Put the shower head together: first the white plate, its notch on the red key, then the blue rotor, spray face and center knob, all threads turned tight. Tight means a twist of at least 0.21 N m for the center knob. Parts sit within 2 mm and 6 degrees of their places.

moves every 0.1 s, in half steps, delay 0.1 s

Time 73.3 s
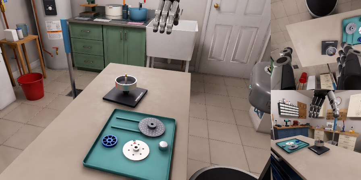C530 R544549479500600500452500412152t500408676i530590678m500590678r470590678e624454428

hold
Ri500503499r500503499
Ri500513494r500513494
Ri500520490r500520490
Ri500528482r500528482
Ri500522485r500522485
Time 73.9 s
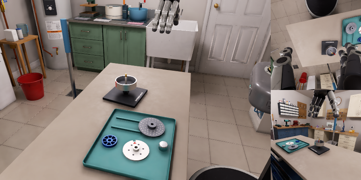C530 R544549479500600500452500412152t500408676i530609669m500590678r470609669e624454428

Ri500515489r500515489
Ri500507494r500507494
hold
Rt500501500m500499500
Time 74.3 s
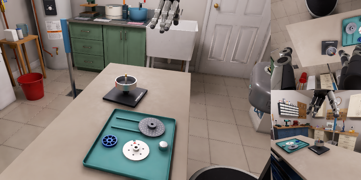C530 R544549479500600500452500412152t500407676i530622660m500590678r470622660e624454428

R497502494500502500500t500509500m500491500
R494506483500504500500t500512500m500488500
R488514465500510500500t500511500m500489500
R483522446500516500500t500509499m500490499
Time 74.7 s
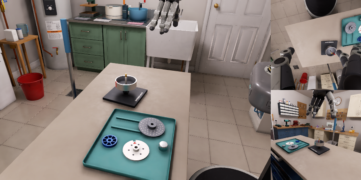C530 R542551475500600500449500414137t500418676i530620661m500578679r470620661e624454426

R476528426500526500500t500508499m500489499
R467536409500538500500t500507500m500489500
R466540399500546500500t500506500m500488500
R465542397500554500500t500507500m500488500
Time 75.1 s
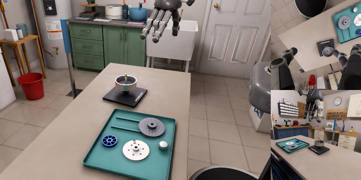C530 R536558456501600500427501432116t500426676i530620661m500565678r470620661e622454423

R466540399499560502500t500508500m500488500
R467538402499562502500t500508500m500488500
R469536406499562502500t500509500m500488499
R470536409499562502500t500509500m500488494
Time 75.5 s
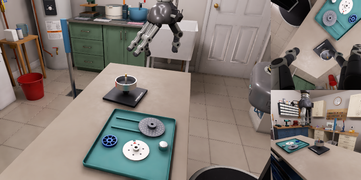C530 R529567433501600500404501472093t500435676i530620661m500551678r470620661e616455421

R469536410499562502500t500509499m500488488
R468538412499564502500t500510500m500487484
R471540411499564502500t500510500m500489488
R471540411499564502500t500510499m500489493
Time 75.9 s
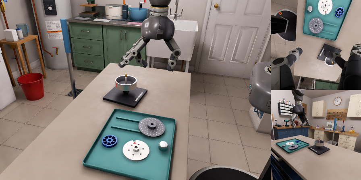C530 R522576413501600500402500521066t500445676i530620661m500534662r470620661e607457419

R471542411499564502500t500511493m500490498
R469548410499564502500t500512487m500494499
R468556408499564502500t500512484m500495500
R469564406499564502500t500512487
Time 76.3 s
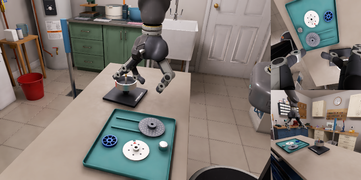C530 R515587393501600500424500565042t500460665i530620661m500525660r470620661e594463414

R468572408499560502500t500509493
R470578416499552502500t500507498e432544463
R477582431499542502500t500506500e438546467
R482578451499530502500t500505501
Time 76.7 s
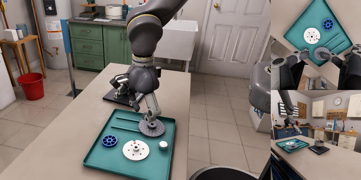C530 R509604374501600500456500590030t500470658i530620661m500523660r470620661e578473405

R489564471501518503500t500503500m500498499
R495550485501510503500t500505498i500503498m500493497r500503498
R499534495t500501499i500505496m500498499r500505496
R500520500t500504498i500502498m500494497r500502498
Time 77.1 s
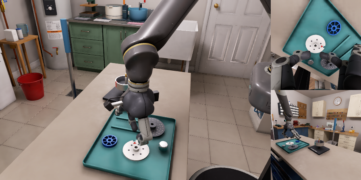C530 R507616369500600501465500594022t500474657i530622659m500519658r470622659e571479401

R499510502t500501501i500503497m500504502r500503497
R500506500
Ri500505496r500505496
hold
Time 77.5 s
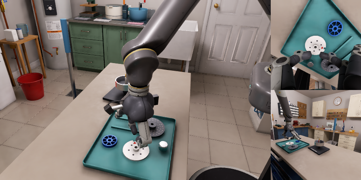C530 R507618369500600500465500594024t500475658i530622659m500522660r470622659e571480400

Ri500503497r500503497
hold
R500502500
R500510500
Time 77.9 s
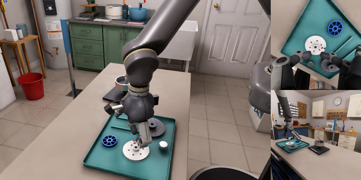C530 R507618369500600500465500594024t500475658i530625657m500523660r470625657e571480400

R500520500
R498528499
R498530499
R500530500
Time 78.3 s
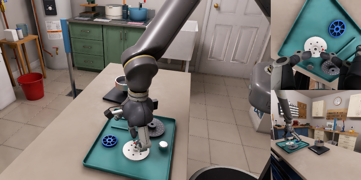C530 R507624369500600500465500594024t500475658i530625657m500523660r470625657e568483400

R499528502
R499520502
R502514501
R502508501
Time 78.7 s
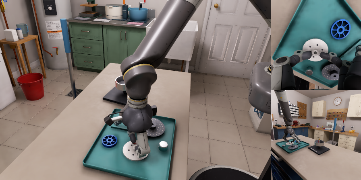C530 R507629369500600500465500594024t500475658i530625657m500523660r470625657e566486399

R500504500
hold
R500500500
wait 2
Rt500505500m500495500
hold
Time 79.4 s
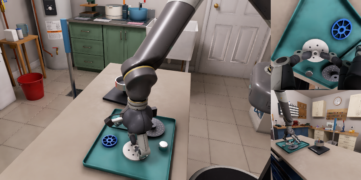C530 R507629369500600500465500594024t500475658i530625657m500523660r470625657e565486399

Rt500505500m500495500
Rt500504500m500495500
Rm500495500
Rt500498500m500499500
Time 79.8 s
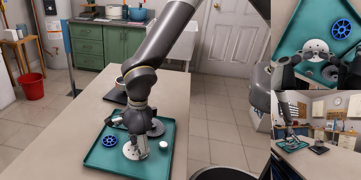C530 R507629369500600500465500594014t500480659i530625657m500517661r470625657e565486399

Rt500500499i500497502m500496498r500497502
Rt500502497i500493506m500494496r500493506
Rt500502498i500493506m500496497r500493506
R501498498t500504498i500492506m500494497r500492506
R500492500i500492506r500492506
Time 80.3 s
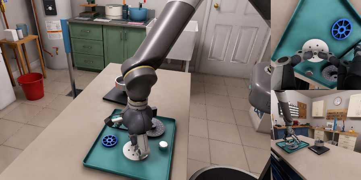C530 R507629369500600500465500594014t500479658i530619662m500516660r470619662e565486399

R500482500i500492506r500492506
R501470503i500492505r500492505
R500452507500496500500i500492505r500492505
R498436520500490500500i500492505r500492505
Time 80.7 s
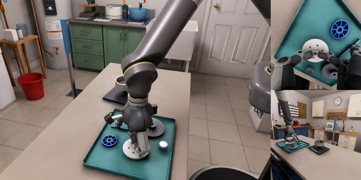C530 R507624370500600500464500593014t500479658i530609669m500516660r470609669e569482400

R494426547498474499500i500492505r500492505e532464549
R491426576498458499500i500492504r500492504e534468566
R487434599501444498500i500493503r500493503e533474570
R487446606501432498500
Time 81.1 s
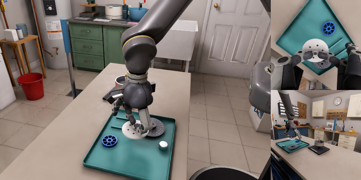C530 R505608382499600500442500582014t500479658i530599674m500516660r470599674e576475412

R488456604501428498500i500496502m500494498r500496502
R487464601501428498500
R487470601500428500500
R487472601498426499500
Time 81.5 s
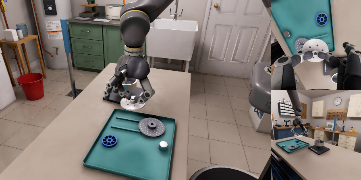C530 R502599405499600500408499539014t500479658i530595676m500516660r470595676e582473426

R488476604501426498500
R486482603501426498500
R486488608500428500500
R486492617500430500500
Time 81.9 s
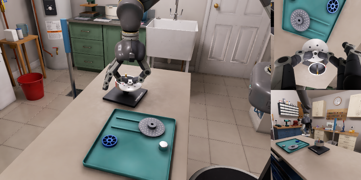C530 R499594428500600500401500483014t500479658i530594676m500516660r470594676e584476439

R487496615500438500500
R485500605502450501500
R489504586502466501500e500528544
R493510563501480498500
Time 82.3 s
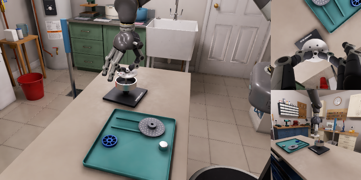C530 R496593453500600499418500443013t500479658i530594677m500516660r470594676e585482451

R496514539500490500500
R496516519
R499512506502500501500
R499508502
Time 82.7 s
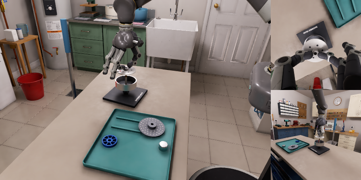C530 R495596461500600499422500438013t500479658i530594677m500516660r470594677e584485454

R500504500
R501502498
hold
hold
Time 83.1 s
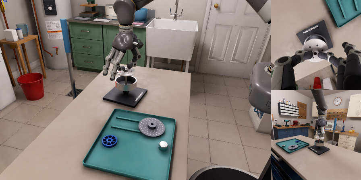C530 R495597461500600500422500438013t500479658i530594677m500516660r470594677e584485454

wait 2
R498502499
R499504497500498500500
R499506497
R501508498
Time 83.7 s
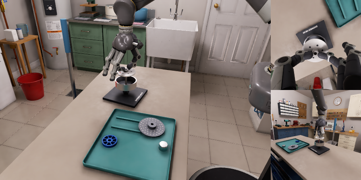C530 R495598460500600500422500437013t500479658i530594677m500516660r470594677e583486454

R500510500
R500510500
R500510500
R500510500
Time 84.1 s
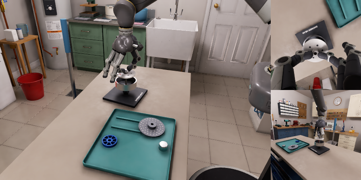C530 R495600460500600500422500437013t500479658i530594677m500516660r470594677e583487455

R500510500
R500508500
R502508501
R501510503
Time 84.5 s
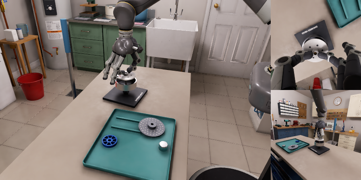C530 R495603460500600500422500437013t500479658i530594677m500516660r470594677e582487455

R499510502
R500510500
R500510500
R500510500
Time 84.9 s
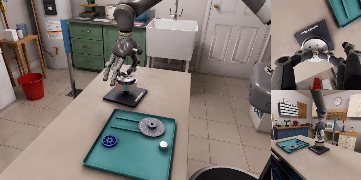C530 R495605460500600500422500437013t500479658i530594677m500516660r470594677e581489455

R500510500
R502510501
R502510501
R500510500
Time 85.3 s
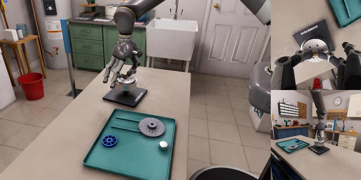C530 R495607460500600500422500437013t500479658i530594677m500516660r470594677e581490456

R500510500
R500510500
R500510500
R500510500
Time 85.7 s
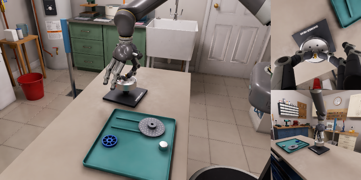C530 R495610460500600500422500437013t500479658i530594677m500516660r470594677e580491456

R501510498
R501510498
R500510500
R500506500
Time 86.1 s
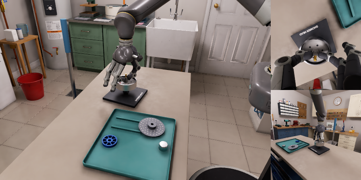C530 R495612460500600500422500437013t500479658i530594677m500516660r470594677e579492456

R500502500
hold
hold
R500498500t500503499m500496498
R500496500t500501500m500499500
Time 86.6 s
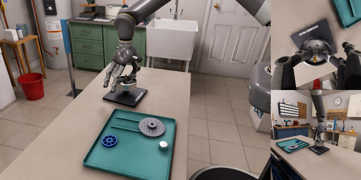C530 R495613460500600500422500437013t500479658i530594677m500516660r470594677e579492456

R500490500t500499500m500501500
R500482500t500497500m500503500
R500466500t500496500m500504500
R500450500t500489501i500514493m500512500r500514493
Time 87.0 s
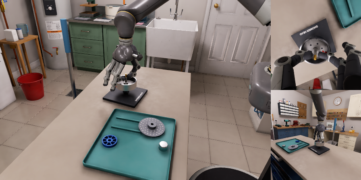C530 R495608460500600500422500437018t500477658i530594677m500518661r470594677e580490456

R500444493t500486500i500520489m500516499r500520489
R498450483500502500500t500489500i500520488r500520488
R494464459500512500500i500515489r500515489
R490478434501524498500i500512491m500503500r500512491e494486471
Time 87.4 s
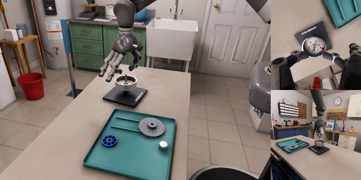C530 R494598456499600500420499440044t500465658i530615665m500533660r470615665e583484451

R488490410501544498500i500509493r500509493
R486500397500562500500
R485504399500572500500i500502498r500502498
R485506406500576500500
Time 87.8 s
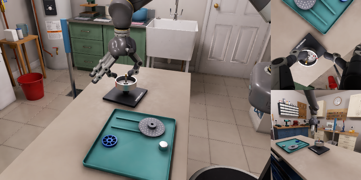C530 R491597434500600501402500480046t500464658i530624658m500534660r470624657e578481441

R487510414499578502500
R490512418499578502500i500502498r500502498
R489512420498578499500i500503497r500503497
R486512420500576500500
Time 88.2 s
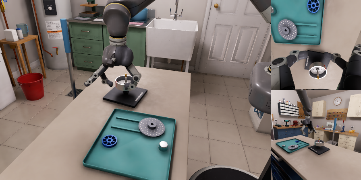C530 R489599415500600500408500540046t500464658i530622659m500534660r470622659e573481428

R487514419500576500500
R489516415499578502500
R488524412499578502500e477512448
R486532409500574500500e474520446
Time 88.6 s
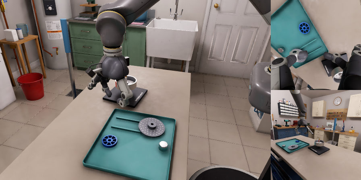C530 R486603397500600500447500585046t500464658i530622659m500534660r470622659e568483415

R487542414500564500500e472526445
R490548425501552503500e474530450
R492548449499532502500e479528465
R494542474499514502500e483524481
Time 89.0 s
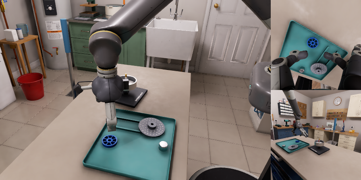C530 R484613380501600500484500599046t500464658i530622659m500534660r470622659e562490404

R499532490499506502500
R502520497
R500510500
R500506500
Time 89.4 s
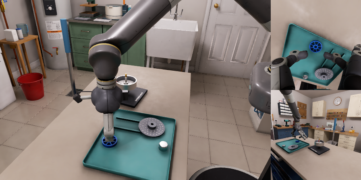C530 R483619379500600500487500599046t500464658i530622659m500534660r470622659e560493403

R500504500
hold
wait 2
R502508501t500497503m500503504
R502518501
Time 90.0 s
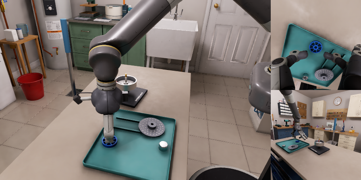C530 R483619379500600500486500599047t500464658i530622659m500534660r470622659e560493403

R500526500
R500530500m500501501
R500532500
R500528500
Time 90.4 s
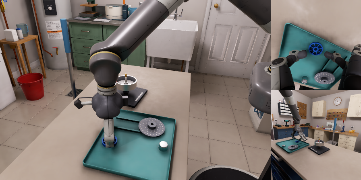C530 R484626379500600500486500599053t500461661i530622659m500537664r470622659e558497403

R500520500
R502514501
R499508502
R499504502
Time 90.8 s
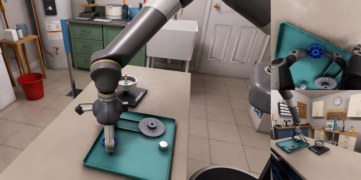C530 R484630379500600500487500599053t500461661i530622659m500537664r470622659e556499403

R500502500
hold
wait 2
Rt500506497i500502498m500495497r500503497
hold
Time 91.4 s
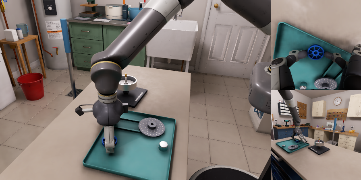C530 R483630379500600500486500599052t500461661i530622659m500537664r470622659e556499403

Rt500505497m500495497
Rt500498501i500503497m500502500r500503497
Rt500498501i500502498m500499500r500502498
Rt500499501i500499501m500498499r500498501
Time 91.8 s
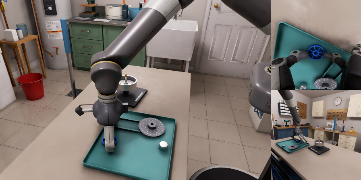C530 R483630379500600500486500599046t500464659i530621660m500534661r470621660e556499403

R500498500t500503498i500496503m500495498r500496503
R500496500i500495504m500495498r500495504
R500490500i500495504
R500480500i500494504r500499500
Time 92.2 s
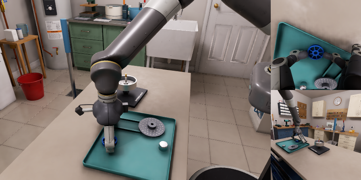C530 R483630379500600500486500599045t500464659i530616664m500532660r470613667e557498403

R500460504i500496503
R503440511500498500500r500501499
R505428531501494498500i500497502m500496498
R509422561501490498500
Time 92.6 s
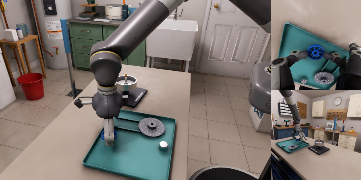C530 R484620381499600500485500599045t500464659i530612667m500532660r470608670e561491405

R512426588500488500500
R517436602498484499500e538458562
R519446611499480497500i500498501e536468565
R518454617501480498500
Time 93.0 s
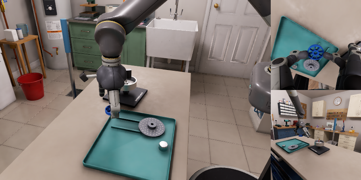C530 R487604400499600500474500597045t500464658i530609669m500532660r470608670e570481417

R518462617501480498500
R517468618500478500500i500498501
R518476621500480500500
R518484624501482498500i500497501
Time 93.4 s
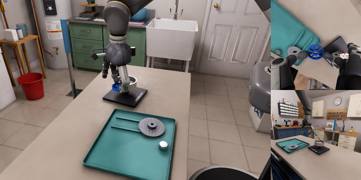C530 R490596427499600500459500591045t500464658i530606671m500532660r470608670e577477429

R517492618501484498500
R516498609501486498500i500498501
R514504591500490500500
R511508569500494500500e507512536
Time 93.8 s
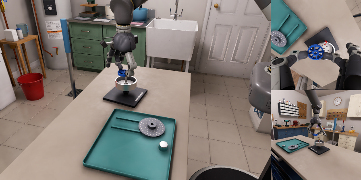C530 R494594452500600500448500585045t500464658i530604672m500532660r470608670e580479439

R507512543
R503516523
R501516510
R499510502
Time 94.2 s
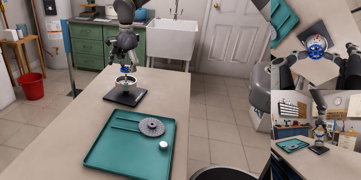C530 R495598461500600499446501584045t500464658i530603672m500532660r470608670e580481443

R500504500
hold
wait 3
R501502498
R501504498
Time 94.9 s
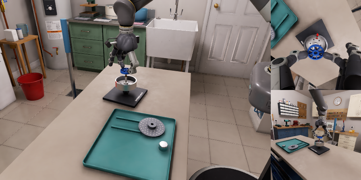C530 R495598461500600500447500585045t500464658i530603672m500532660r470608670e579481443

R498506499
R500508500
R500510500
R500512500
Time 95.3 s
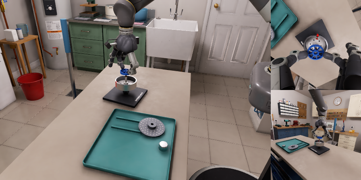C530 R495600461500600500447500584045t500464658i530603672m500532660r470608670e579482443

R500512500
R500510500
R500510500
R500510500
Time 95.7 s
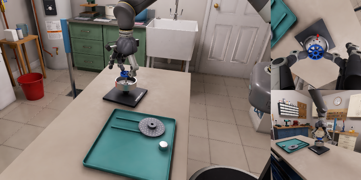C530 R495603461500600500447500585045t500464658i530603672m500532660r470608670e578483443

R500510500
R500510500
R500510500
R500512500
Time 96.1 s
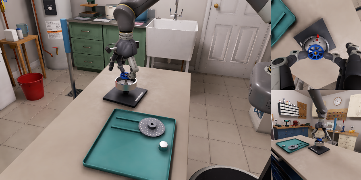C530 R495605461500600500447500585045t500464658i530603672m500532660r470608670e577484444

R500512500
R500510500
R502510501
R502510501
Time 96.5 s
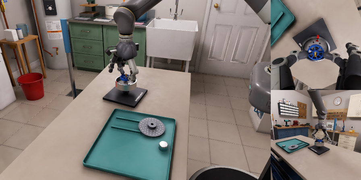C530 R495608461500600500447500584045t500464658i530603672m500532660r470608670e576485444

R500510500
R500510500
R500512500
R500512500
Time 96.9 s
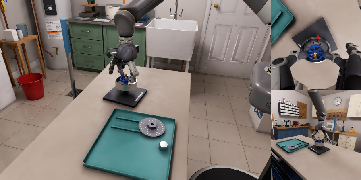C530 R495610461500600500447500585045t500464658i530603672m500532660r470608670e575486444

R500510500
R500508500
hold
hold
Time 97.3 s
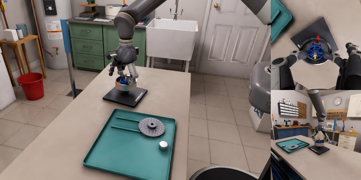C530 R495612461500600500447500585045t500464658i530603672m500532660r470608670e575487445

Rt500502499r500503498
R500498500t500501500m500499500r500501499
R500492500t500499501m500501500r500501500
R500480500t500498504m500502501
R503462499t500497504m500503501r500502499
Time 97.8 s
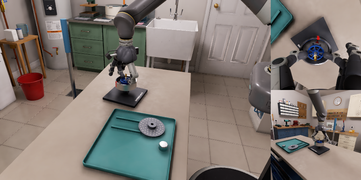C530 R495611461500600500447500585045t500464659i530603672m500532660r470607671e576486444

R501448498t500499501i500510494m500504504r500509494
R503444490i500515490r500512491
R510452478t500500499i500516489r500513490
R522468450500496500500i500512491
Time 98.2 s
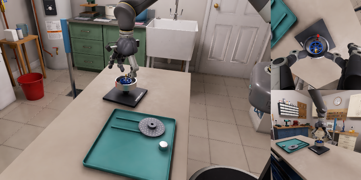C530 R496600459500600500447500585051t500462661i530613666m500537664r470616664e580480441

R532482424502492501500i500508494r500506495
R540492403504486500500t500499501i500505496r500503497e531458462
R545496390504482500500
R549498387503478502500r500502498
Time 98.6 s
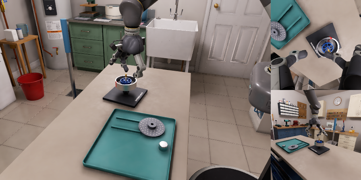C530 R503596441499600502440498580052t500461661i530624658m500537664r470623659e587471433

R551500384503476502500r500504496
R551500384504476500500
R547502386504476500500
R545512394504478500500
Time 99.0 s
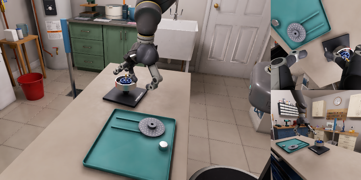C530 R515596416496600505427494568052t500461662i530624657m500537664r470622660e593464421

R542526404503482499500
R531544430500486500500
R517558459500490500500
R507560483500494500500
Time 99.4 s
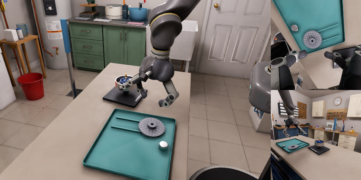C530 R523604398495600507418492557052t500461662i530624657m500537664r470622660e590464414

R502554497500496500500
R500538500
R500524500
R500514500
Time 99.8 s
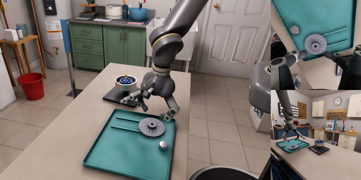C530 R523614396495600507417492555052t500461662i530624657m500537664r470622660e584468414

R500508500
hold
hold
hold
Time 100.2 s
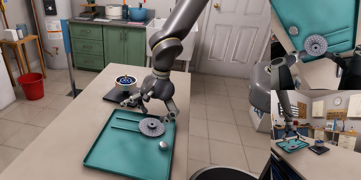C530 R523616396495600507417492555052t500461662i530624657m500537664r470622660e583469414

R501508503t500505496m500495496r500503497
R501518503
R499526502
R498530503m500497499e479518504
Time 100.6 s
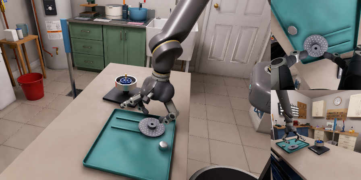C530 R523619397495600507417492555044t500465659i530624657m500533660r470621660e581471413

R498530503m500496500e479518504
R499528502t500501500
R500520500
R500514500t500503500m500499499
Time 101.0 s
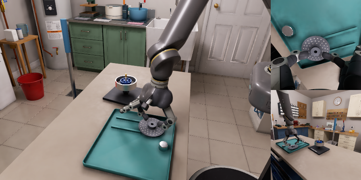C530 R523625397495600507417492555039t500466658i530624657m500529660r470621660e577474414

R499508502t500505499i500497502m500496498r500500499
R499504502t500501500i500500499m500498499r500504497
Rt500501500m500501500r500503497
Rm500502501r500503497
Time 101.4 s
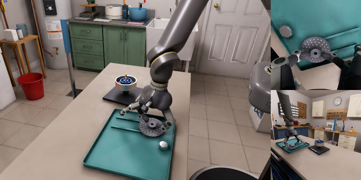C530 R523627397495600507417492555034t500469657i530623658m500527659r470620661e576475413

Ri500502499r500505496
Ri500501500
Rt500504500m500496500
Rt500505500m500495500
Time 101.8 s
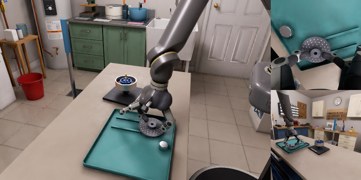C530 R523627397495600507417492555035t500470658i530625656m500528660r470622659e576475413

hold
Rt500504500m500495500
Rm500495500
Rt500499500m500499500
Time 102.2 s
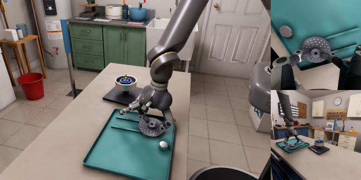C530 R523627397495600507417492555026t500474658i530625657m500523660r470623659e576475413

R502502501t500500499i500499501m500498499r500501499
Rt500502498i500496504m500495497r500498502
R500500500t500503498i500491507m500494497r500493506
R500498500t500504498i500491507m500493497r500491507
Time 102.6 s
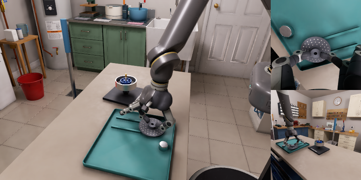C530 R523627397495600507417492555026t500473658i530621660m500522660r470620661e576475413

R500494500i500492506r500491507
R500484500t500505498i500492506r500493505
R499470502i500492505r500494504
R499450506500498500500i500492505
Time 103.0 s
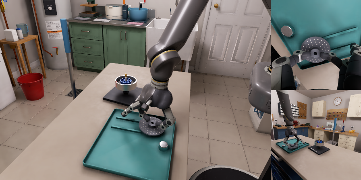C530 R523623397495600507417492555026t500473658i530610668m500522660r470610669e578473414

R494432515500494500500i500492505r500495503
R481420540499486497500i500492505r500495503
R471418566498476496500i500492504r500495503
R462428589499468495500
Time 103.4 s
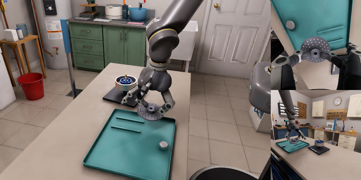C530 R519606406495600506411493546026t500473658i530601674m500522660r470605672e589466420

R457438602499464495500r500497502
R453450605497462494500i500496502
R453460609497460494500
R451470613496460495500i500497501r500500499e491530567
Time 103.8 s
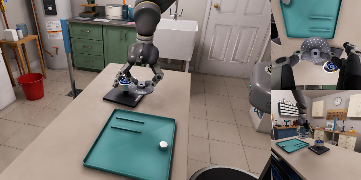C530 R509595429498600503402497518026t500473658i530596676m500522660r470602674e591468433

R451478613498462496500e484538567
R455488610499468497500r500500499
R458498596498474499500r500496502
R468506576498484499500r500494503
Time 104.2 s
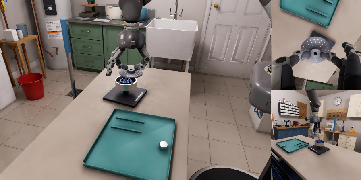C530 R498592452500600500400500493026t500473658i530594676m500522660r470601673e586478446

R478512554500492500500
R486516531502496501500
R493514512
R498512503
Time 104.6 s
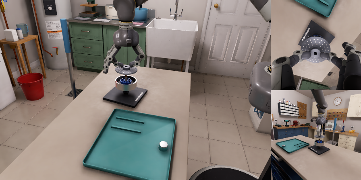C530 R495595461500600500401500489026t500473658i530594676m500522660r470596676e583483450

R499508502
hold
hold
hold
hold
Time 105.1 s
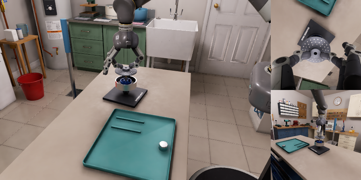C530 R495596461500600500401500489026t500473658i530594676m500522660r470596676e583483450

R501502498
R501504498
R500506500
R500508500
R500508500
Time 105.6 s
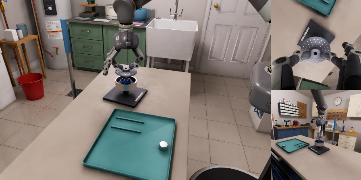C530 R495597461500600500401500489026t500473658i530594676m500522660r470596676e582484450

R500510500
R502510501
R500510500
R500508500
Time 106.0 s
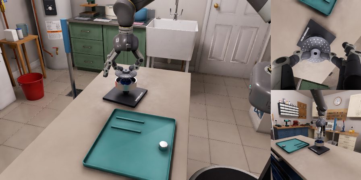C530 R495599461500600500401500489026t500473658i530594676m500522660r470596676e582485451

R500508500
R500510500
R500510500
R500508500
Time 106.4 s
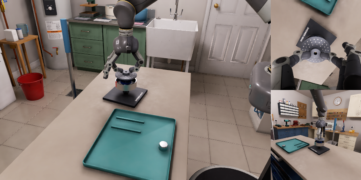C530 R495602461500600500401500489026t500473658i530594676m500522660r470596676e581485451

R500508500
R500510500
R500510500
R500510500
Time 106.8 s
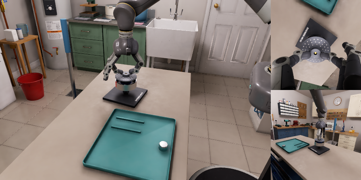C530 R495604461500600500401500489026t500473658i530594676m500522660r470596676e580486452

R501510498
R500510500
R502508501
R502508501
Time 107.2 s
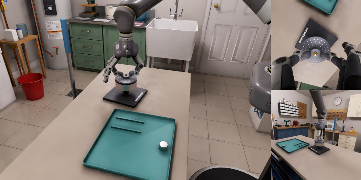C530 R495606461500600500401500489026t500473658i530594676m500522660r470596676e580487452

R500508500
R500504500
hold
hold
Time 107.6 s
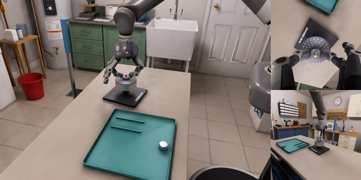C530 R495607461500600500401500489026t500473658i530594676m500522660r470596676e579488452

Rt500502499m500496499r500499500
R500498500t500501500m500499500r500501500
R500490500t500498500m500502500r500501500
R500482500t500497500m500503500
R501468498t500495500m500505500r500499500
R503458495t500497500i500514493r500513492
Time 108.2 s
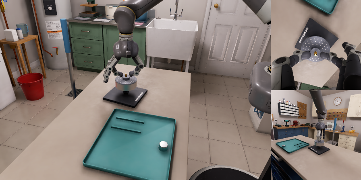C530 R495604461500600500401500489029t500472658i530594676m500524660r470597676e581486451

R510460475500498500500i500517491m500503500r500517490
R519470451500496500500i500521488r500516490
R530484425500492500500i500517488r500515490
R535494407500486500500i500513490r500513490e522468474
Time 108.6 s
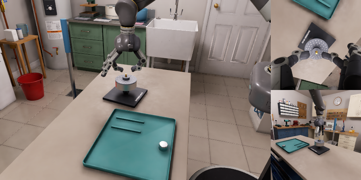C530 R498597453499600500401499487035t500469658i530614666m500528660r470612666e585478446

R541500397499480497500t500501500i500506495
R544504392499474497500i500503497r500504496
R544506389500472500500i500505496r500504496
R544508389500470500500
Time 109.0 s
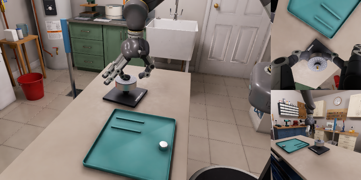C530 R507597430500600500405500470035t500470658i530621660m500528660r470621661e589472439

R544512392498468499500
R545514390498468499500
R544516392498470499500
R543518391498470499500
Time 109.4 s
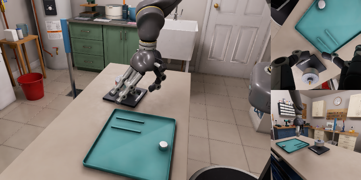C530 R517600405499600500415500448034t500470658i530624657m500528660r470621660e590468431

R542524392498472499500
R541530397500476500500e476508470
R536538410500480500500
R530544427498486499500
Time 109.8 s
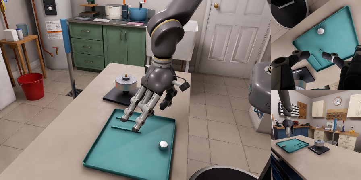C530 R527606382500600501427500432034t500470658i530624657m500528660r470621660e584470423

R521546452498492499500
R512540472
R504530489499498502500
R501520498
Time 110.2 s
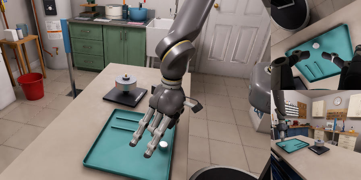C530 R531615372500600500431500428034t500470658i530624657m500528660r470621660e578474419

R499512502
R499506502
R500502500
hold
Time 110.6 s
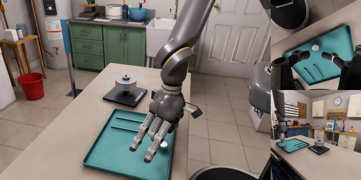C530 R531618372500600500431500427034t500470658i530624657m500528660r470621660e577475419

hold
hold
R502508501
R502518501
R500528500
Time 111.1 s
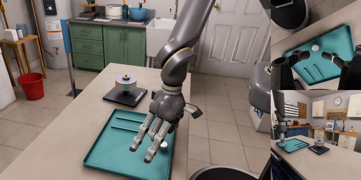C530 R531619372500600500431500427034t500470658i530624657m500528660r470621660e576476418

R499532502
R501530503
R500526500500500500500
R500520500
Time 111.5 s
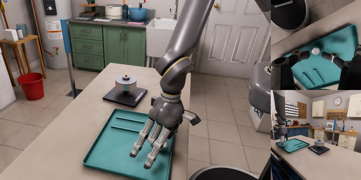C530 R531626372500600500431500427034t500470658i530624657m500528660r470621660e572479417

R500514500
R500508500
R500506500
hold
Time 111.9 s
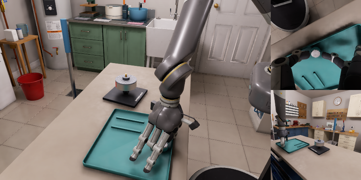C530 R531629372500600500431500427034t500470658i530624657m500528660r470621660e571481416

hold
hold
Rt500505500m500495500r500503497
hold
Rm500495500
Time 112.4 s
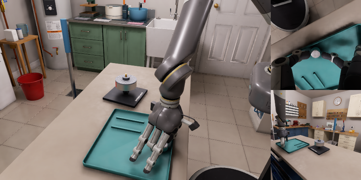C530 R531629372500600500431500427028t500473658i530624657m500525660r470621661e570481416

Rt500503500m500495500r500504496
Rt500502500m500495500
Rt500498500m500499500
Rt500500499i500498502m500497498r500503497
Rt500502498i500494505m500494496r500499501
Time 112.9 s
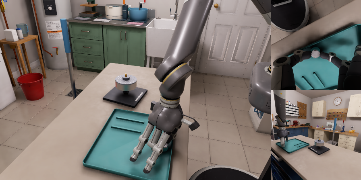C530 R531629372500600500431500428024t500474658i530624657m500521660r470620661e571481416

Rt500504498i500493506m500494497r500495504
R500496500t500506498i500492506m500493497r500493505
R500490500i500492506r500493505
R502480501i500492506r500493505
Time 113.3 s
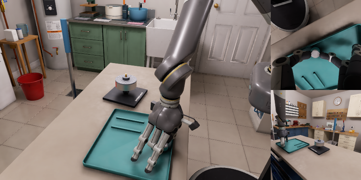C530 R531628372500600500431500428024t500474658i530615665m500521660r470612667e571480417

R500462504500498500500i500492505m500492497r500492505
R497442510500494500500i500492505
R488430528500484500500i500492505
R479426557500468500500i500492505r500495502
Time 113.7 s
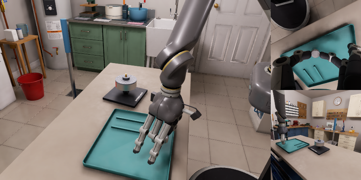C530 R530616375499600500436500423024t500474658i530606671m500521660r470605672e579474421

R469432581501454498500
R463442592499444497500i500496502r500495503
R461454595499438497500r500494503e527504569
R462464594500436500500e521510568
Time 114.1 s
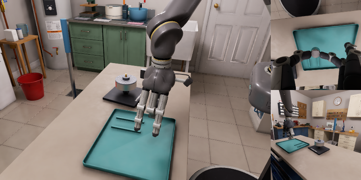C530 R522603394500600500472500404024t500474658i530599675m500521660r470599675e587471435

R465468593500434500500i500498500r500497501e518518568
R466472591501432498500i500498501r500498501e515522562
R463476592502432501500i500497501e513524558
R462478594502430501500i500497501e510540575
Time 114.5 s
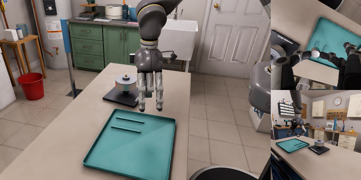C530 R514597415500600500524500403024t500474658i530597675m500521660r470595676e591476449

R461482600500428500500e507562592
R459486606500430500500e506566582
R458492605502434501500e502564568
R458496600502440501500e498564559
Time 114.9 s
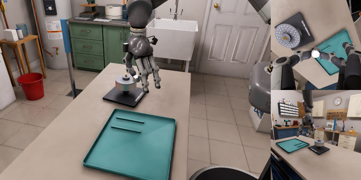C530 R505593437500600499571499429024t500474658i530595676m500521660r470595677e593490467

R461500600502450501500e493552540
R464504590502460501500e491536520
R474508568502474501500
R480514546502486501500
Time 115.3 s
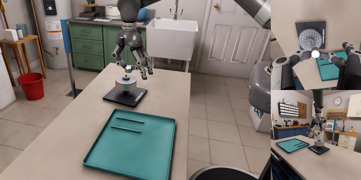C530 R497594457500600499589499454024t500474658i530595676m500521660r470595677e591499474

R488516525
R496516511
R498510503
R500506500
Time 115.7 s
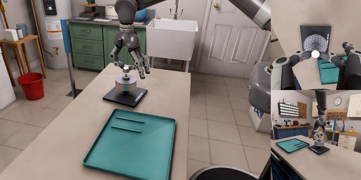C530 R495597461500600500590500456024t500474658i530595676m500521660r470595677e590501474

hold
hold
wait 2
R500502500
hold
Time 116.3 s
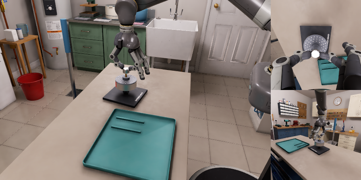C530 R495597461500600500590500456024t500474658i530595676m500521660r470595677e590501474

R500506500
R500508500
R500508500
R500508500
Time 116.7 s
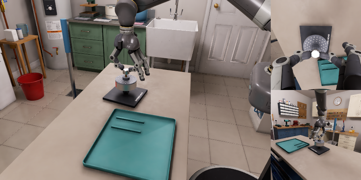C530 R495599461500600500590500456024t500474658i530595676m500521660r470595677e589502475

R500510500
R500510500
R501510498
R501508498
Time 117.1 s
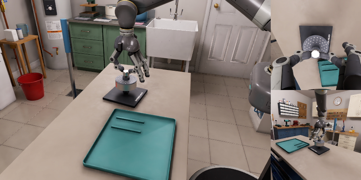C530 R495601461500600500590500456024t500474658i530595676m500521660r470595677e589503475

R500508500
R500508500
R500500500
hold
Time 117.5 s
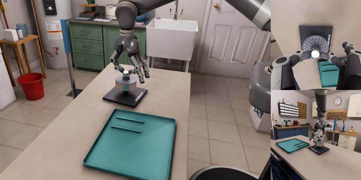C530 R495602461500600500590500456023t500474658i530595676m500521660r470595677e589503475

hold
hold
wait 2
R500500500500512500500
R500500500500530500500
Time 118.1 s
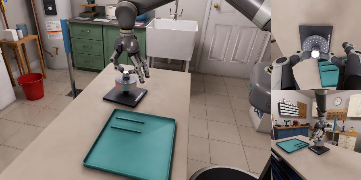C530 R495602461500600500588500453023t500474658i530595676m500521660r470595677e589503475

R500500500500552500500
R501500498500572500500
R499500497501588498500e488464465
R499502497501600498500t500506497m500493498e478438434
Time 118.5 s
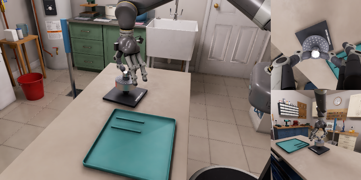C530 R495602460500600500552500415023t500474658i530595676m500521660r470595677e587499471

R498500499500604500500e476434421
R500500500499602502500
R499500502500600500500
R499500502500600500500
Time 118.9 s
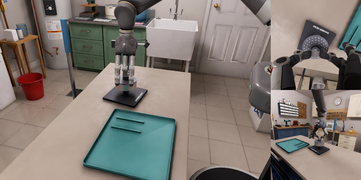C530 R495602460500600499476499403023t500474658i530595676m500521660r470595677e584489459

R499500502500600500500
R499500502500600500500
R499500502501600498500
R499500502501600498500
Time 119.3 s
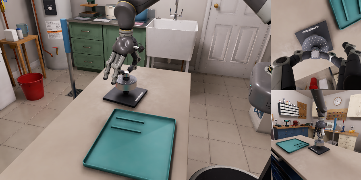C530 R495602460500600499415500448023t500474658i530595676m500521660r470595677e582487454

R501500503502600501500
R501500503502602501500
R501500503500604500500
R501500503498604499500
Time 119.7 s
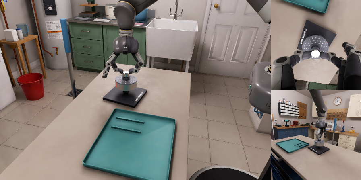C530 R495602461500600500403500525023t500475658i530595676m500521661r470595677e580484447

R502502501500604500500
R503502502500604500500
R503500502500604500500e491496479
R503500502500604500500
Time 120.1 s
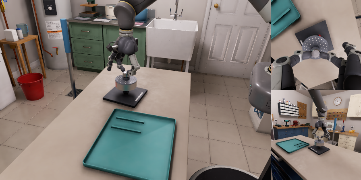C530 R495602461500600500451500587023t500475658i530595676m500521661r470595677e578482442

R503502502500606500500
R503502499498606499500
R503500499498604499500
R503500499500604500500
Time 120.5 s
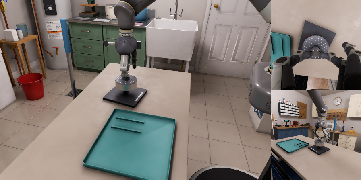C530 R495602461500600500530500595023t500474658i530595676m500521660r470595677e576481435

R503502499500604500500
R503502499500606500500e489500475
R503502499500608500500
R501502498500610500500
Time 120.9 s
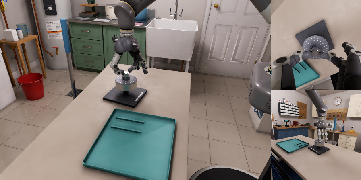C530 R495602461499600500591500542023t500474658i530595676m500521660r470595677e573481428

R501502498500610500500
R501502498500610500500
R501502498500610500500e488506470
R501502498500594500500
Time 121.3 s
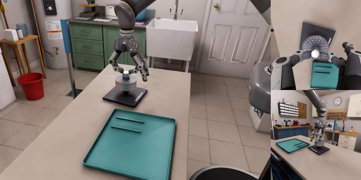C530 R495602461500600500591500459023t500474658i530595676m500521660r470595677e570482421

R501502498500564500500e483510465
R501502498498546499500e475516451
R501502498500538500500e471524439
R500502500501532498500e473528438
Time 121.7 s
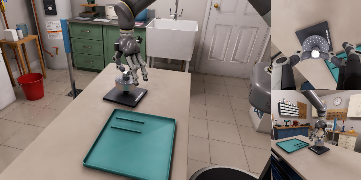C530 R495602461500600500566500425023t500474658i530595676m500521660r470595677e566485410

R500500500501522498500e478526450
R500500500500510500500
hold
hold
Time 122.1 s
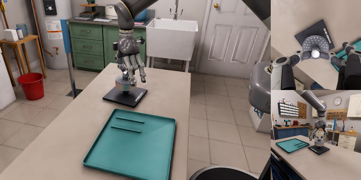C530 R495602461500600499557500418023t500474658i530595676m500521661r470595677e563488404

Rt500503498m500496499e498504492
R500502500502496501500t500501500m500499500
R500502500500488500500t500499500m500501500e495508485
R500500500500476500500t500497500m500503500e491512483
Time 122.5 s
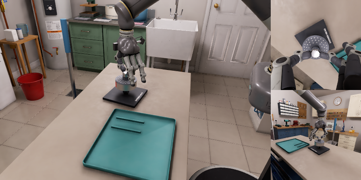C530 R495602461500600500561500421024t500474658i530595676m500521661r470595677e562489402

R500500500500454500500t500495500m500505500e497504494
R502500501500430500500t500493500i500505497m500508500r500505497
R502500504500410500500t500496500i500516492r500517491
R501500503500396500500i500517491r500523486
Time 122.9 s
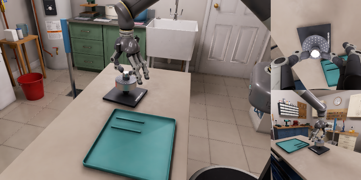C530 R496602461500600500592500461036t500469658i530600673m500528661r470600674e563488405

R500500500500390500500i500520487r500521486
R500500500500390500500i500515489r500511491
R499498502500392500500i500512491r500508493
R499498502500392500500i500507494
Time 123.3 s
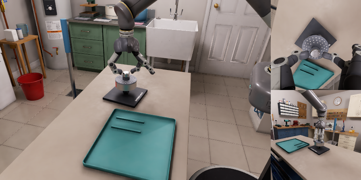C530 R495602461500600500590500543038t500468658i530621660m500530661r470620661e567484413

R499500502500390500500r500504497
R499502502499390502500r500502498
R499502502499392502500i500505496r500501499
R500502500500392500500i500505496
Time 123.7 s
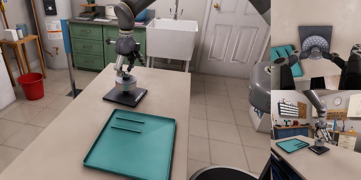C530 R495602461500600500526500596038t500468658i530620661m500530661r470624657e570482421

R500502500500392500500
R498502499498392499500
R500502500500390500500
R500502500500390500500
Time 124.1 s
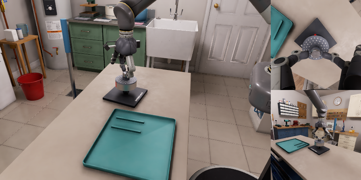C530 R495603461500600500444500583038t500468658i530625657m500530661r470624657e573482428

R501502498500392500500
R500502500500392500500
R500502500500392500500
R500502500500392500500
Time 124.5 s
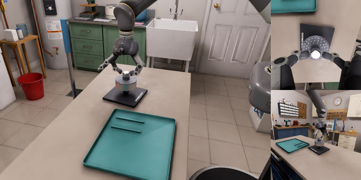C530 R495603461500600500401500513038t500468658i530625657m500530661r470624657e575482436

R501504498500394500500
R501504498501396498500
R501502498501396498500
R500502500500396500500
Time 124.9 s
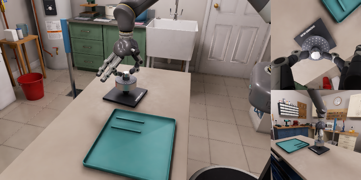C530 R495604460500600500423500436038t500468658i530625657m500530661r470624657e577483442

R500502500500396500500
R502502501500398500500
R501502498500396500500
R503504499498396499500
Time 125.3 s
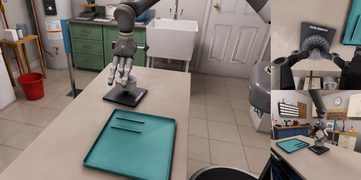C530 R495605460500600500494500400038t500468658i530625657m500530661r470624657e579485448

R502502501500396500500
R499500502500396500500
R501500498500404500500e510518534
R502500501500416500500
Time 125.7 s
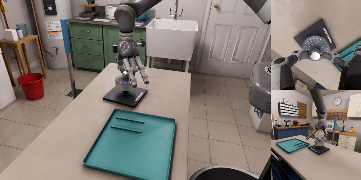C530 R495605460500600500567500426038t500468658i530625657m500530661r470624657e582488455

R501500503500434500500
R501500498500456500500
R500500500500474500500
R500500500
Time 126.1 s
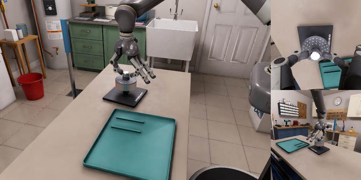C530 R495605461500600500590500456038t500468658i530625657m500530661r470624657e583489458

hold
hold
hold
Rt500505500m500494500
hold
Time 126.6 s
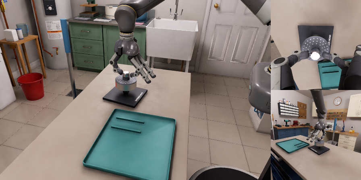C530 R495605461500600500590500456037t500469658i530625657m500529661r470624657e583489458

Rt500505500
Rt500499499m500494499
Rt500498499m500494499
Rt500500499m500498499
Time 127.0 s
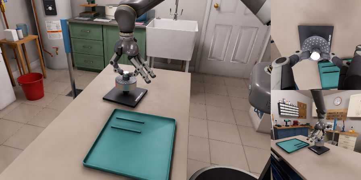C530 R495605461500600500590500456029t500470658i530625657m500523660r470624657e583489458

Rt500503499i500497502m500496498r500496503
Rt500506498i500493506m500493496r500493506
R500498500500506500500t500506498i500493506m500491496r500492506
R500498500500520500500t500507498i500492506m500490496r500492506
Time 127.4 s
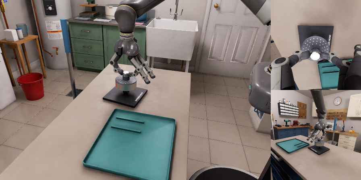C530 R495605461500600500589500454027t500472658i530620661m500522660r470619662e583489458

R500498500500540500500i500492506r500492506
R498498499500562500500i500492506r500492505
R498500499500580500500i500492505r500492505
R498498499500592500500i500492505r500492505
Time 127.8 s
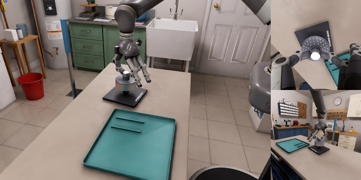C530 R495605460500600500560500420026t500472658i530610668m500522660r470609668e581488454

R500498500500598500500i500492505r500492504
R498500499500602500500i500492505r500492504
R498498499500604500500i500493504r500493504
R499498502500606500500
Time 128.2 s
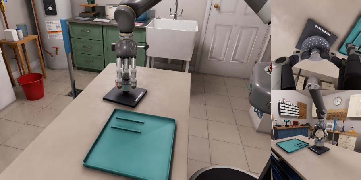C530 R495605460500600500486500401026t500472658i530601674m500522660r470600673e579485449

R499498502500606500500r500496503
R499498502500604500500i500498501r500496502e491494479
R499500502500604500500
R499498502500604500500
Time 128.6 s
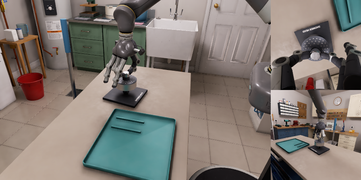C530 R495605460500600500418500443026t500473658i530598675m500522660r470595676e577484443

R499498502500604500500
R501498503500604500500
R502498501500604500500
R502498501500606500500
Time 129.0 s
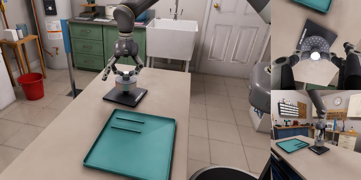C530 R495605461500600500402500520026t500473658i530598675m500522660r470595676e575483437

R502498501500610500500
R502498501500610500500
R502498501500610500500
R502498501500610500500
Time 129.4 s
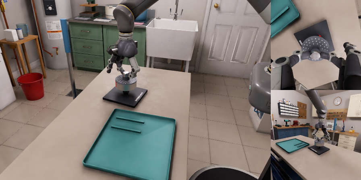C530 R495605461500600500451500587026t500472658i530598676m500522660r470595676e572483430

R503498499500610500500
R503498499500608500500
R503498499500608500500
R503498499502610501500
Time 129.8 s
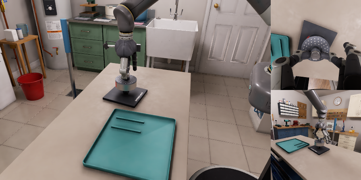C530 R495605461500600499534500594026t500472658i530598676m500522660r470595676e569484422

R503498499502610501500
R503498499500610500500
R501498498500610500500
R501498498500610500500e487510467
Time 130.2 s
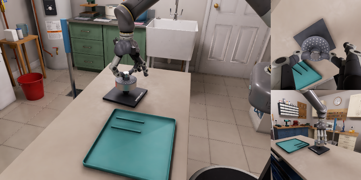C530 R495605461500600500593500536026t500472658i530598676m500522660r470595676e566485414

R501498498500610500500
R501498498500610500500
R501498498501608498500
R501498498501594498500
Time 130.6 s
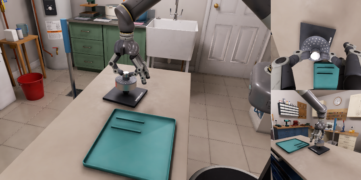C530 R495605461500600500588500453026t500472658i530598676m500522661r470595676e563489405

R501498498500574500500
R500498500500552500500e487522467
R500498500500534500500e486526464
R500498500502518501500
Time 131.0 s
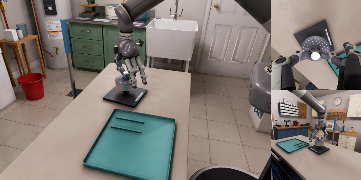C530 R495605460500600500560500420026t500472658i530598676m500522661r470595676e560494398

R500498500500506500500
hold
hold
Rt500505498m500491496e498504492
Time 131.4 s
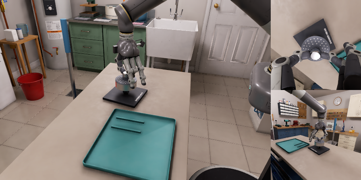C530 R495605460500600500557500418026t500472658i530598676m500522661r470595676e559495398

R500498500500496500500t500502499m500496498
R500498500500488500500t500499500m500501500e497508489
R500498500500478500500t500498500m500502500
R500498500500454500500t500497500m500503500
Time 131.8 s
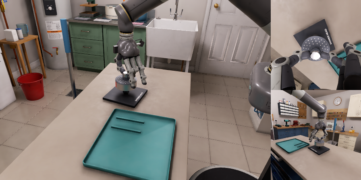C530 R495605460500600500565500424029t500471658i530598676m500524661r470595676e559496396

R502498501500428500500t500496500m500504500
R503500502500410500500t500495500i500511494m500506499r500512494
R502500501500396500500t500498500i500516490m500504499r500520489
R499500502500392500500i500516490r500520488
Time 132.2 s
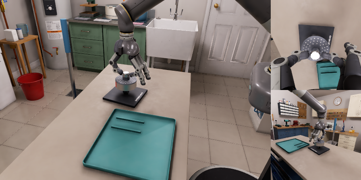C530 R495605461500600500598500481038t500467658i530606671m500529660r470605671e562491403

R499500502500390500500t500501500i500514490r500517488
R500500500500390500500i500512490r500512491
R502498501500392500500i500509492r500508493
R501498503499392502500i500506495r500504496
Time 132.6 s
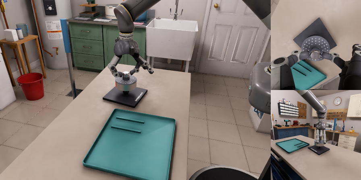C530 R495605461500600500579499562038t500468658i530621660m500530660r470624658e565486411

R499500502500392500500r500501499
R499500502500390500500r500505496
R498500499498390499500r500505496
R500500500500392500500
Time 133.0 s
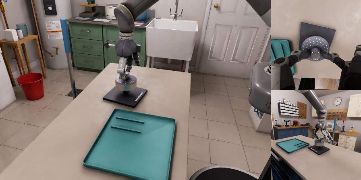C530 R495605461500600500505500600038t500468658i530625657m500530660r470624657e568484420

R500500500500392500500
R498500499500392500500
R498500499498392499500
R500500500498392499500
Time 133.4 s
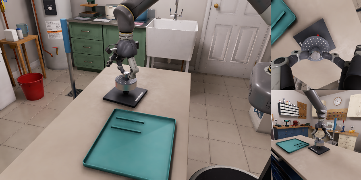C530 R495605461500600500428500570038t500468658i530624657m500530660r470623658e571483427

R500500500500392500500
R501500498500392500500
R501500498500390500500
R500502500500390500500
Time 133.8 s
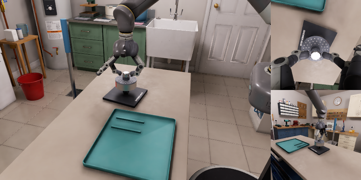C530 R495605461500600500400500491038t500468658i530624657m500530660r470623658e574483435

R500502500500392500500
R501500498500394500500
R501500498498396499500
R501500498500396500500
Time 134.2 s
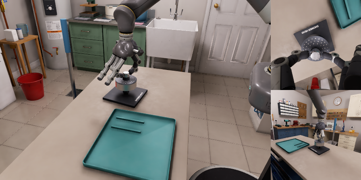C530 R495605460500600500439500421038t500468658i530624657m500530660r470623658e577484442

R500500500500396500500
R502500501500396500500
R502502501500396500500
R503502499500396500500
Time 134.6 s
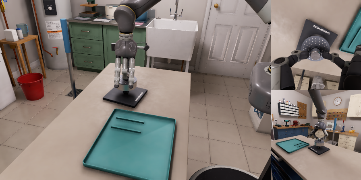C530 R495605460500600500516500401038t500468658i530624657m500530660r470623658e579485448

R503500499500398500500
R502498501500404500500
R499500502500416500500e509512528
R500500500500436500500
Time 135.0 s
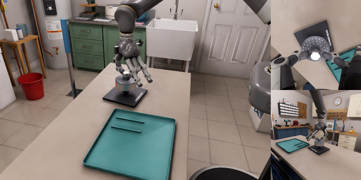C530 R495605460500600500579500438038t500468658i530624657m500530660r470623658e581487454

R500500500500458500500
R500500500500476500500
hold
hold
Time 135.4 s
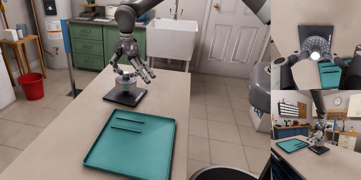C530 R495605461500600500590500457038t500468658i530624657m500530660r470623658e582488456

hold
Rt500501500m500499500
Rt500505500m500495500
hold
Rt500505500m500495500
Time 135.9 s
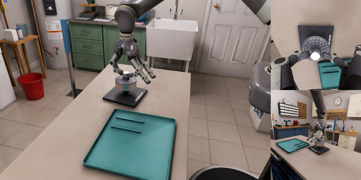C530 R495605461500600500590500456032t500471658i530624657m500526660r470623658e582488456

Rt500499500m500495500
Rm500495500
Rt500500499m500498499r500501499
Rt500504498i500497502m500496497r500498501
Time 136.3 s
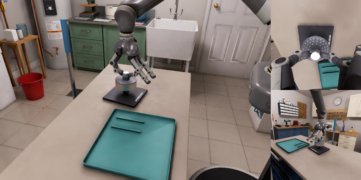C530 R495605461500600500590500456029t500470658i530624657m500523660r470623658e582488456

Rt500506497i500493506m500493496r500494505
R500500500500508500500i500493506m500492496r500492507
R500498500500520500500t500506498i500492506m500491497r500493505
R500498500500542500500t500506498i500492506r500494504
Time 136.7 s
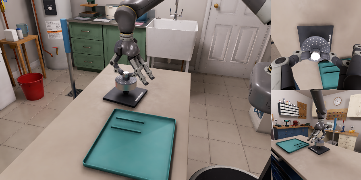C530 R495605461500600500586500450027t500472657i530617663m500522659r470614666e582488455

R500498500500564500500i500492506r500495503
R498498499500582500500t500506498i500492505m500491496r500493504
R498498499500598500500i500492505r500492505
R498500499500604500500i500493504r500492504
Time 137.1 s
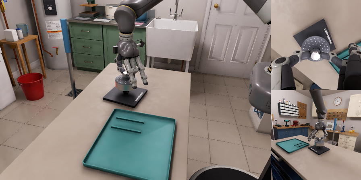C530 R495605460500600500541500409027t500473658i530607670m500523660r470606671e580486451

R498500499500604500500i500492504r500493503
R500498500500604500500
R500498500500604500500i500494503r500494502
R500500500500606500500i500494503
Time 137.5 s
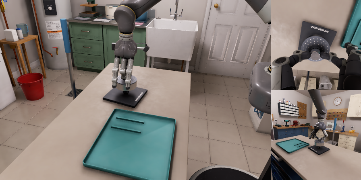C530 R495605460500600500462500408027t500473658i530599674m500523660r470598674e578484445

R499498502500606500500
R499498502500604500500
R499498502500604500500
R499498502500604500500
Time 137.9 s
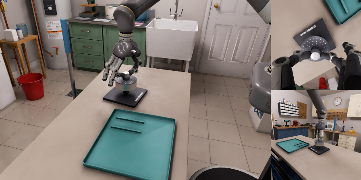C530 R495605461500600500406500465027t500473658i530595676m500523660r470595675e575483438

R501498503500606500500
R502498501500608500500
R502500501500610500500
R502498501500610500500
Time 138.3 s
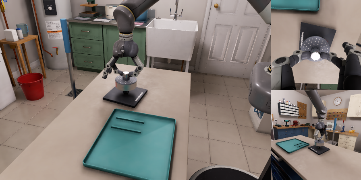C530 R495606461500600500411500546027t500473658i530595676m500523660r470595675e572483431

R502498501500610500500
R502498501500610500500
R502498501500610500500
R502498501500610500500
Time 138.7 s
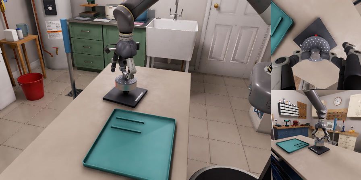C530 R495606461500600500477500597027t500473658i530595676m500523660r470595675e569483424

R503498499500610500500
R503498499500610500500
R503498499500610500500
R503498499502610501500
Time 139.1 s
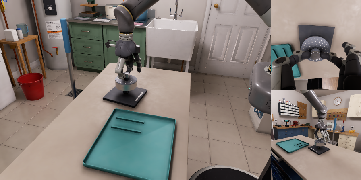C530 R495606461500600500559500581027t500473658i530595676m500523660r470595675e566485416

R503498499502610501500
R503498499500608500500
R501498498500610500500
R501498498500610500500
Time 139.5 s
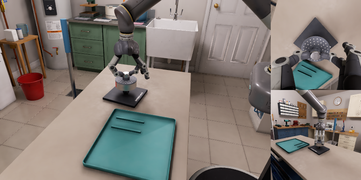C530 R495606461500600500600500508027t500473658i530595676m500523660r470595675e563488407

R501498498500610500500
R501498498500606500500
R501498498500588500500
R501498498500568500500
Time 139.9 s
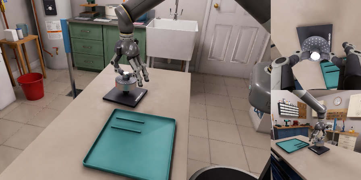C530 R495606461500600500576500435027t500472658i530595676m500522660r470595675e560494399

R500498500500548500500
R500498500500528500500
R500498500500512500500
hold
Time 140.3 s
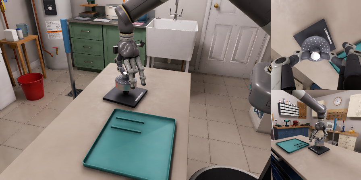C530 R495606461500600500558500418027t500473658i530595676m500523660r470595675e559496396

hold
R500498500500500500500
Rr500500501
Rt500503499m500495498e498506492
R500498500500498500500t500499500m500500501r500499500
R501498498501492498500t500498500m500501500r500499500e495510488
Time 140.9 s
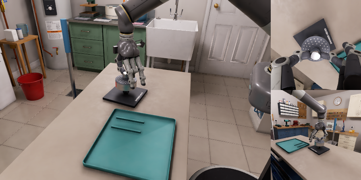C530 R495606461500600500558500418027t500472658i530595676m500523660r470595676e558497395

R501498498500484500500t500497500m500503500r500500499e495508488
R500500500500464500500t500496500m500504499
R502500501500442500500t500496500i500504498m500505499r500504498
R502500504500420500500t500497500i500507497r500508497
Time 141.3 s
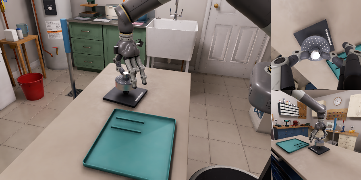C530 R495605460500600500574500433034t500469658i530595676m500526660r470594675e558496396

R502500501500404500500t500499500i500517491m500502500r500518491
R500498500500396500500t500501500i500517490r500517490
R501498503500394500500i500519487r500516489
R501500503500394500500i500514489r500513490
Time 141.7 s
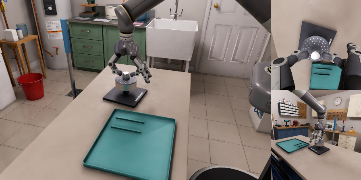C530 R495605461500600500600500501038t500468658i530611668m500529660r470612667e562490404

R499500502500394500500
R500500500500394500500i500505496r500506495
R500500500500394500500i500505496r500504497
R499498502500396500500i500504496
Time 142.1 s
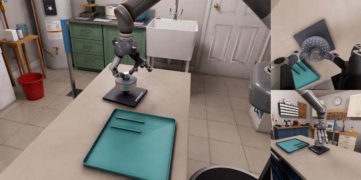C530 R495606461500600501566500575037t500468658i530622659m500529660r470622658e565486412

R499500502498396499500
R500500500498394499500
R500500500500394500500i500504496
R498500499499394502500
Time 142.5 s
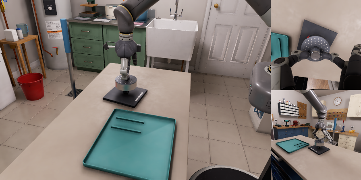C530 R495605461500600500490500599037t500468658i530621660m500529660r470625657e568484420

R498500499500396500500
R499500502500396500500
R498500499498394499500i500504496
R500500500500394500500
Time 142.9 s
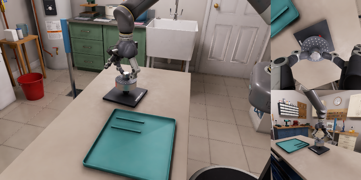C530 R495606461500600500420500560037t500468658i530622659m500529660r470625657e571483428

R500500500500394500500
R501500498500396500500
R501500498500396500500
R501500498500394500500
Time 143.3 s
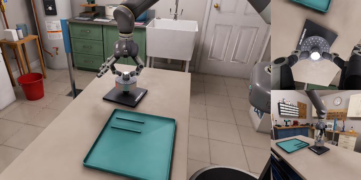C530 R495606461500600500402500482037t500468658i530622659m500529660r470625657e574483435

R501500498500394500500
R500502500500394500500
R502502501501394498500
R502500501501396498500
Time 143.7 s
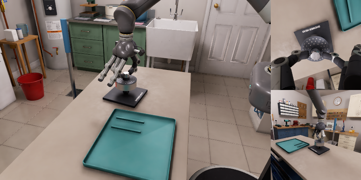C530 R495606461500600500447500415037t500468658i530622659m500529660r470625657e576484442

R501500498498396499500
R503500499498394499500
R502500501500394500500
R502500501500404500500
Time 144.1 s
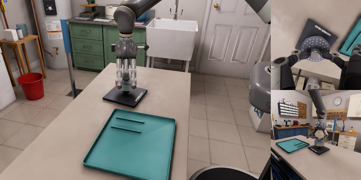C530 R495606460500600500526500404037t500468658i530622659m500529660r470625657e579485448

R500500500500418500500
R500500500500438500500e509510521
R500500500500458500500
R502500501500478500500
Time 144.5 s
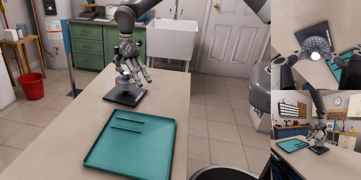C530 R495606461500600500575500433037t500468658i530622659m500529660r470625657e581487453

R502500501500492500500
R500500500
hold
Rt500501500i500503498m500499500
Rt500505500m500495500
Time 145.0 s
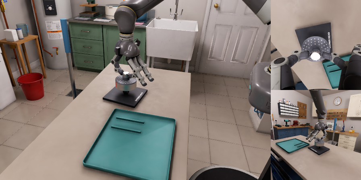C530 R495606461500600500579500439037t500468658i530622659m500529660r470625657e581487453

hold
Rt500505500m500495500
Rt500499500m500495500
Rm500499500
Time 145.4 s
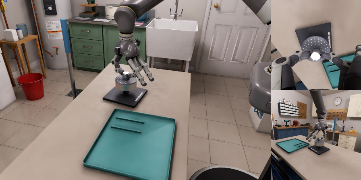C530 R495606461500600500579500439029t500471658i530624657m500524660r470625657e581487453

Rt500505497i500497503m500490496r500496503
Rt500512494i500493506m500482490r500493506
Rt500517492i500493506m500476486r500493506
R500498500500508500500i500492506r500492506
R500498500500520500500t500516493i500492506m500476487r500492506
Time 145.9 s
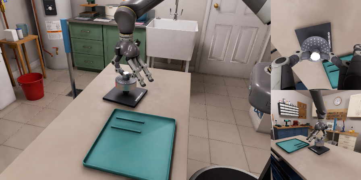C530 R495606461500600500578500438025t500473657i530618662m500521659r470618662e581488453

R500498500500540500500i500492506r500492506
R500498500500562500500i500492505r500492505
R500498500500582500500i500492505r500492505
R498498499502596501500i500492505r500492505
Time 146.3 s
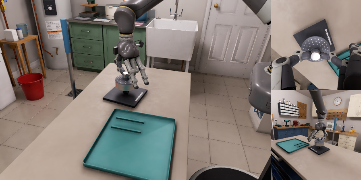C530 R495606460501600500550499413024t500474657i530609669m500522659r470608669e579486450

R498498499502604501500i500492505r500492505
R498498499500606500500i500492504r500493504
R498498499500606500500
R499498502502604501500
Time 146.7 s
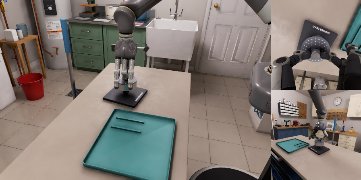C530 R495606460501600500472500404024t500474657i530599675m500522659r470600675e577485444

R499498502502604501500i500496501r500498500
R499498502500606500500
R499498502500606500500m500475486r500498501
R499498502500606500500r500497501
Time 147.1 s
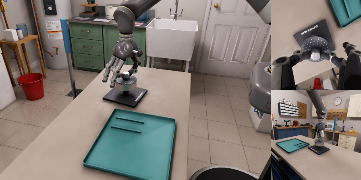C530 R495606461500600500410500455024t500474657i530594676m500522659r470597675e575483437

R499498502500606500500
R501498503500606500500
R501498503500604500500
R501498503501606498500
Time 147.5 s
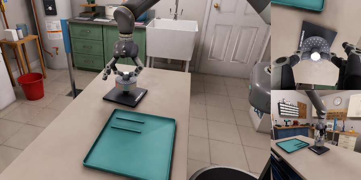C530 R495606461499600500407500536024t500474657i530594676m500522659r470594676e572483430

R502498501501606498500
R502498501500604500500
R502498501500606500500
R502498501500606500500
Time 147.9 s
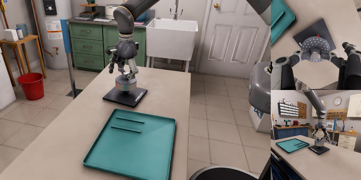C530 R495606461500600500462500593024t500474657i530594676m500522659r470594676e569484423

R502496501500606500500
R503496499500606500500
R503498499500604500500
R503498499499604502500
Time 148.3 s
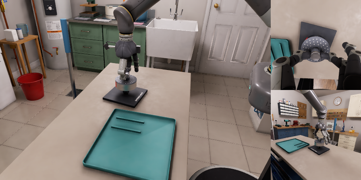C530 R495606461500600500543500590024t500474658i530594676m500522659r470594676e566486415

R503496499499600502500
R503496499500588500500
R503496499500576500500
R501496498500566500500
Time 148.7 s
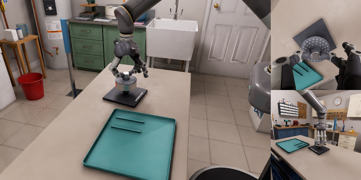C530 R495606461500600500592500539024t500474658i530594676m500522659r470594676e564488408

R501496498500556500500
R501496498500550500500
R501496498500544500500
R501496498500540500500
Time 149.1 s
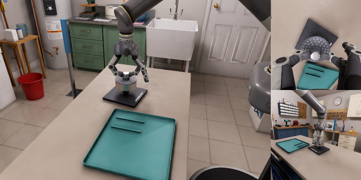C530 R495606461501600500600499497024t500474658i530594676m500521659r470594676e562491404

R501496498499538502500
R501496498499536502500
R500496500500528500500
R501496498502518501500
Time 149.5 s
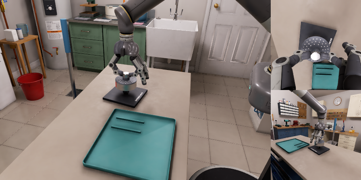C530 R495606461500600500595500470024t500474658i530594676m500521659r470594676e561492402

R501496498502514501500
R500500500500500500500
hold
hold
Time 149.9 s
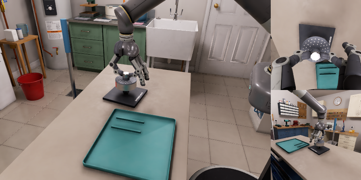C530 R495606461500600500594500467024t500474658i530594676m500521659r470594676e560492402

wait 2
R501498498t500514493m500479489
R501494498t500506497m500490496
R501488498t500499500m500500501
R501478498t500498500m500501500
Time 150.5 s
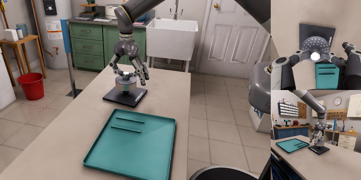C530 R495606461500600500594500467026t500473658i530594676m500522661r470594676e561492401

R500458500t500497499m500502499
R502442501t500496499m500503498
R508430498t500491501i500512494m500511500r500513494
R517420494t500489508i500517491m500519513r500520489
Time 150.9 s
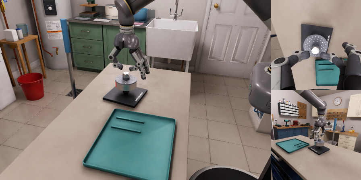C530 R496594460500600500594500467035t500468658i530596675m500526659r470596675e565486400

R534420485t500480517i500521488m500520517r500517490
R548428481t500479516i500515490m500518513r500516489
R547444483i500512491m500515507r500513491
R539460488i500509493r500510492
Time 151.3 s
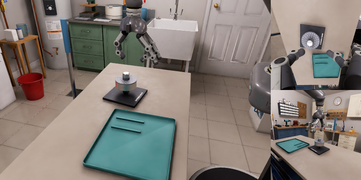C530 R505578457499600500594501466080t500447675i530617662m500550676r470619662e576475397

R527476490t500497501r500506495
R516486493i500504497
R509494496t500500499
R505496499
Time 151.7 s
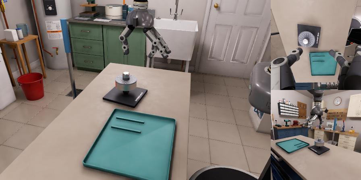C530 R509574455500600500594500466089t500443676i530624657m500555678r470625657e581471396

hold
hold
hold
hold
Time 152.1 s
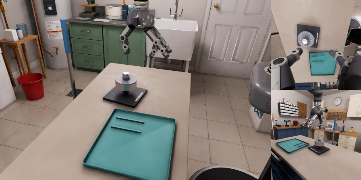C530 R509574455500600500594500467089t500443676i530625657m500555678r470625657e581471396

hold
hold
hold
hold
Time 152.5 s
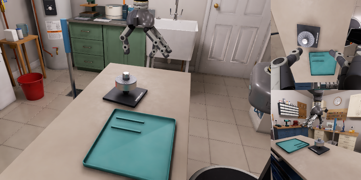C530 R509574455500600500594500467089t500443676i530625657m500555678r470625657e581471396

hold
hold
hold
hold
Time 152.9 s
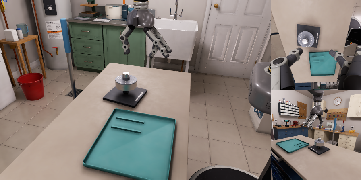C530 R509574455500600500594500467089t500443676i530625657m500555678r470625657e581471396

done
